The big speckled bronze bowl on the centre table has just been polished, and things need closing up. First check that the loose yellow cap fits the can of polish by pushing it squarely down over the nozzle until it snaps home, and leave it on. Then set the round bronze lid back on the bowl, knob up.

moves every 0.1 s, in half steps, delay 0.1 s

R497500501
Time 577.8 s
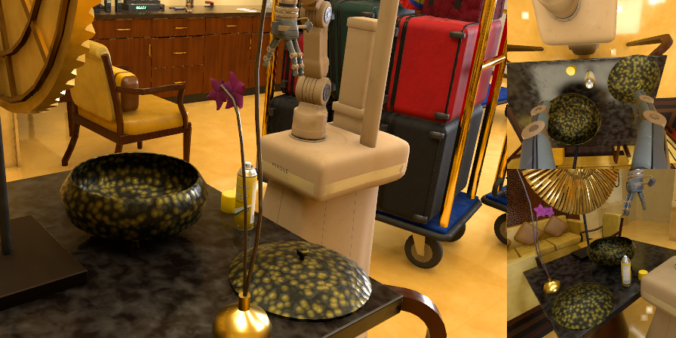C521 R522566625500600500564500423106t500437622i510562623m490562623e545535666

R493510503t500506500i500494500m500494500
R489526507t500512500i500489500m500489500
R482548510t500511500i500489500m500489500
R476570513t500510499i500491499m500491499
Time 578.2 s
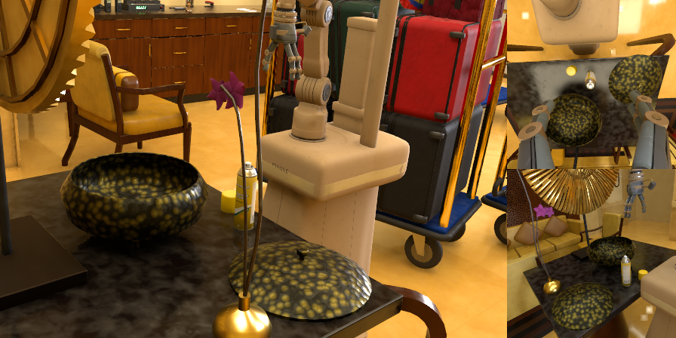C521 R521570626500600500564500424095t500445623i510554624m490554624e546535668

R469586517t500502501i500498501m500498501
R468592518t500513502i500490502m500490502
R467594520t500498500i500498500m500498500
R465594519t500499499
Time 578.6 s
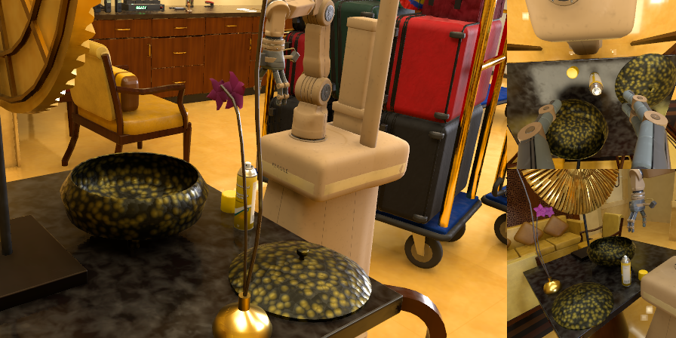C521 R515590630501600500564500423077t500454624i510546625m490546625e547534672

R465594519t500500499i500500499m500500499
R465596519t500518499i500488500m500488500
R467596520t500504500i500498500m500498500
R467594520t500496499i500504499m500504499
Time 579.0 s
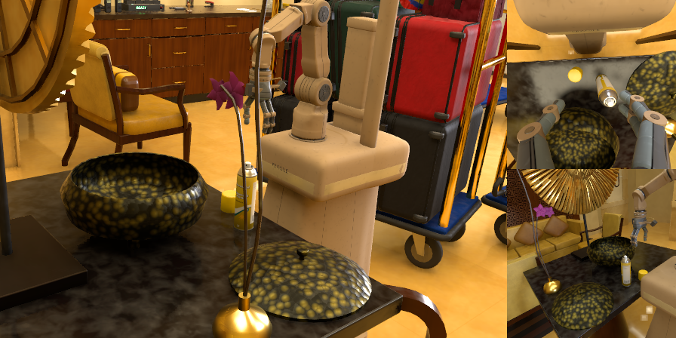C521 R508611634501600500564500423065t500461623i510541624m490541624e544535669

R466594517t500490499
R466596517
R465596519
R465596519
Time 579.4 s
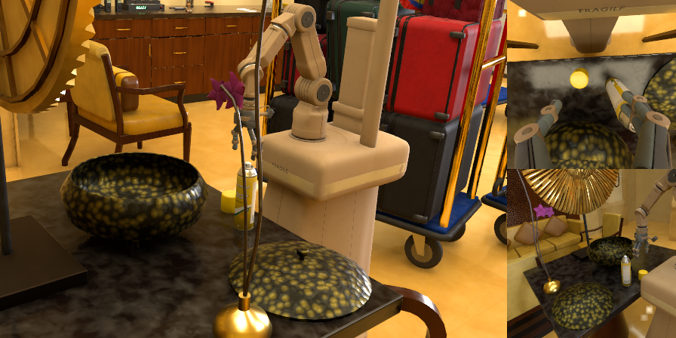C521 R502633638501600500564499423080t500453622i510547623m490547623e533538662

R466592517
R469586517
R475570515
R480548509
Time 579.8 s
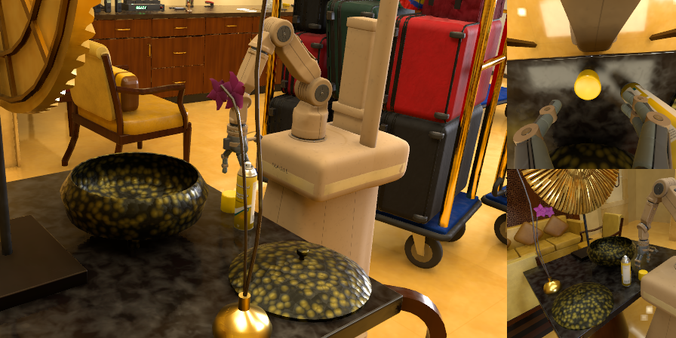C521 R495654642501600500564500423080t500452622i510547623m490547623e516550655

R488526504
R495510501
R497502501
hold
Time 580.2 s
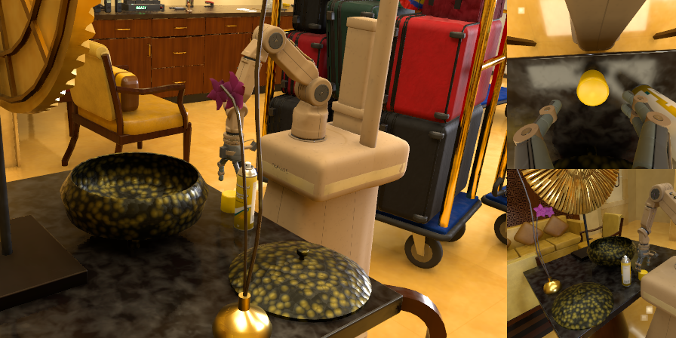C521 R494658643500600500564500423080t500452622i510547623m490547623e513553655

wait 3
R496500502
hold
hold
R500502500t500502500i500499500m500499500
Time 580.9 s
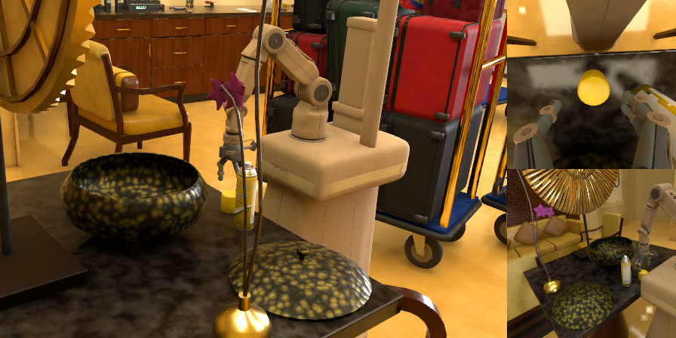C521 R493658643500600500564500424080t500452622i510547623m490547623e513553655

R502516497t500507500i500494500m500494500
R503534495t500506500
R502548497i500494500m500494500
R500558500t500501500i500494500m500494500
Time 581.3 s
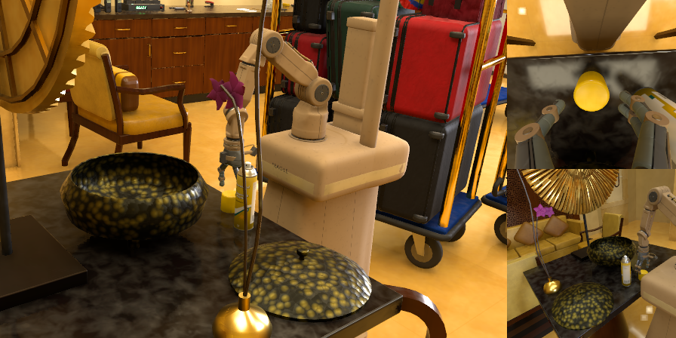C521 R494663642500600500564500424070t500458622i510542623m490542623e512556653

R499552502i500494500m500494500
R499536502t500502500i500495500m500495500
R500518500500500500500t500503500i500495500m500495500
Rt500504500i500495500m500495500
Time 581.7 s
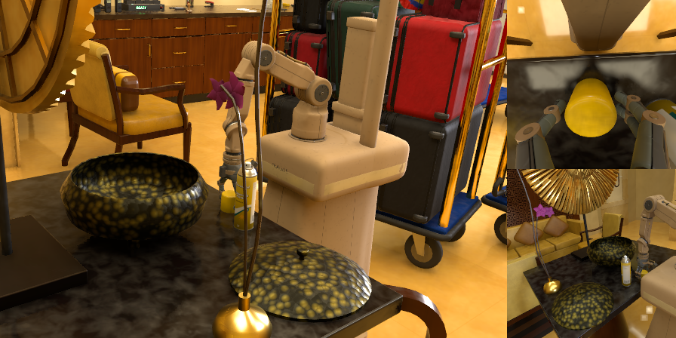C521 R494673642500600500564500424063t500459622i510536623m490536623e507564650

R497500501t500504500i500495500m500495500
Rt500504500i500495500m500495500
Rt500503500i500495500m500495500
Rt500505500i500495500m500495500
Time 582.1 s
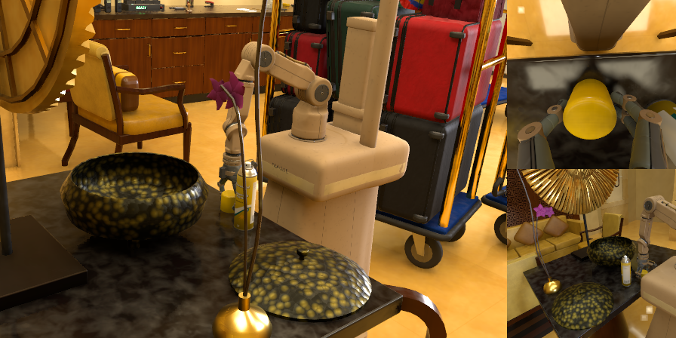C521 R494673642500600500564500424054t500463622i510531623m490531623e507565650

Rt500501500i500500501m500500501
Rt500505500i500497500m500498500
Rt500510499i500494499m500494499
Rt500513498i500490498m500490498
hold
Rt500513498i500489498m500489498
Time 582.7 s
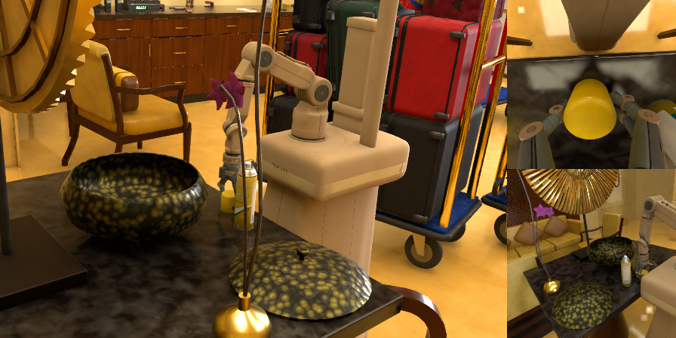C521 R494673642500600500564500424049t500466622i510529623m490529623e507565650

R499498502
R500482500
R500462500500498500500
R500438496500492500500
R501418491500484500500
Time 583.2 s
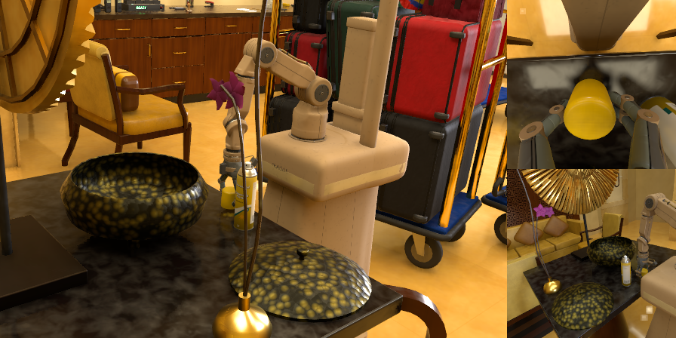C521 R494667642500600500566500424048t500466622i510529623m490528623e510558651

R505406487501476498500
R508400484501470498500
R506398478500466500500
R506398478498464499500
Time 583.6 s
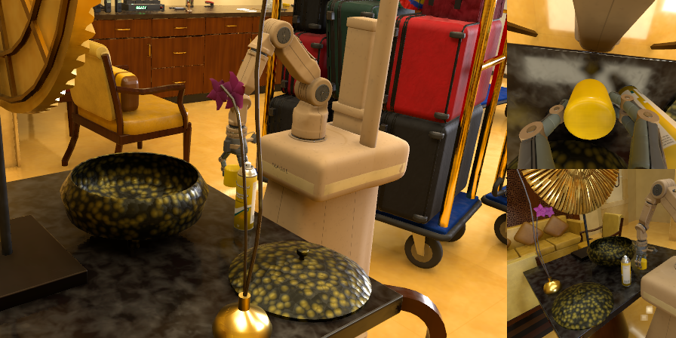C521 R495648639500600500577500436048t500466622i510529623m490528623e520547655

R507400476499462497500
R508404475501462498500
R513424463500464500500
R517448447498464499500
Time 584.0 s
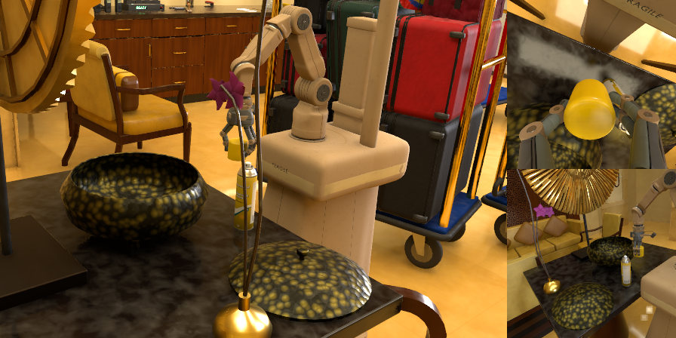C521 R498626634500600500592501460048t500466622i510529623m490528623e532539661

R523476434499466497500
R526496429501470498500
R520504442500476500500
R512506461498484499500
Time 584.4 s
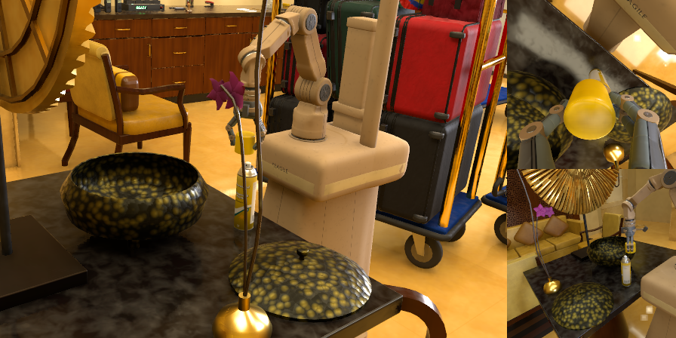C521 R503619620500600501599501484048t500466622i510529623m490528623e534540656

R504504481
R500500496498498499500
hold
hold
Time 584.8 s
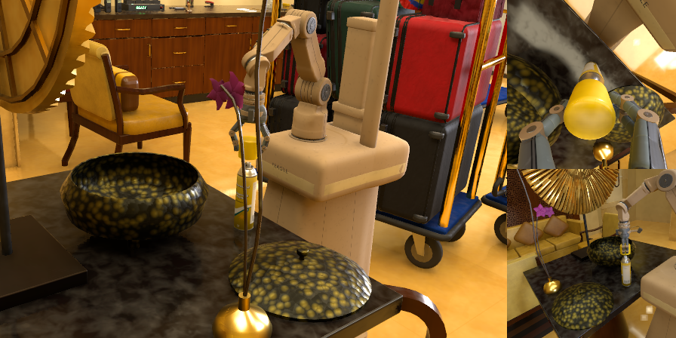C521 R505620615500600500600500491048t500466622i510529623m490528623e534541653

R497514501t500515498i500488498m500488498
R497528501t500525494i500481495m500481495
R500534500t500530491i500477493m500477493
R500536500t500531490i500475493m500476493
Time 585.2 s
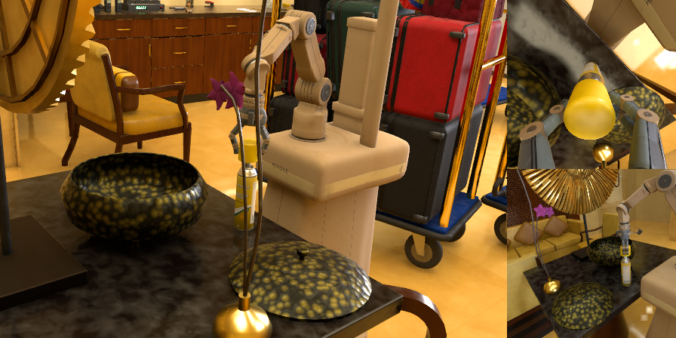C521 R505623615500600500600500492048t500466622i510528623m490528623e533542653

R500534500498500499500
R499528502
R499522502
R497516501
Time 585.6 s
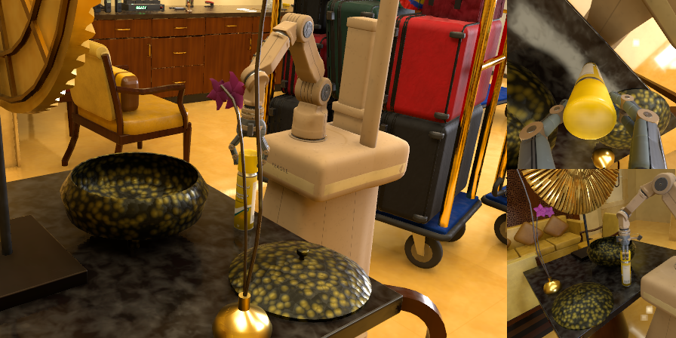C521 R505631614500600500600500492048t500466622i510529623m490528623e531544650

R497514501
R499518502
R497522501
R497524501
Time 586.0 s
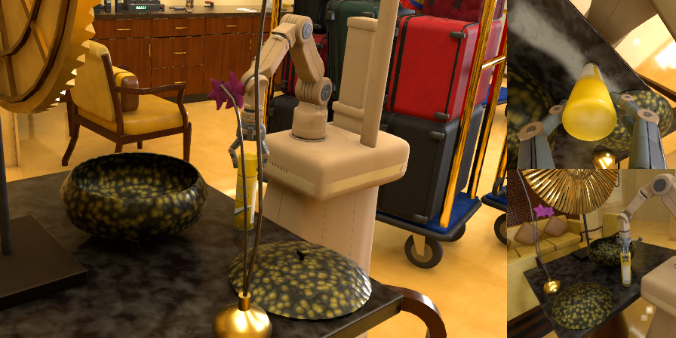C521 R505633614500600499600500491048t500465621i510528623m490528623e530545649

R497524501
R497522501
R497514501
R497504501
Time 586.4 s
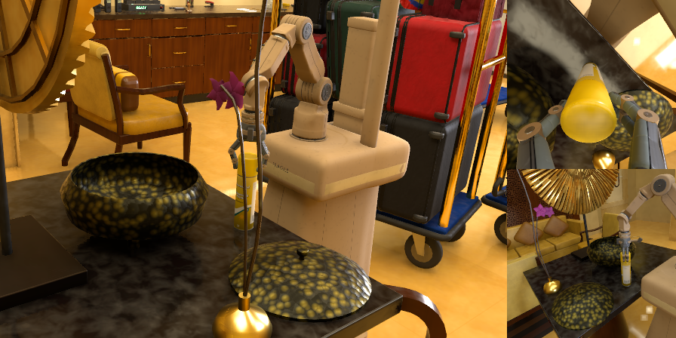C521 R505633614500600499600500491048t500465621i510528622m490527622e530545649

hold
R497506501
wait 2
Rt500529494i500479496m500479496
Rt500514501i500493501m500493502
Rt500495506i500513505m500512505
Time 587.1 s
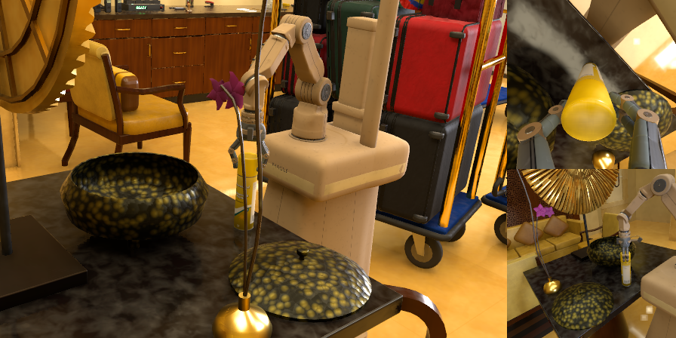C521 R505633614501600499600499492049t500465621i510528623m490528623e530545649

Rt500477502i500530501m500529502
Rt500472498m500531498
Rt500478496m500524496
Ri500511497
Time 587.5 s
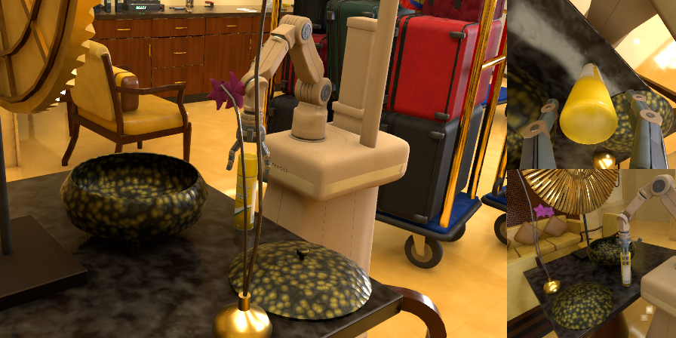C521 R505634614500600500600500491102t500440623i510556625m490558625e530545649

Rt500497499
Rt500499500
R499498502t500502500i500499500m500498500
R499482502t500507500i500492500m500492500
R497462501t500511500i500489500m500489500
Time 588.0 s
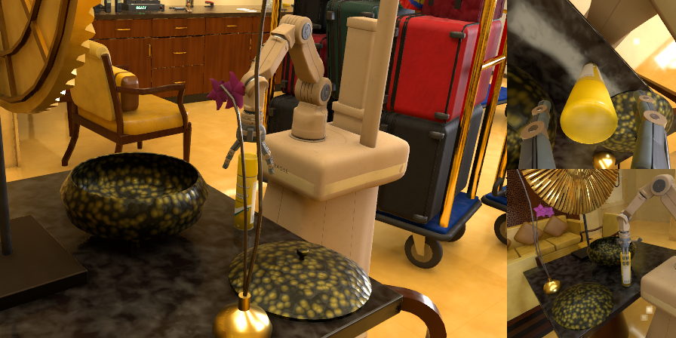C521 R505633614500600499600500491106t500437623i510561623m490562623e530545649

R498438499t500511499i500490499m500489499
R502422492t500509499i500490499m500490499
R519436465496500500500t500507500i500489497m500489497
R535462433490500501500t500506500i500488493m500488493
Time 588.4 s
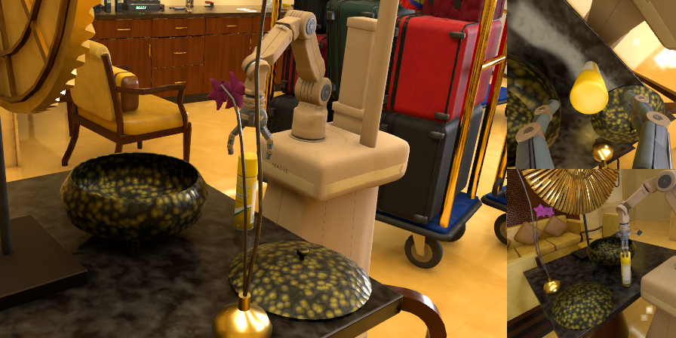C521 R506619612500600499600500491081t500451622i510547623m490547623e535541653

R542488413487500502500t500505499i500487488m500487488
R545508408486500501500t500506496i500495494m500495494
R547528409484500500500t500507492i500497494m500497494
R544544414484500500500t500509489i500498496m500498496
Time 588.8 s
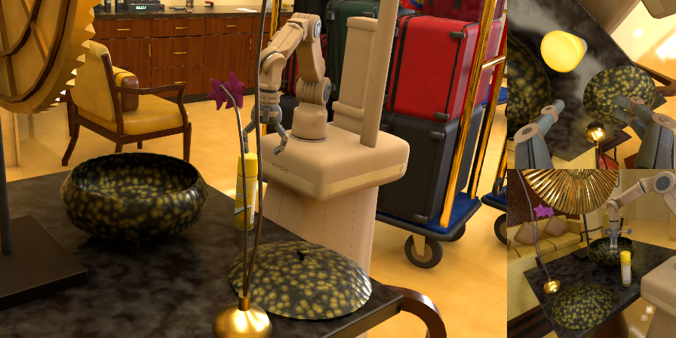C521 R515616596499600491600501491061t500457621i510533614m490533614e537544647

R541558420486500501500t500505494
R539568423486500501500t500503496
R537572426487500499500t500501498
R537572426487500499500t500502497
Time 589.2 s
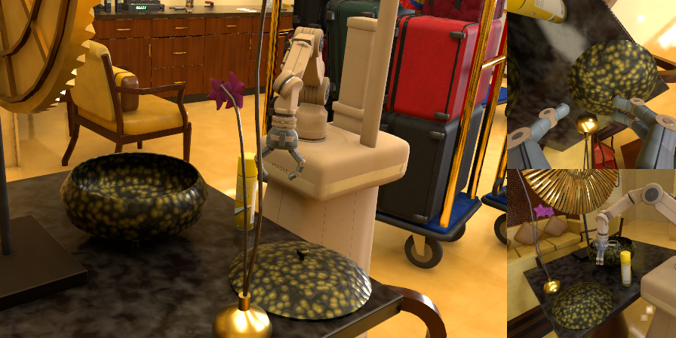C521 R524628578498598482600501491051t500465612i510531610m490531610e539552636

R537572426486500501500t500502502i500497500m500497500
R538572429486500501500t500499502i500501500m500501500
R537568431486500501500t500501499i500501500m500501500
R534564434487500499500
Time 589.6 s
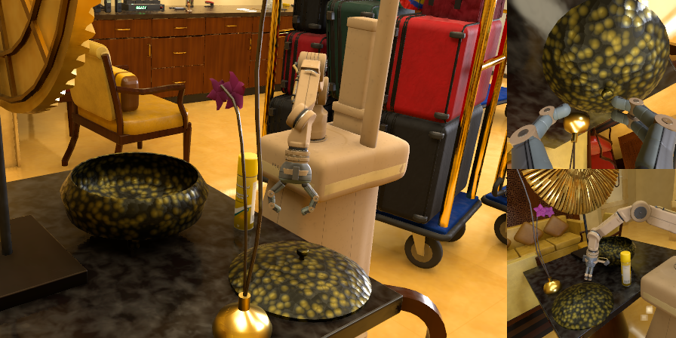C521 R533644561497596473600501491049t500467612i510530610m490530610e542567625

R525550450489500498500
R515534467493500500500
R508518484
hold
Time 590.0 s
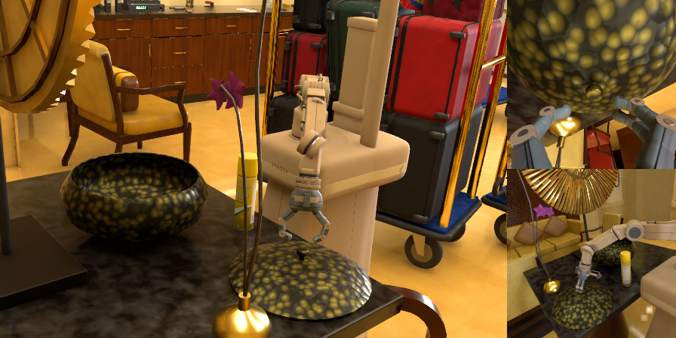C521 R539655550497594467600500491049t500468609i510531610m490531610e545584619

hold
hold
R500512500498500499500t500504499i500495499m500495499
R500522500
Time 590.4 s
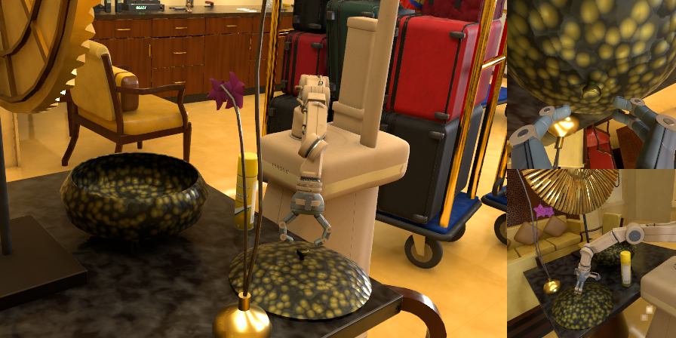C521 R539656549497594466600500491049t500468609i510531610m490531610e545585619

R500530500
R500534500t500505499i500495500m500495500
R499530502t500505500i500495500m500495500
R501522503i500495500m500495500
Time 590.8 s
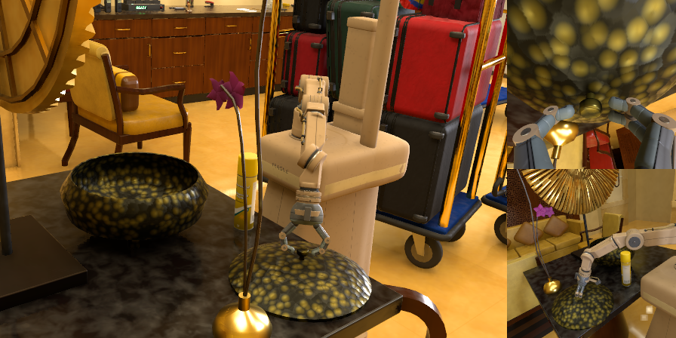C521 R540663549497594466600500491038t500473608i510525609m490526609e545591619

R501512503t500503500i500495500m500495500
Ri500495500m500495500
Rt500502499m500495500
R496502502t500503500i500495501m500495500
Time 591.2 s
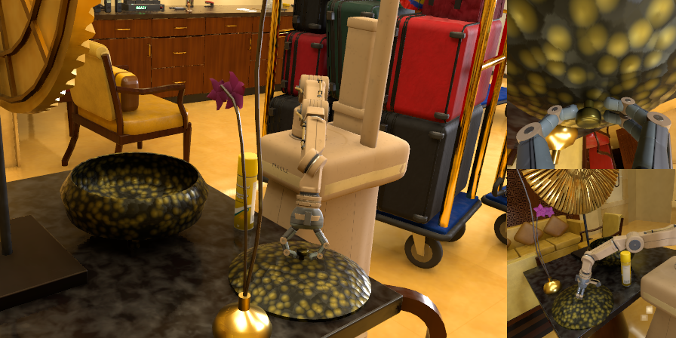C521 R540665549497594466600500491028t500477608i510520609m490520609e545595619

Rt500503500m500495500
Rt500504500i500496501m500495500
Rt500499500i500496501m500495500
Ri500496501m500495500
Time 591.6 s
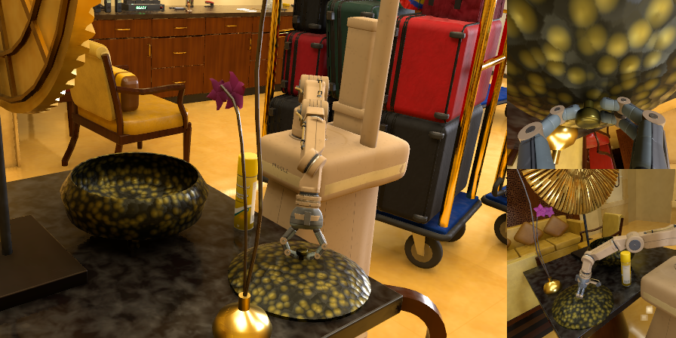C521 R540665549497594466600500491021t500480609i510516608m490514609e545595619

Ri500496501m500495500
Ri500496501m500495500
Ri500496501m500500499
Ri500496501m500501500
Ri500496501
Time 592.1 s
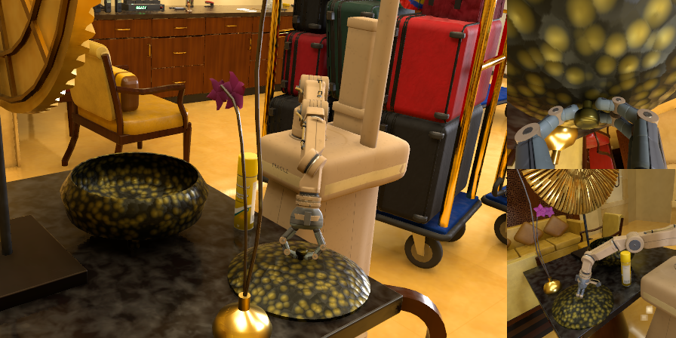C521 R540665549497594466600500491018t500478608i510511608m490510609e545595619

Ri500496501
Ri500496501
Ri500496501
Rt500507499i500501500m500498499
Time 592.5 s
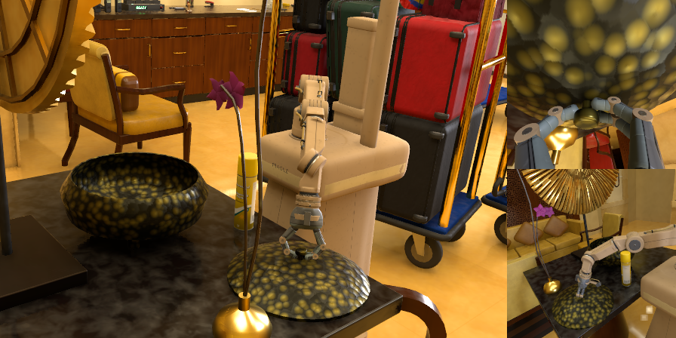C521 R540665549497594466600500491016t500477609i510505608m490511609e545595619

Rt500511496i500498498m500495497
Rt500514494i500496497m500492496
Ri500494497
R499496502t500512494i500492497m500493497
R500482504
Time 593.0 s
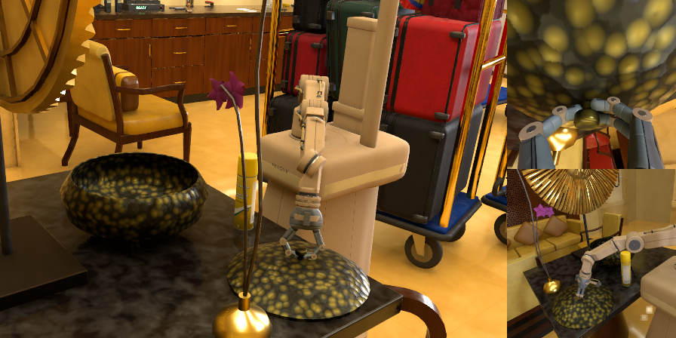C521 R540665549497594466600499491010t500482608i510506607m490508608e545595619

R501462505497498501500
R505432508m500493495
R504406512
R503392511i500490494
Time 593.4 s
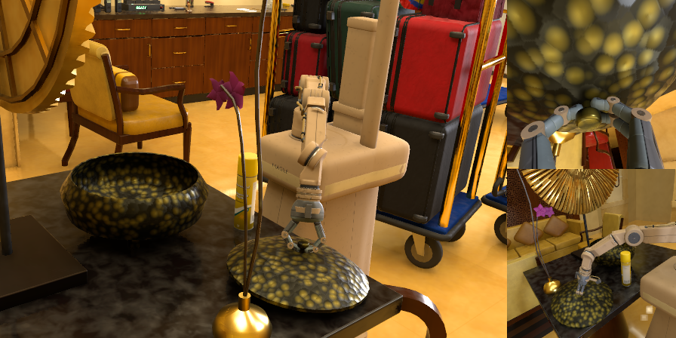C521 R540658549498594465600499492008t500484609i510506609m490507609e545585619

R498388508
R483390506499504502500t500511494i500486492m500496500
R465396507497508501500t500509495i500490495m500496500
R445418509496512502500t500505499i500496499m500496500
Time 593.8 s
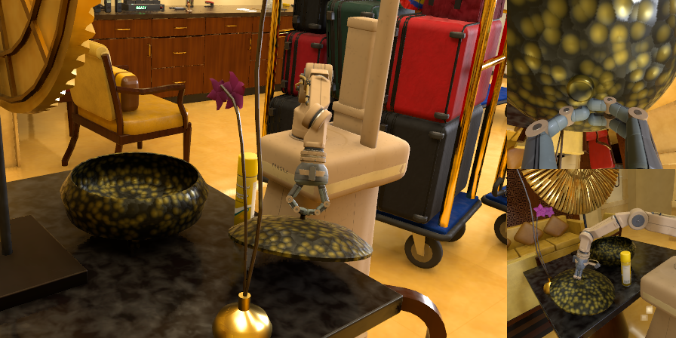C521 R539635550497593464600500491000t500492604i510499606m490502605e545569623

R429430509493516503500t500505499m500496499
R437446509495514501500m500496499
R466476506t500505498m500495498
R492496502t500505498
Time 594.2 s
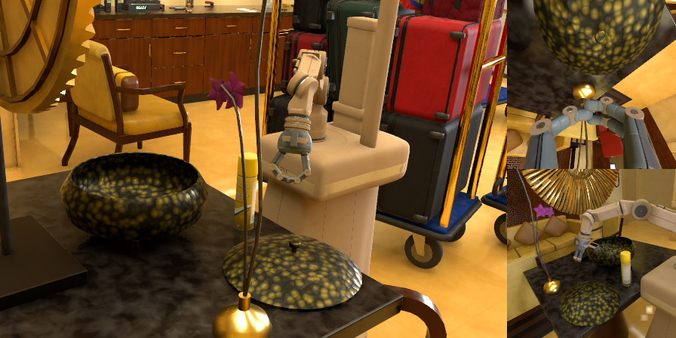C521 R526618552492592461598500481000t500494605i510498607m490500606e541563627

Rm500496498
R499500502i500498499m500497499
R500510504t500499500i500503500m500502500
R505528508503498499500t500489503i500516503m500516503
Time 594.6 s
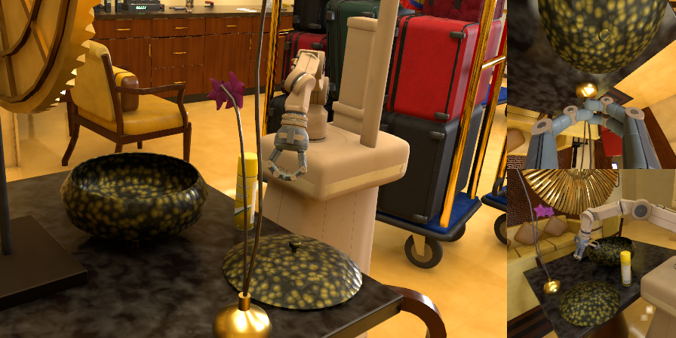C521 R525618552492592461598501480000t500495605i510499607m490499607e540563627

R513552510505496499500t500479502i500527503m500527503
R519574511505496499500t500477502i500528502m500528502
R523586516505496499500t500483501
R525592517508496498500t500490501
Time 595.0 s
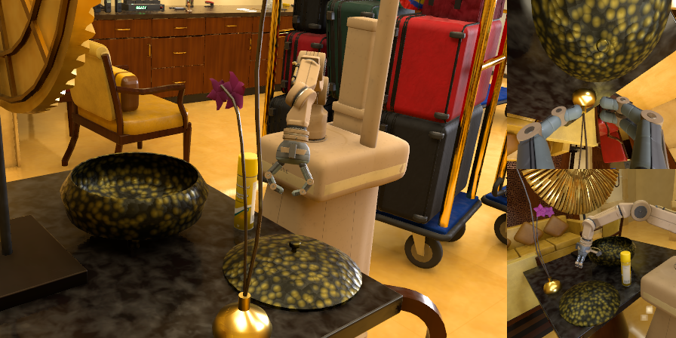C521 R528629554493593464598501482028t500478608i510521611m490521610e541565626

R525592517508494498500m500505500
R521586515507494497500i500502500
R518566513505496499500
R511546509504498500500
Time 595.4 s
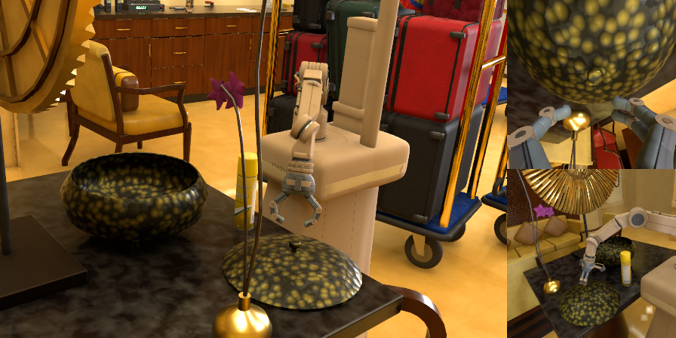C521 R534649557496595469599500486048t500468609i510531610m490531610e543572623

R505524508
R501508503
R499500502
hold
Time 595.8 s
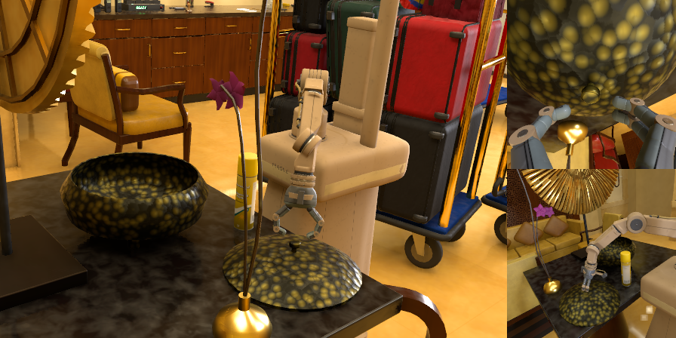C521 R536656558496596471599501487049t500468609i510531610m490531610e544575621

Rt500501499i500499499m500499499
R499508502t500505499i500496499m500495499
R499518502501500498500i500496499
R498526499t500504500i500495500m500495500
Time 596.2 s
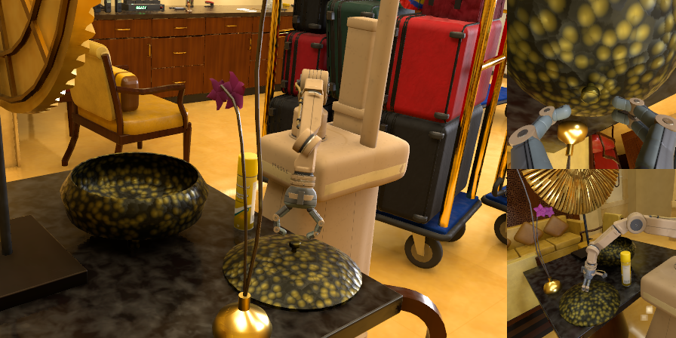C521 R536657558496596471599501487046t500469608i510530609m490530609e544576621

R498532499t500505500i500495500m500495500
R497532501i500495500m500495500
R497524501498500499500i500495500m500495500
R499514502t500502500i500495500m500495500
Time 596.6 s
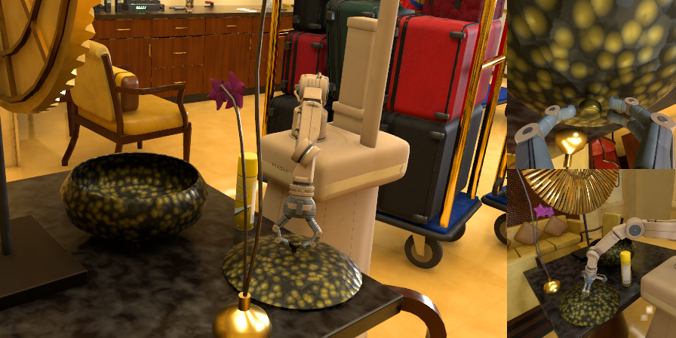C521 R536663558496596472599500487035t500475608i510524609m490524609e543581620

Rt500502500i500495500m500495500
Rt500503500i500495500m500495500
Rt500503500i500495500m500495500
Rt500504500i500495500m500495500
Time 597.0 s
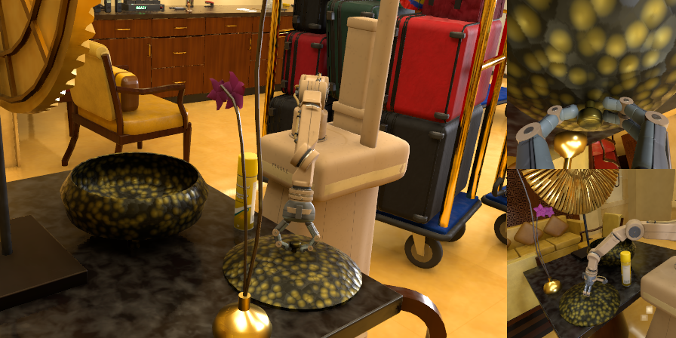C521 R536665558497596471599499487027t500477608i510519609m490518609e543582620

Rt500504500i500495500m500495500
Rt500504500i500495500m500495500
Rt500504500i500495500m500495500
Rt500500499i500495500m500500499
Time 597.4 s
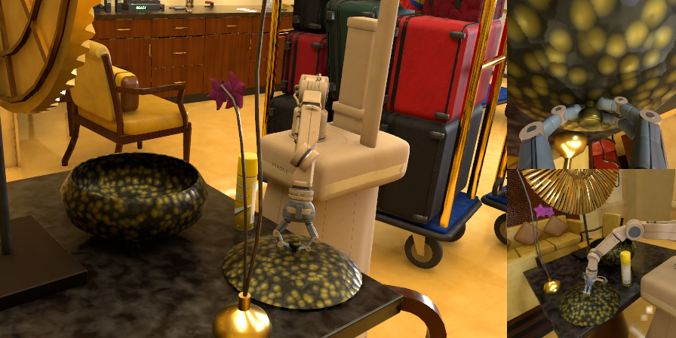C521 R536665558497596471599499487017t500481609i510513609m490513610e543582620

Rt500499499i500495500m500501499
Ri500495500
Ri500495501
Rt500504499i500499499m500498499
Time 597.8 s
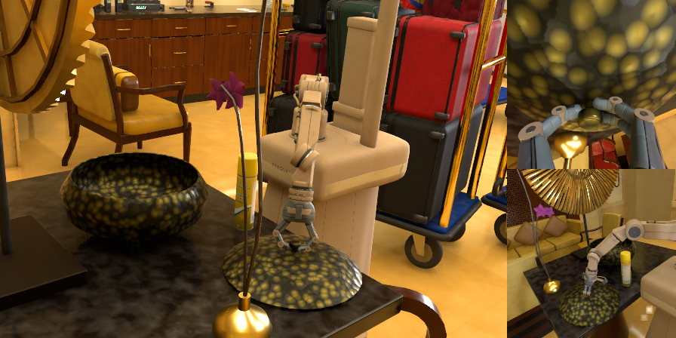C521 R536665558497596471599499487015t500481608i510508609m490514609e543582620

R497500501t500508497i500497498m500495498
Rt500511495i500495496m500492496
Rt500508496i500495497m500494497
Rt500508497i500493497m500494498
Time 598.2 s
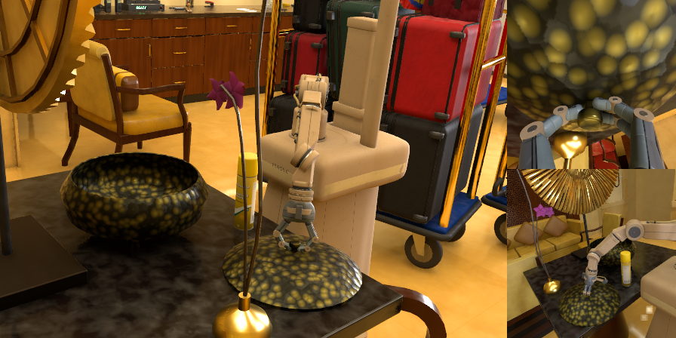C521 R536665558497596471599499487011t500484608i510508608m490512609e543582620

Rt500508496i500493497
Rt500509495i500492496m500494497
Rt500510494i500491496m500493496
hold
R497490501t500511494i500490496m500492496
R497476501
R499460502
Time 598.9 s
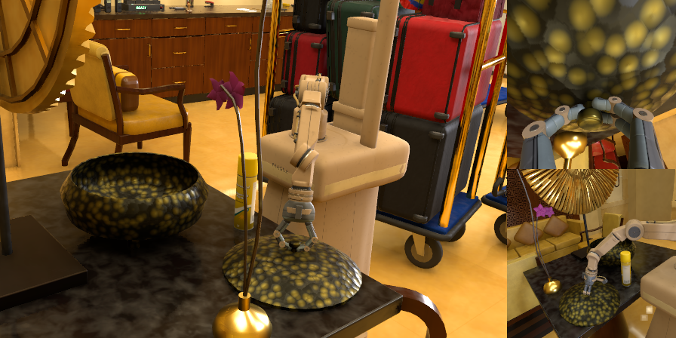C521 R536664558497596471599499487009t500485609i510507609m490510610e543581620

R500446504
R500448504
R500460504
R499476502
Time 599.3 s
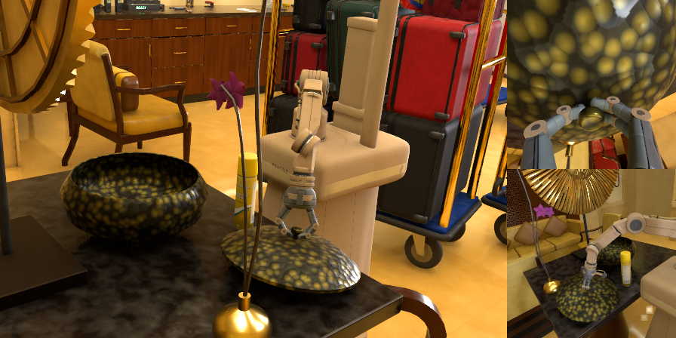C521 R536655558497596471599499487007t500487609i510506609m490510610e543575621

R499488502
hold
hold
R500480504
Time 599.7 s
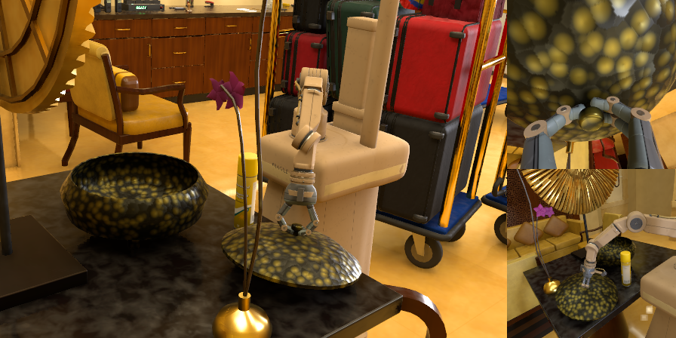C521 R536654558497596471599499487007t500487609i510506609m490510610e543574622

R500464504
R501444503
R499426502
R498410503
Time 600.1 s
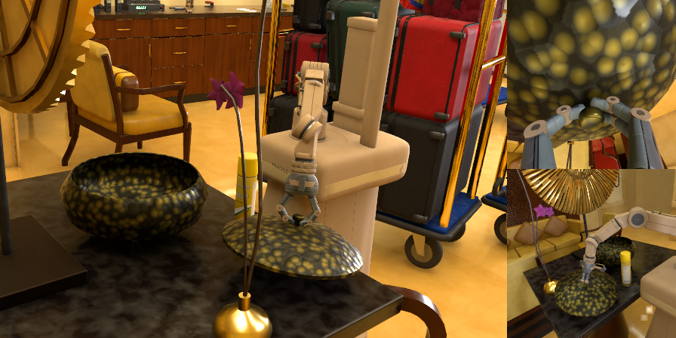C521 R536645558497596471599499487007t500487609i510506609m490510610e543570623

R495398504
R486392503499502502500
R474392505496504502500
R458400508493508503500t500511493i500491495m500490494
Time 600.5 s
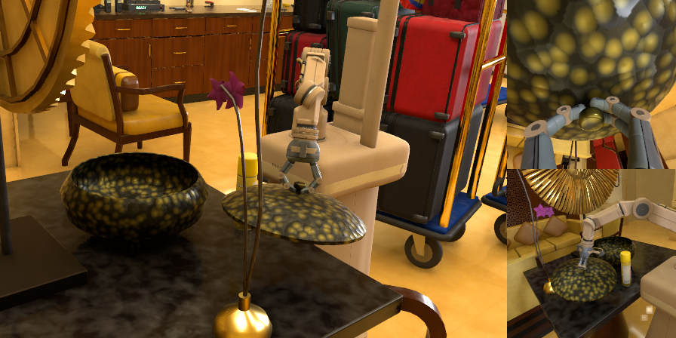C521 R534624558496595471599500486006t500487609i510505609m490510610e543562627

R444412508492514502500
R428424511491518504500
R417432514491520504500
R411442517489520503500
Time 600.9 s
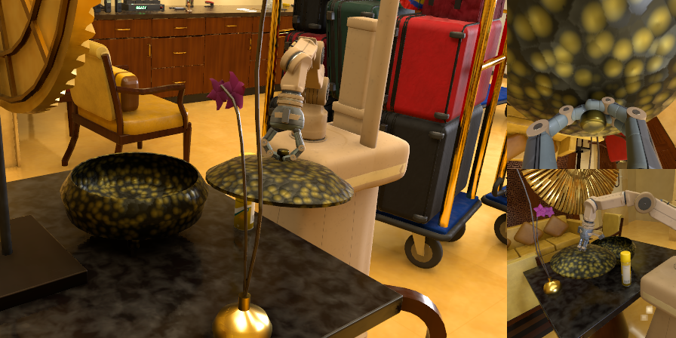C521 R520606560491593466597500475001t500490608i510500606m490510610e539557631

R409454520489522503500t500509494i500496499m500489494
R407464526491524504500
R406472532492524505500
R406480537492524505500
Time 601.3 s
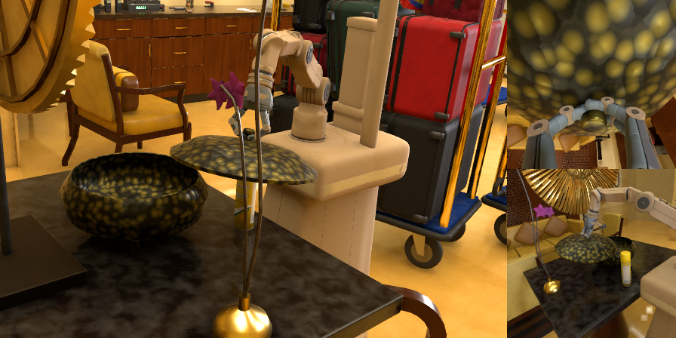C521 R499597564483591461591500459000t500490608i510499606m490510611e532558633

R405488541494524506500
R408494545495522504500
R409498548495522504500t500510494m500488492
R409502551495524504500
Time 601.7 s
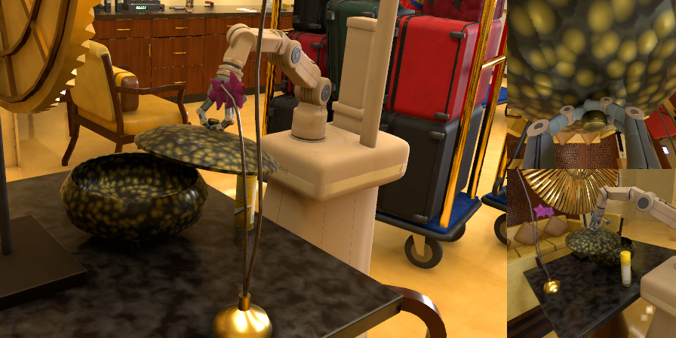C521 R478596572474588461583500444000t500490608i510498606m490510611e524559637

R413506553495524504500
R416510555497524505500
R419512559497524505500
R422518561497522505500i500497500m500486491
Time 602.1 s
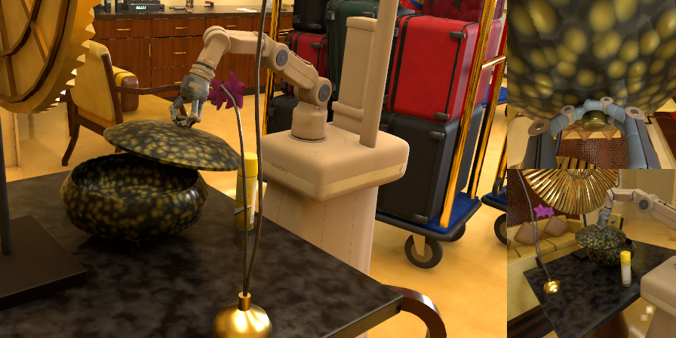C521 R458599584465587464571500430000t500491608i510498606m490510611e516562641

R426520561498522503500
R437518555498518503500
R449514546498514503500
R466510533499512502500
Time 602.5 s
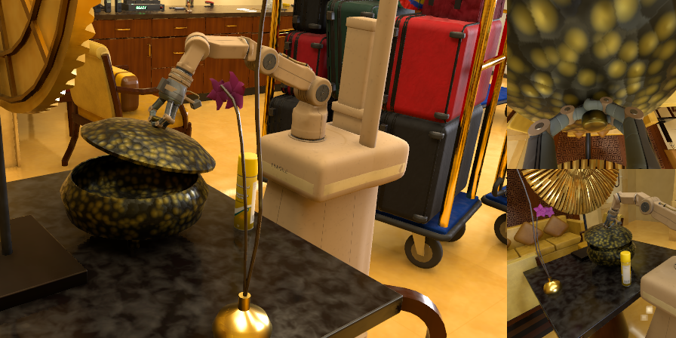C521 R443604596458585468561500420000t500491608i510498607m490510612e509566645

R479504523499508502500
R490498513
hold
hold
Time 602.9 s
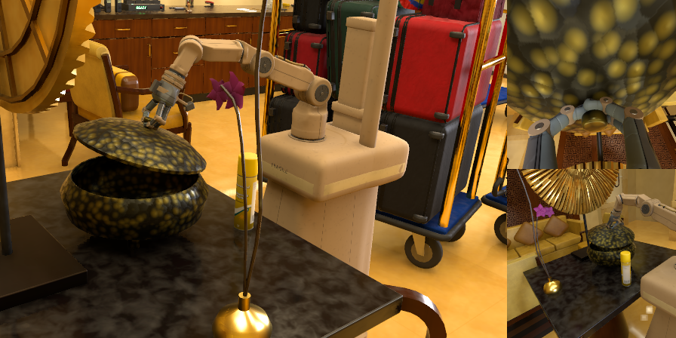C521 R438606600456585470557500418000t500491608i510498607m490509612e507568647

hold
hold
Ri500498500m500486489
R504492505
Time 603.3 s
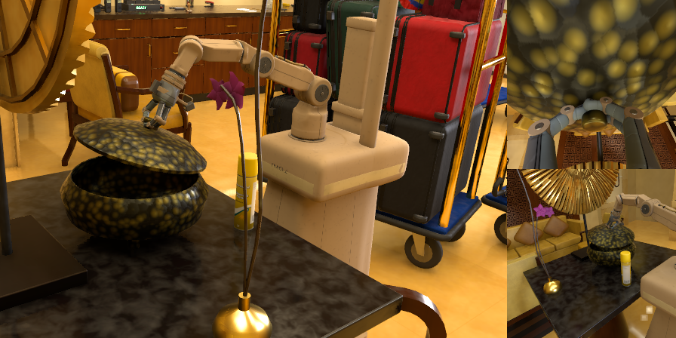C521 R438606600456585470557500418000t500491608i510498607m490509612e507568647

hold
hold
hold
R496508502
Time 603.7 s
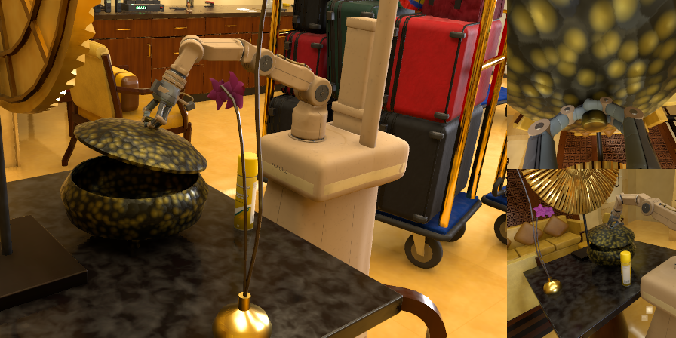C521 R439606600456585470557500418000t500491608i510498607m490509612e507567647

R490522501
R487530499497502501500
R484532495496502502500
R485530494497500505500
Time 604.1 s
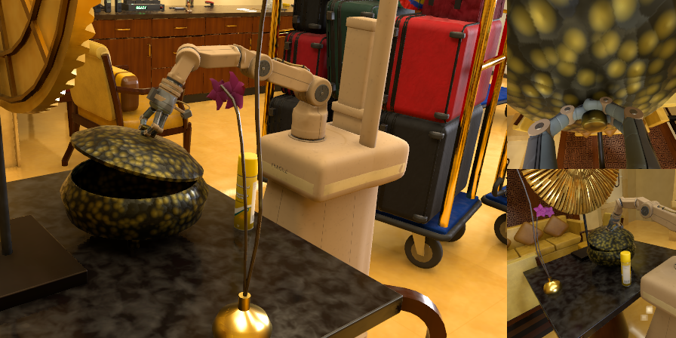C521 R436612599456584470556500417000t500491608i510498607m490509612e506571646

R485528494496500507500i500500501m500486488
R487526495496500507500i500497499m500488492
R487520495496500507500
R490516497494500506500
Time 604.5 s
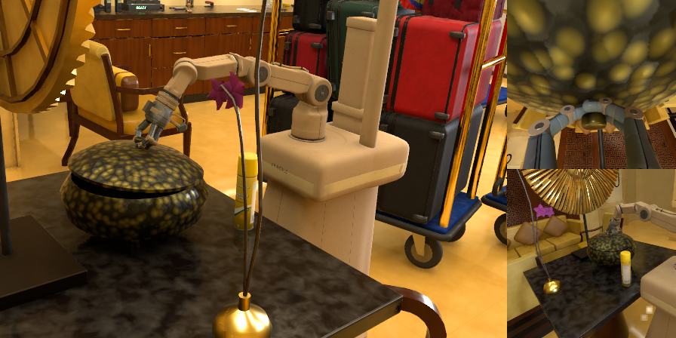C521 R433620597453582468556500417000t500491609i510497604m490510613e505575645

R493512496494500506500
R496504500
hold
hold
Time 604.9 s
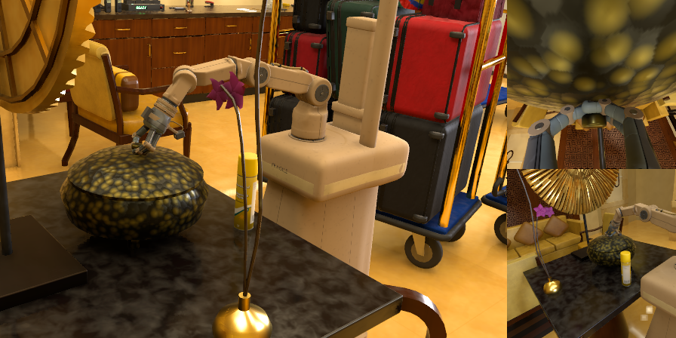C521 R432623596451580466556500417000t500490609i510496603m490510614e504575645

R497498501t500508494i500501503m500490492
R497496501t500498498i500513506m500500494
Rt500487500i500524506m500511495
R499494502t500482500i500528506m500516496
R500494500t500483501i500528506m500514495
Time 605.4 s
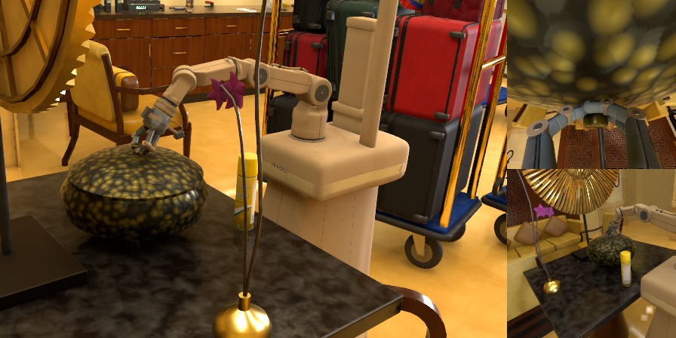C521 R432623596450580466556500417006t500487608i510501604m490515613e504576645

R500494500t500491500i500526505m500507494
R500492500i500525504m500500493
Ri500524504m500495492
Ri500523505m500490493
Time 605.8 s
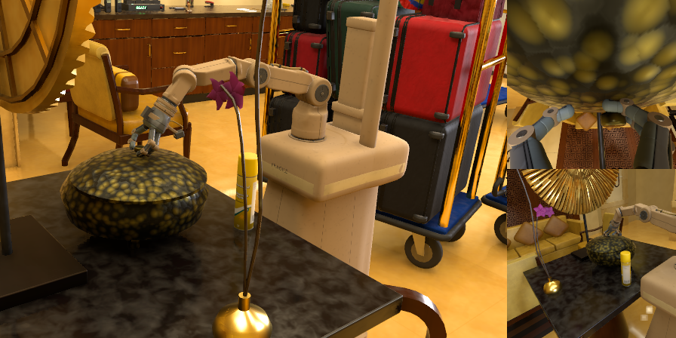C521 R432622596450580467556501417042t500472609i510520605m490538612e504576645

R499494502i500522506m500486493
R499494502i500523507m500484492
Ri500524507m500482491
Ri500525507m500480490
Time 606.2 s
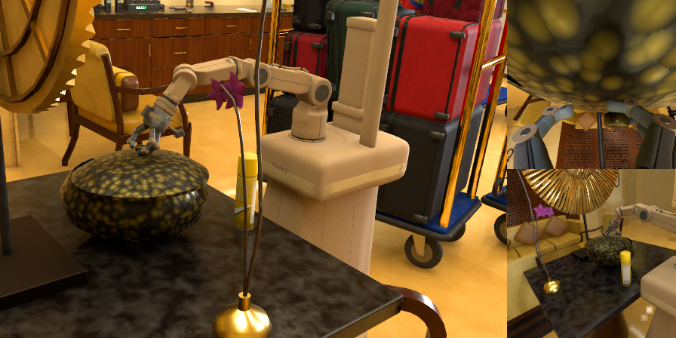C521 R432622596450580467556501417045t500472609i510523604m490539611e504576645

Ri500526508m500478489
R499494502t500496500i500534507m500480490
R501482503t500492506i500541510m500482500
R501468503t500488511i500543512m500481506
R504450505t500489511i500540511m500478506
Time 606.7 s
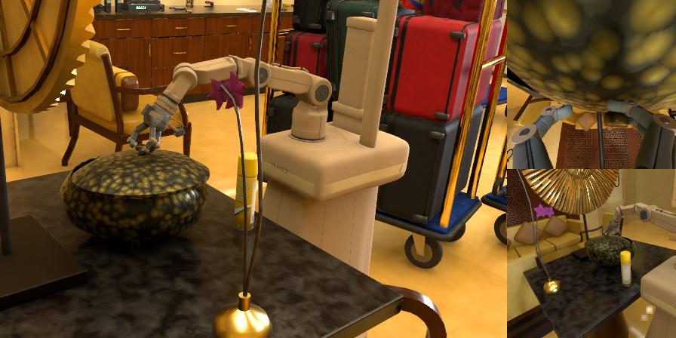C521 R432620597450580467556501417050t500468610i510524607m490541612e505575645

R508438507i500534505m500478505
R517432515i500527499m500480502
R525430524i500493502m500493502
R530436527i500482503m500511501
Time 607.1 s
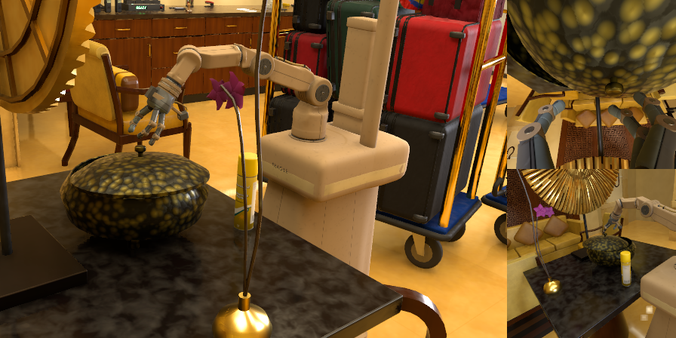C521 R435607598450580466556500417072t500457622i510562619m490526621e507567647

R532444524i500480503m500516500
R525460520m500514499
R515474514m500509499
R506488506
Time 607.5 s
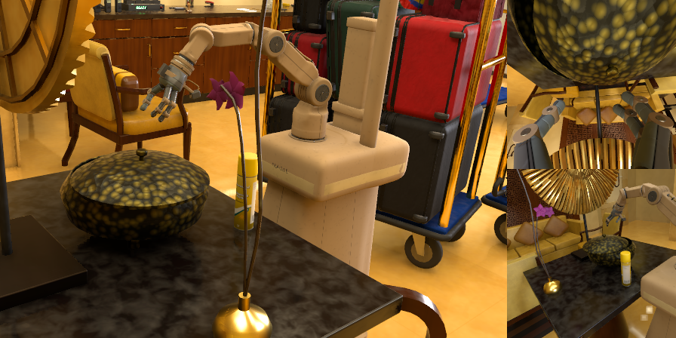C521 R441595603450579466556500417068t500457621i510544622m490537622e514554652

Rm500502500
Ri500499500
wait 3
R496500502
R495502501
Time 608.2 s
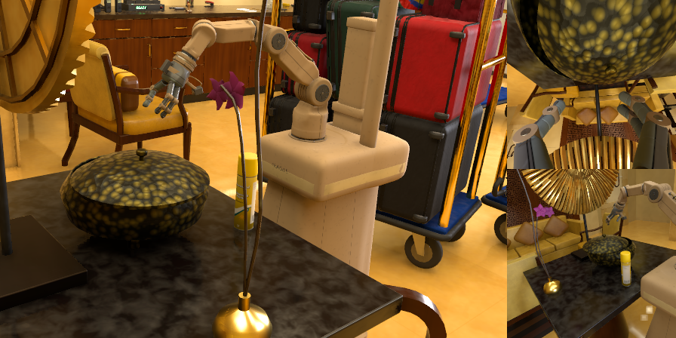C521 R442594603450580466556500417069t500458621i510542622m490541621e515553652

hold
hold
hold
R500512493500498500500t500504495i500494493m500495494
R500528481499496502500t500509490i500490488
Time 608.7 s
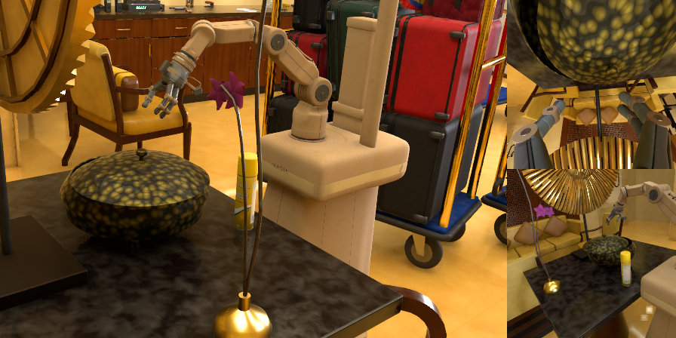C521 R442594603450580466556500417069t500458621i510542622m490541621e514553652

R498544468498496503500i500496494m500496494
R497558461498494503500t500502496i500497494m500496494
R500562458498492503500t500499499i500498497m500496494
R500558461496492502500t500499500
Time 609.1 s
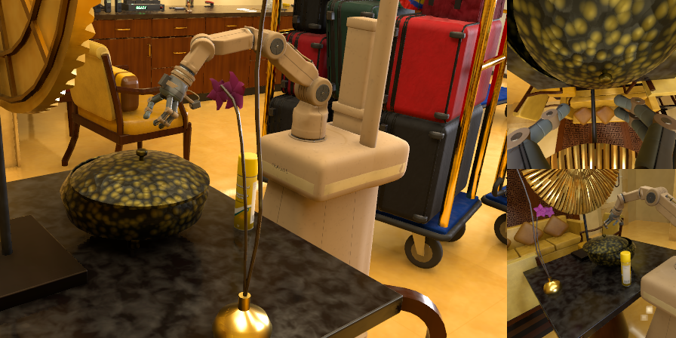C521 R442603597450578464559500419054t500466612i510534613m490535614e513557649

R500546469
R498530480499496502500t500502498
R499514490t500503499m500499500
Rt500503501i500497499m500497499
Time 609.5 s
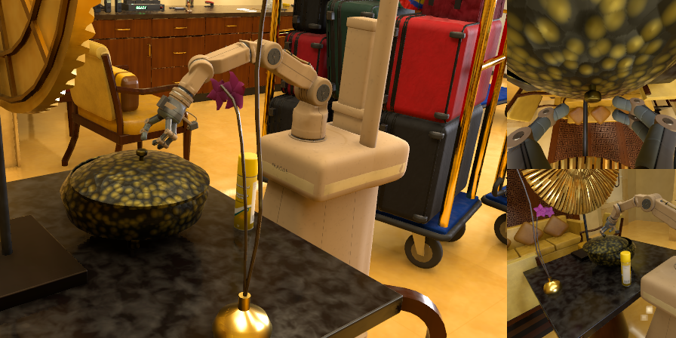C521 R442614589450577460562500422051t500465612i510531610m490532610e511563645

R499500502t500499501i500501500m500499500
Rt500500498i500501500
R496502502t500502496i500498499m500498499
R492508498t500505497i500496499m500496499
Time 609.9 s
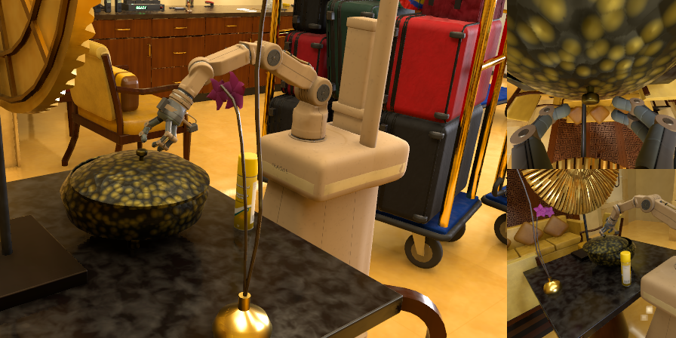C521 R442614589450577460563500422049t500467610i510531610m490530610e511563645

R486518492
R481524489497500501500t500503500i500495500m500495500
R479528488t500506500i500495500m500495500
R481524489i500495500m500495500
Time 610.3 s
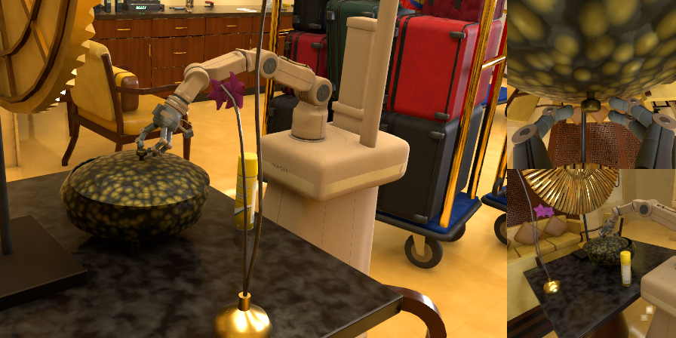C521 R439618587450576459563500422040t500472608i510526609m490526609e509568643

R485518491i500495500m500495500
R491510495t500502500i500495500m500495500
R497504501t500502499i500495500m500495500
Rt500503500m500495501
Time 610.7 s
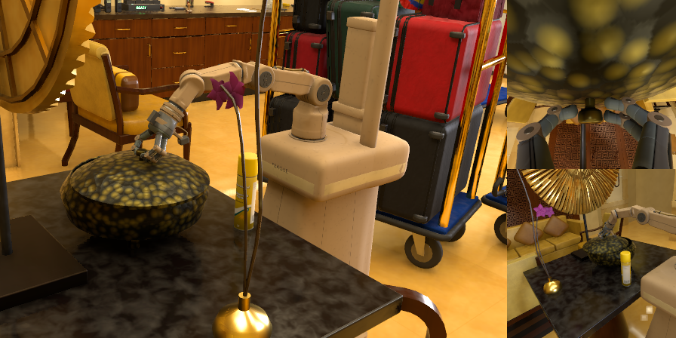C521 R437621585450576459563500422029t500477608i510521608m490520609e507577641

Rt500503500i500496501m500495500
Rt500504500i500496501m500495500
Rt500504500i500496501m500499500
Rt500499500i500496501
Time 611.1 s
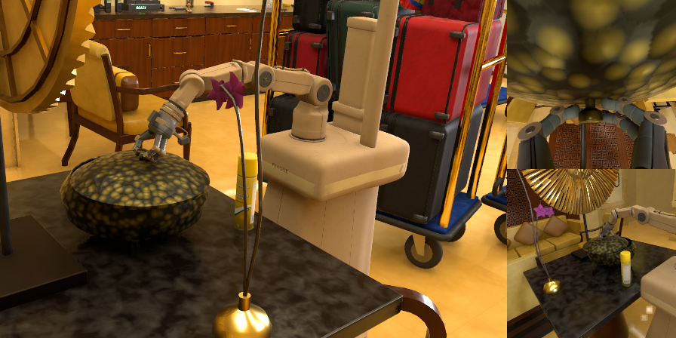C521 R437621585450576459563499422022t500480609i510517608m490516610e507577641

Ri500496501
Ri500496501
Ri500496501
Ri500496501
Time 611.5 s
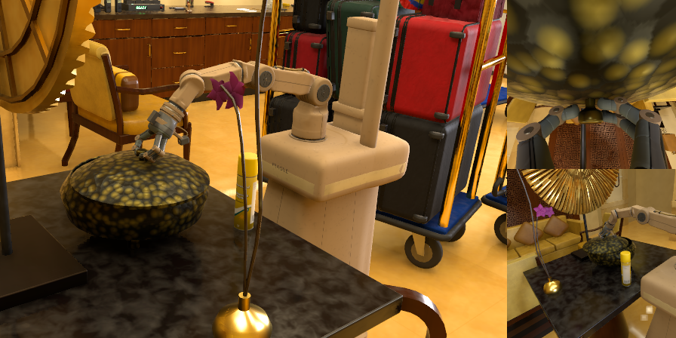C521 R437621585450576459563499422022t500478609i510513608m490516610e507577641

Ri500496501
Ri500496501
Ri500496501
Rt500503499i500500501m500499499
Rt500507498i500498499m500496498
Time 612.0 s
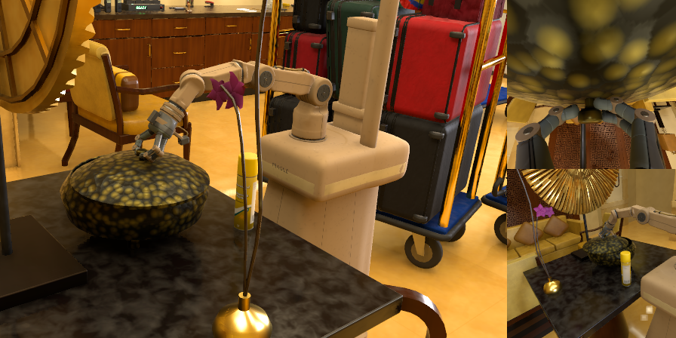C521 R437621585450576459563499422020t500478609i510509609m490516610e507577641

Rt500511496i500495497m500493497
Rt500512495i500492496m500491496
Rt500510495
Rt500510494i500491496m500491496
hold
R496500502
R496496502
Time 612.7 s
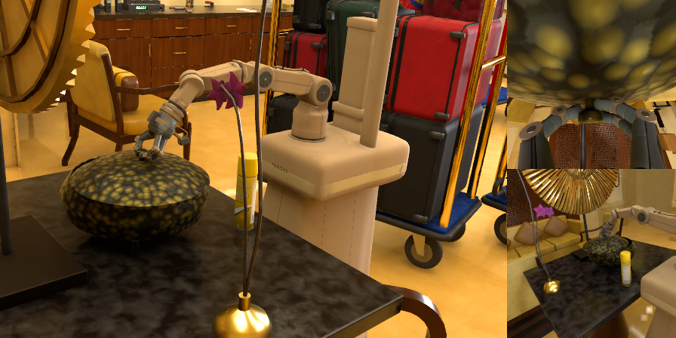C521 R437622585450576459563499422015t500482608i510509608m490515609e507578641

R496492502
R499490502
R501488503
R501488503
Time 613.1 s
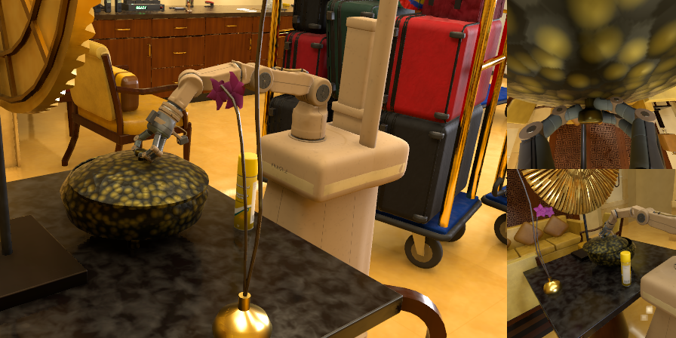C521 R436621585450577459563499422015t500482609i510509609m490515609e507578641

hold
hold
hold
R497494512
R494492522
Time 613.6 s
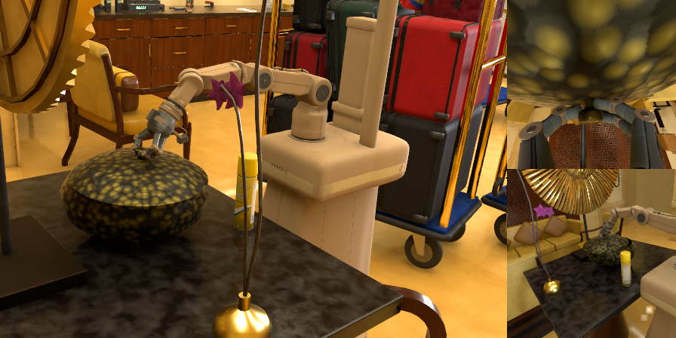C521 R436621585450576459563499422015t500482609i510509609m490515609e506578641

R491490527
R490488532
R492490533
R490492532
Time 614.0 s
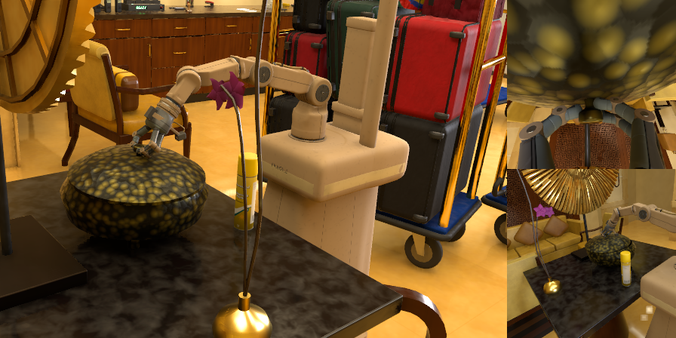C521 R434620589450576459563499422015t500482608i510509609m490515609e506574644

R491496527502502501500
R494500522
R498504515
R500506507
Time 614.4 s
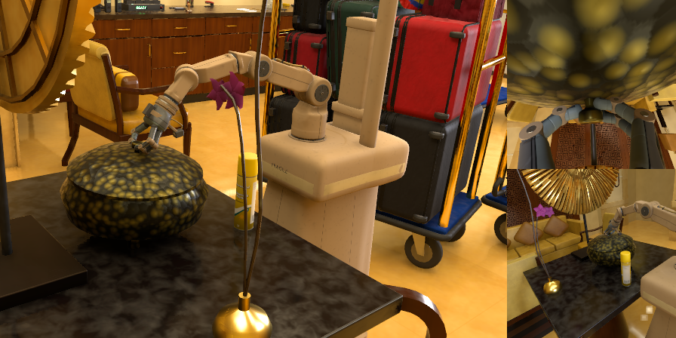C521 R432620594450576460562499422015t500482608i510509609m490515609e505571647

hold
R501498503
hold
hold
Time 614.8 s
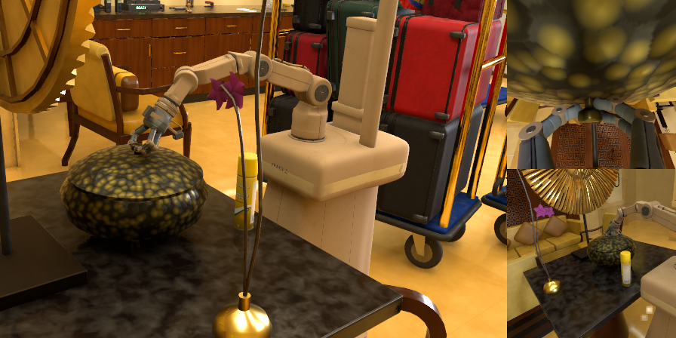C521 R432621595450576460562499421016t500481609i510509609m490514609e505571647

R501498503t500506497i500495498m500496498
Rt500501500i500499500m500499500
R501496503t500499500i500501500m500501500
R501496503500498500500t500499499i500502500m500502500
Rt500498499i500503500m500502500
R501496503t500498499i500504500m500503499
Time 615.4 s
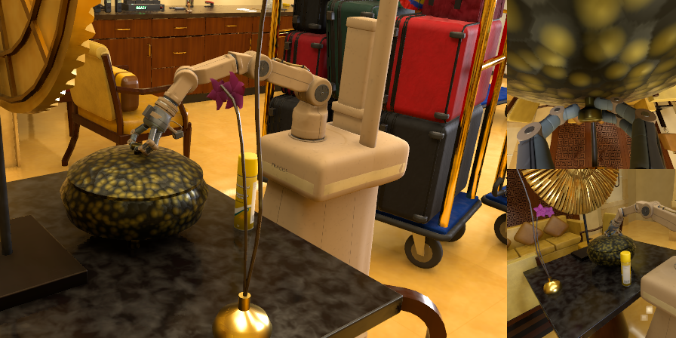C521 R432621595450576459563499422020t500479610i510510609m490516610e505571647

Rt500493498i500514499m500508499
R500498500t500488499i500519499m500511499
Rt500492500i500515500m500509500
Rt500498501i500508500
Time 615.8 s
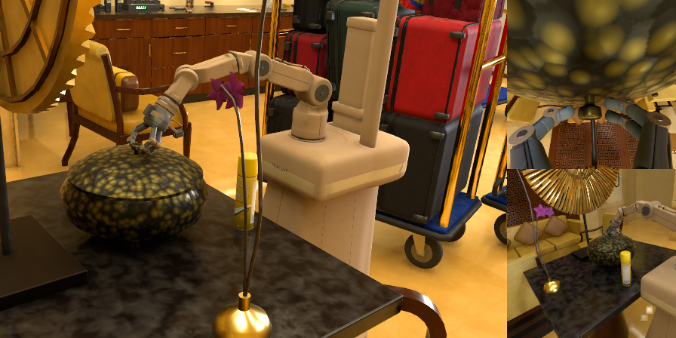C521 R432620595450576459563500422039t500470608i510524609m490524609e505571647

Ri500502500
Rt500502500
R499498502t500497502i500505503m500506503
R501486505t500492507i500510510m500511510
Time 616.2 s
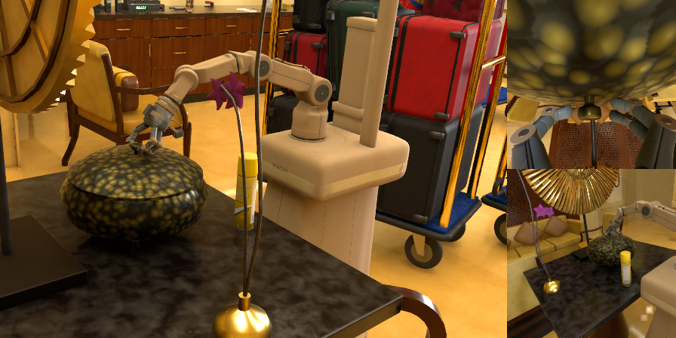C521 R432620595450576459563500422043t500470609i510529609m490528609e505571647

R507472509t500489511i500511512m500512511
R514456511
R520442514i500504504m500504504
R525434520t500499502
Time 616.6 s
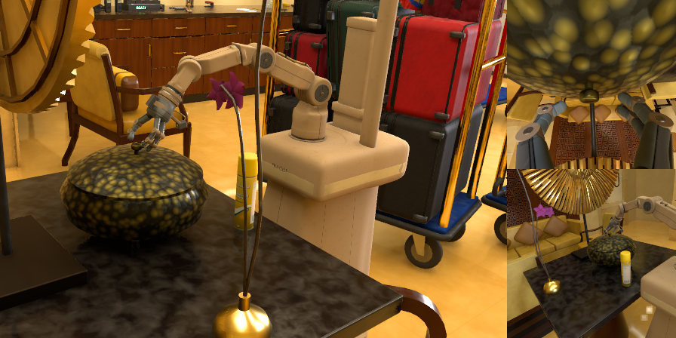C521 R435611597450576459563500422068t500459620i510541621m490541621e508563649

R531430526
R533434527
R531442523t500499500
R522458518
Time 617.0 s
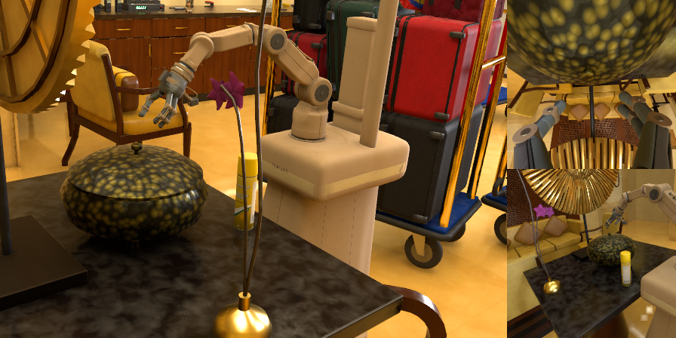C521 R442598602450576459563500422069t500459621i510542621m490542622e514553653

R513474513
R506488506
hold
hold
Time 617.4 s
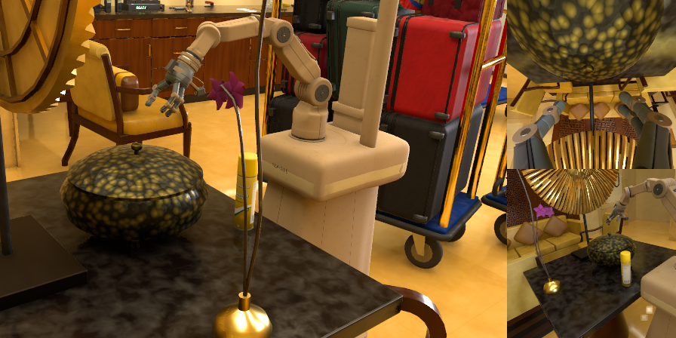C521 R445593604450576459563500422069t500458621i510542621m490542622e518548656

R497500501
hold
hold
hold
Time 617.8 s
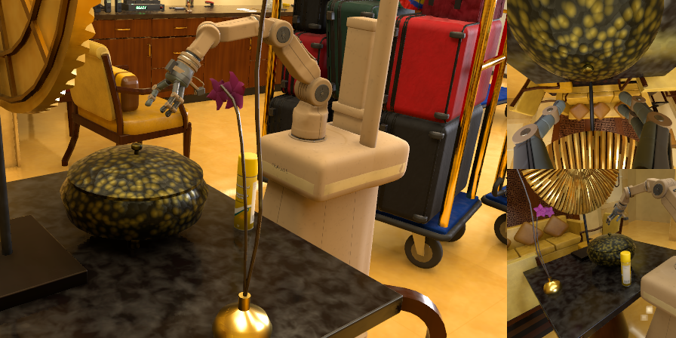C521 R445593603450576459563500422069t500458621i510542621m490542622e518549655

hold
hold
hold
hold
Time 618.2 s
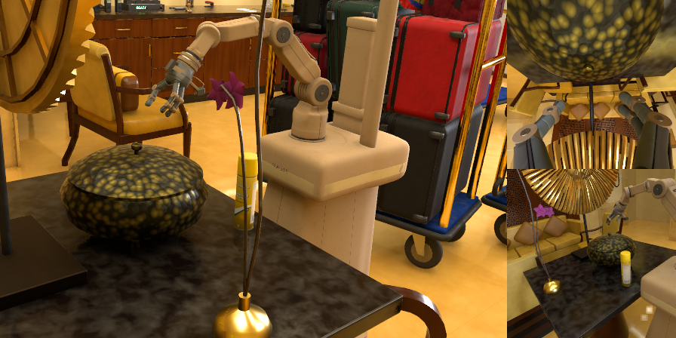C521 R445593603450576459563500422069t500458621i510542621m490542622e518549655

done
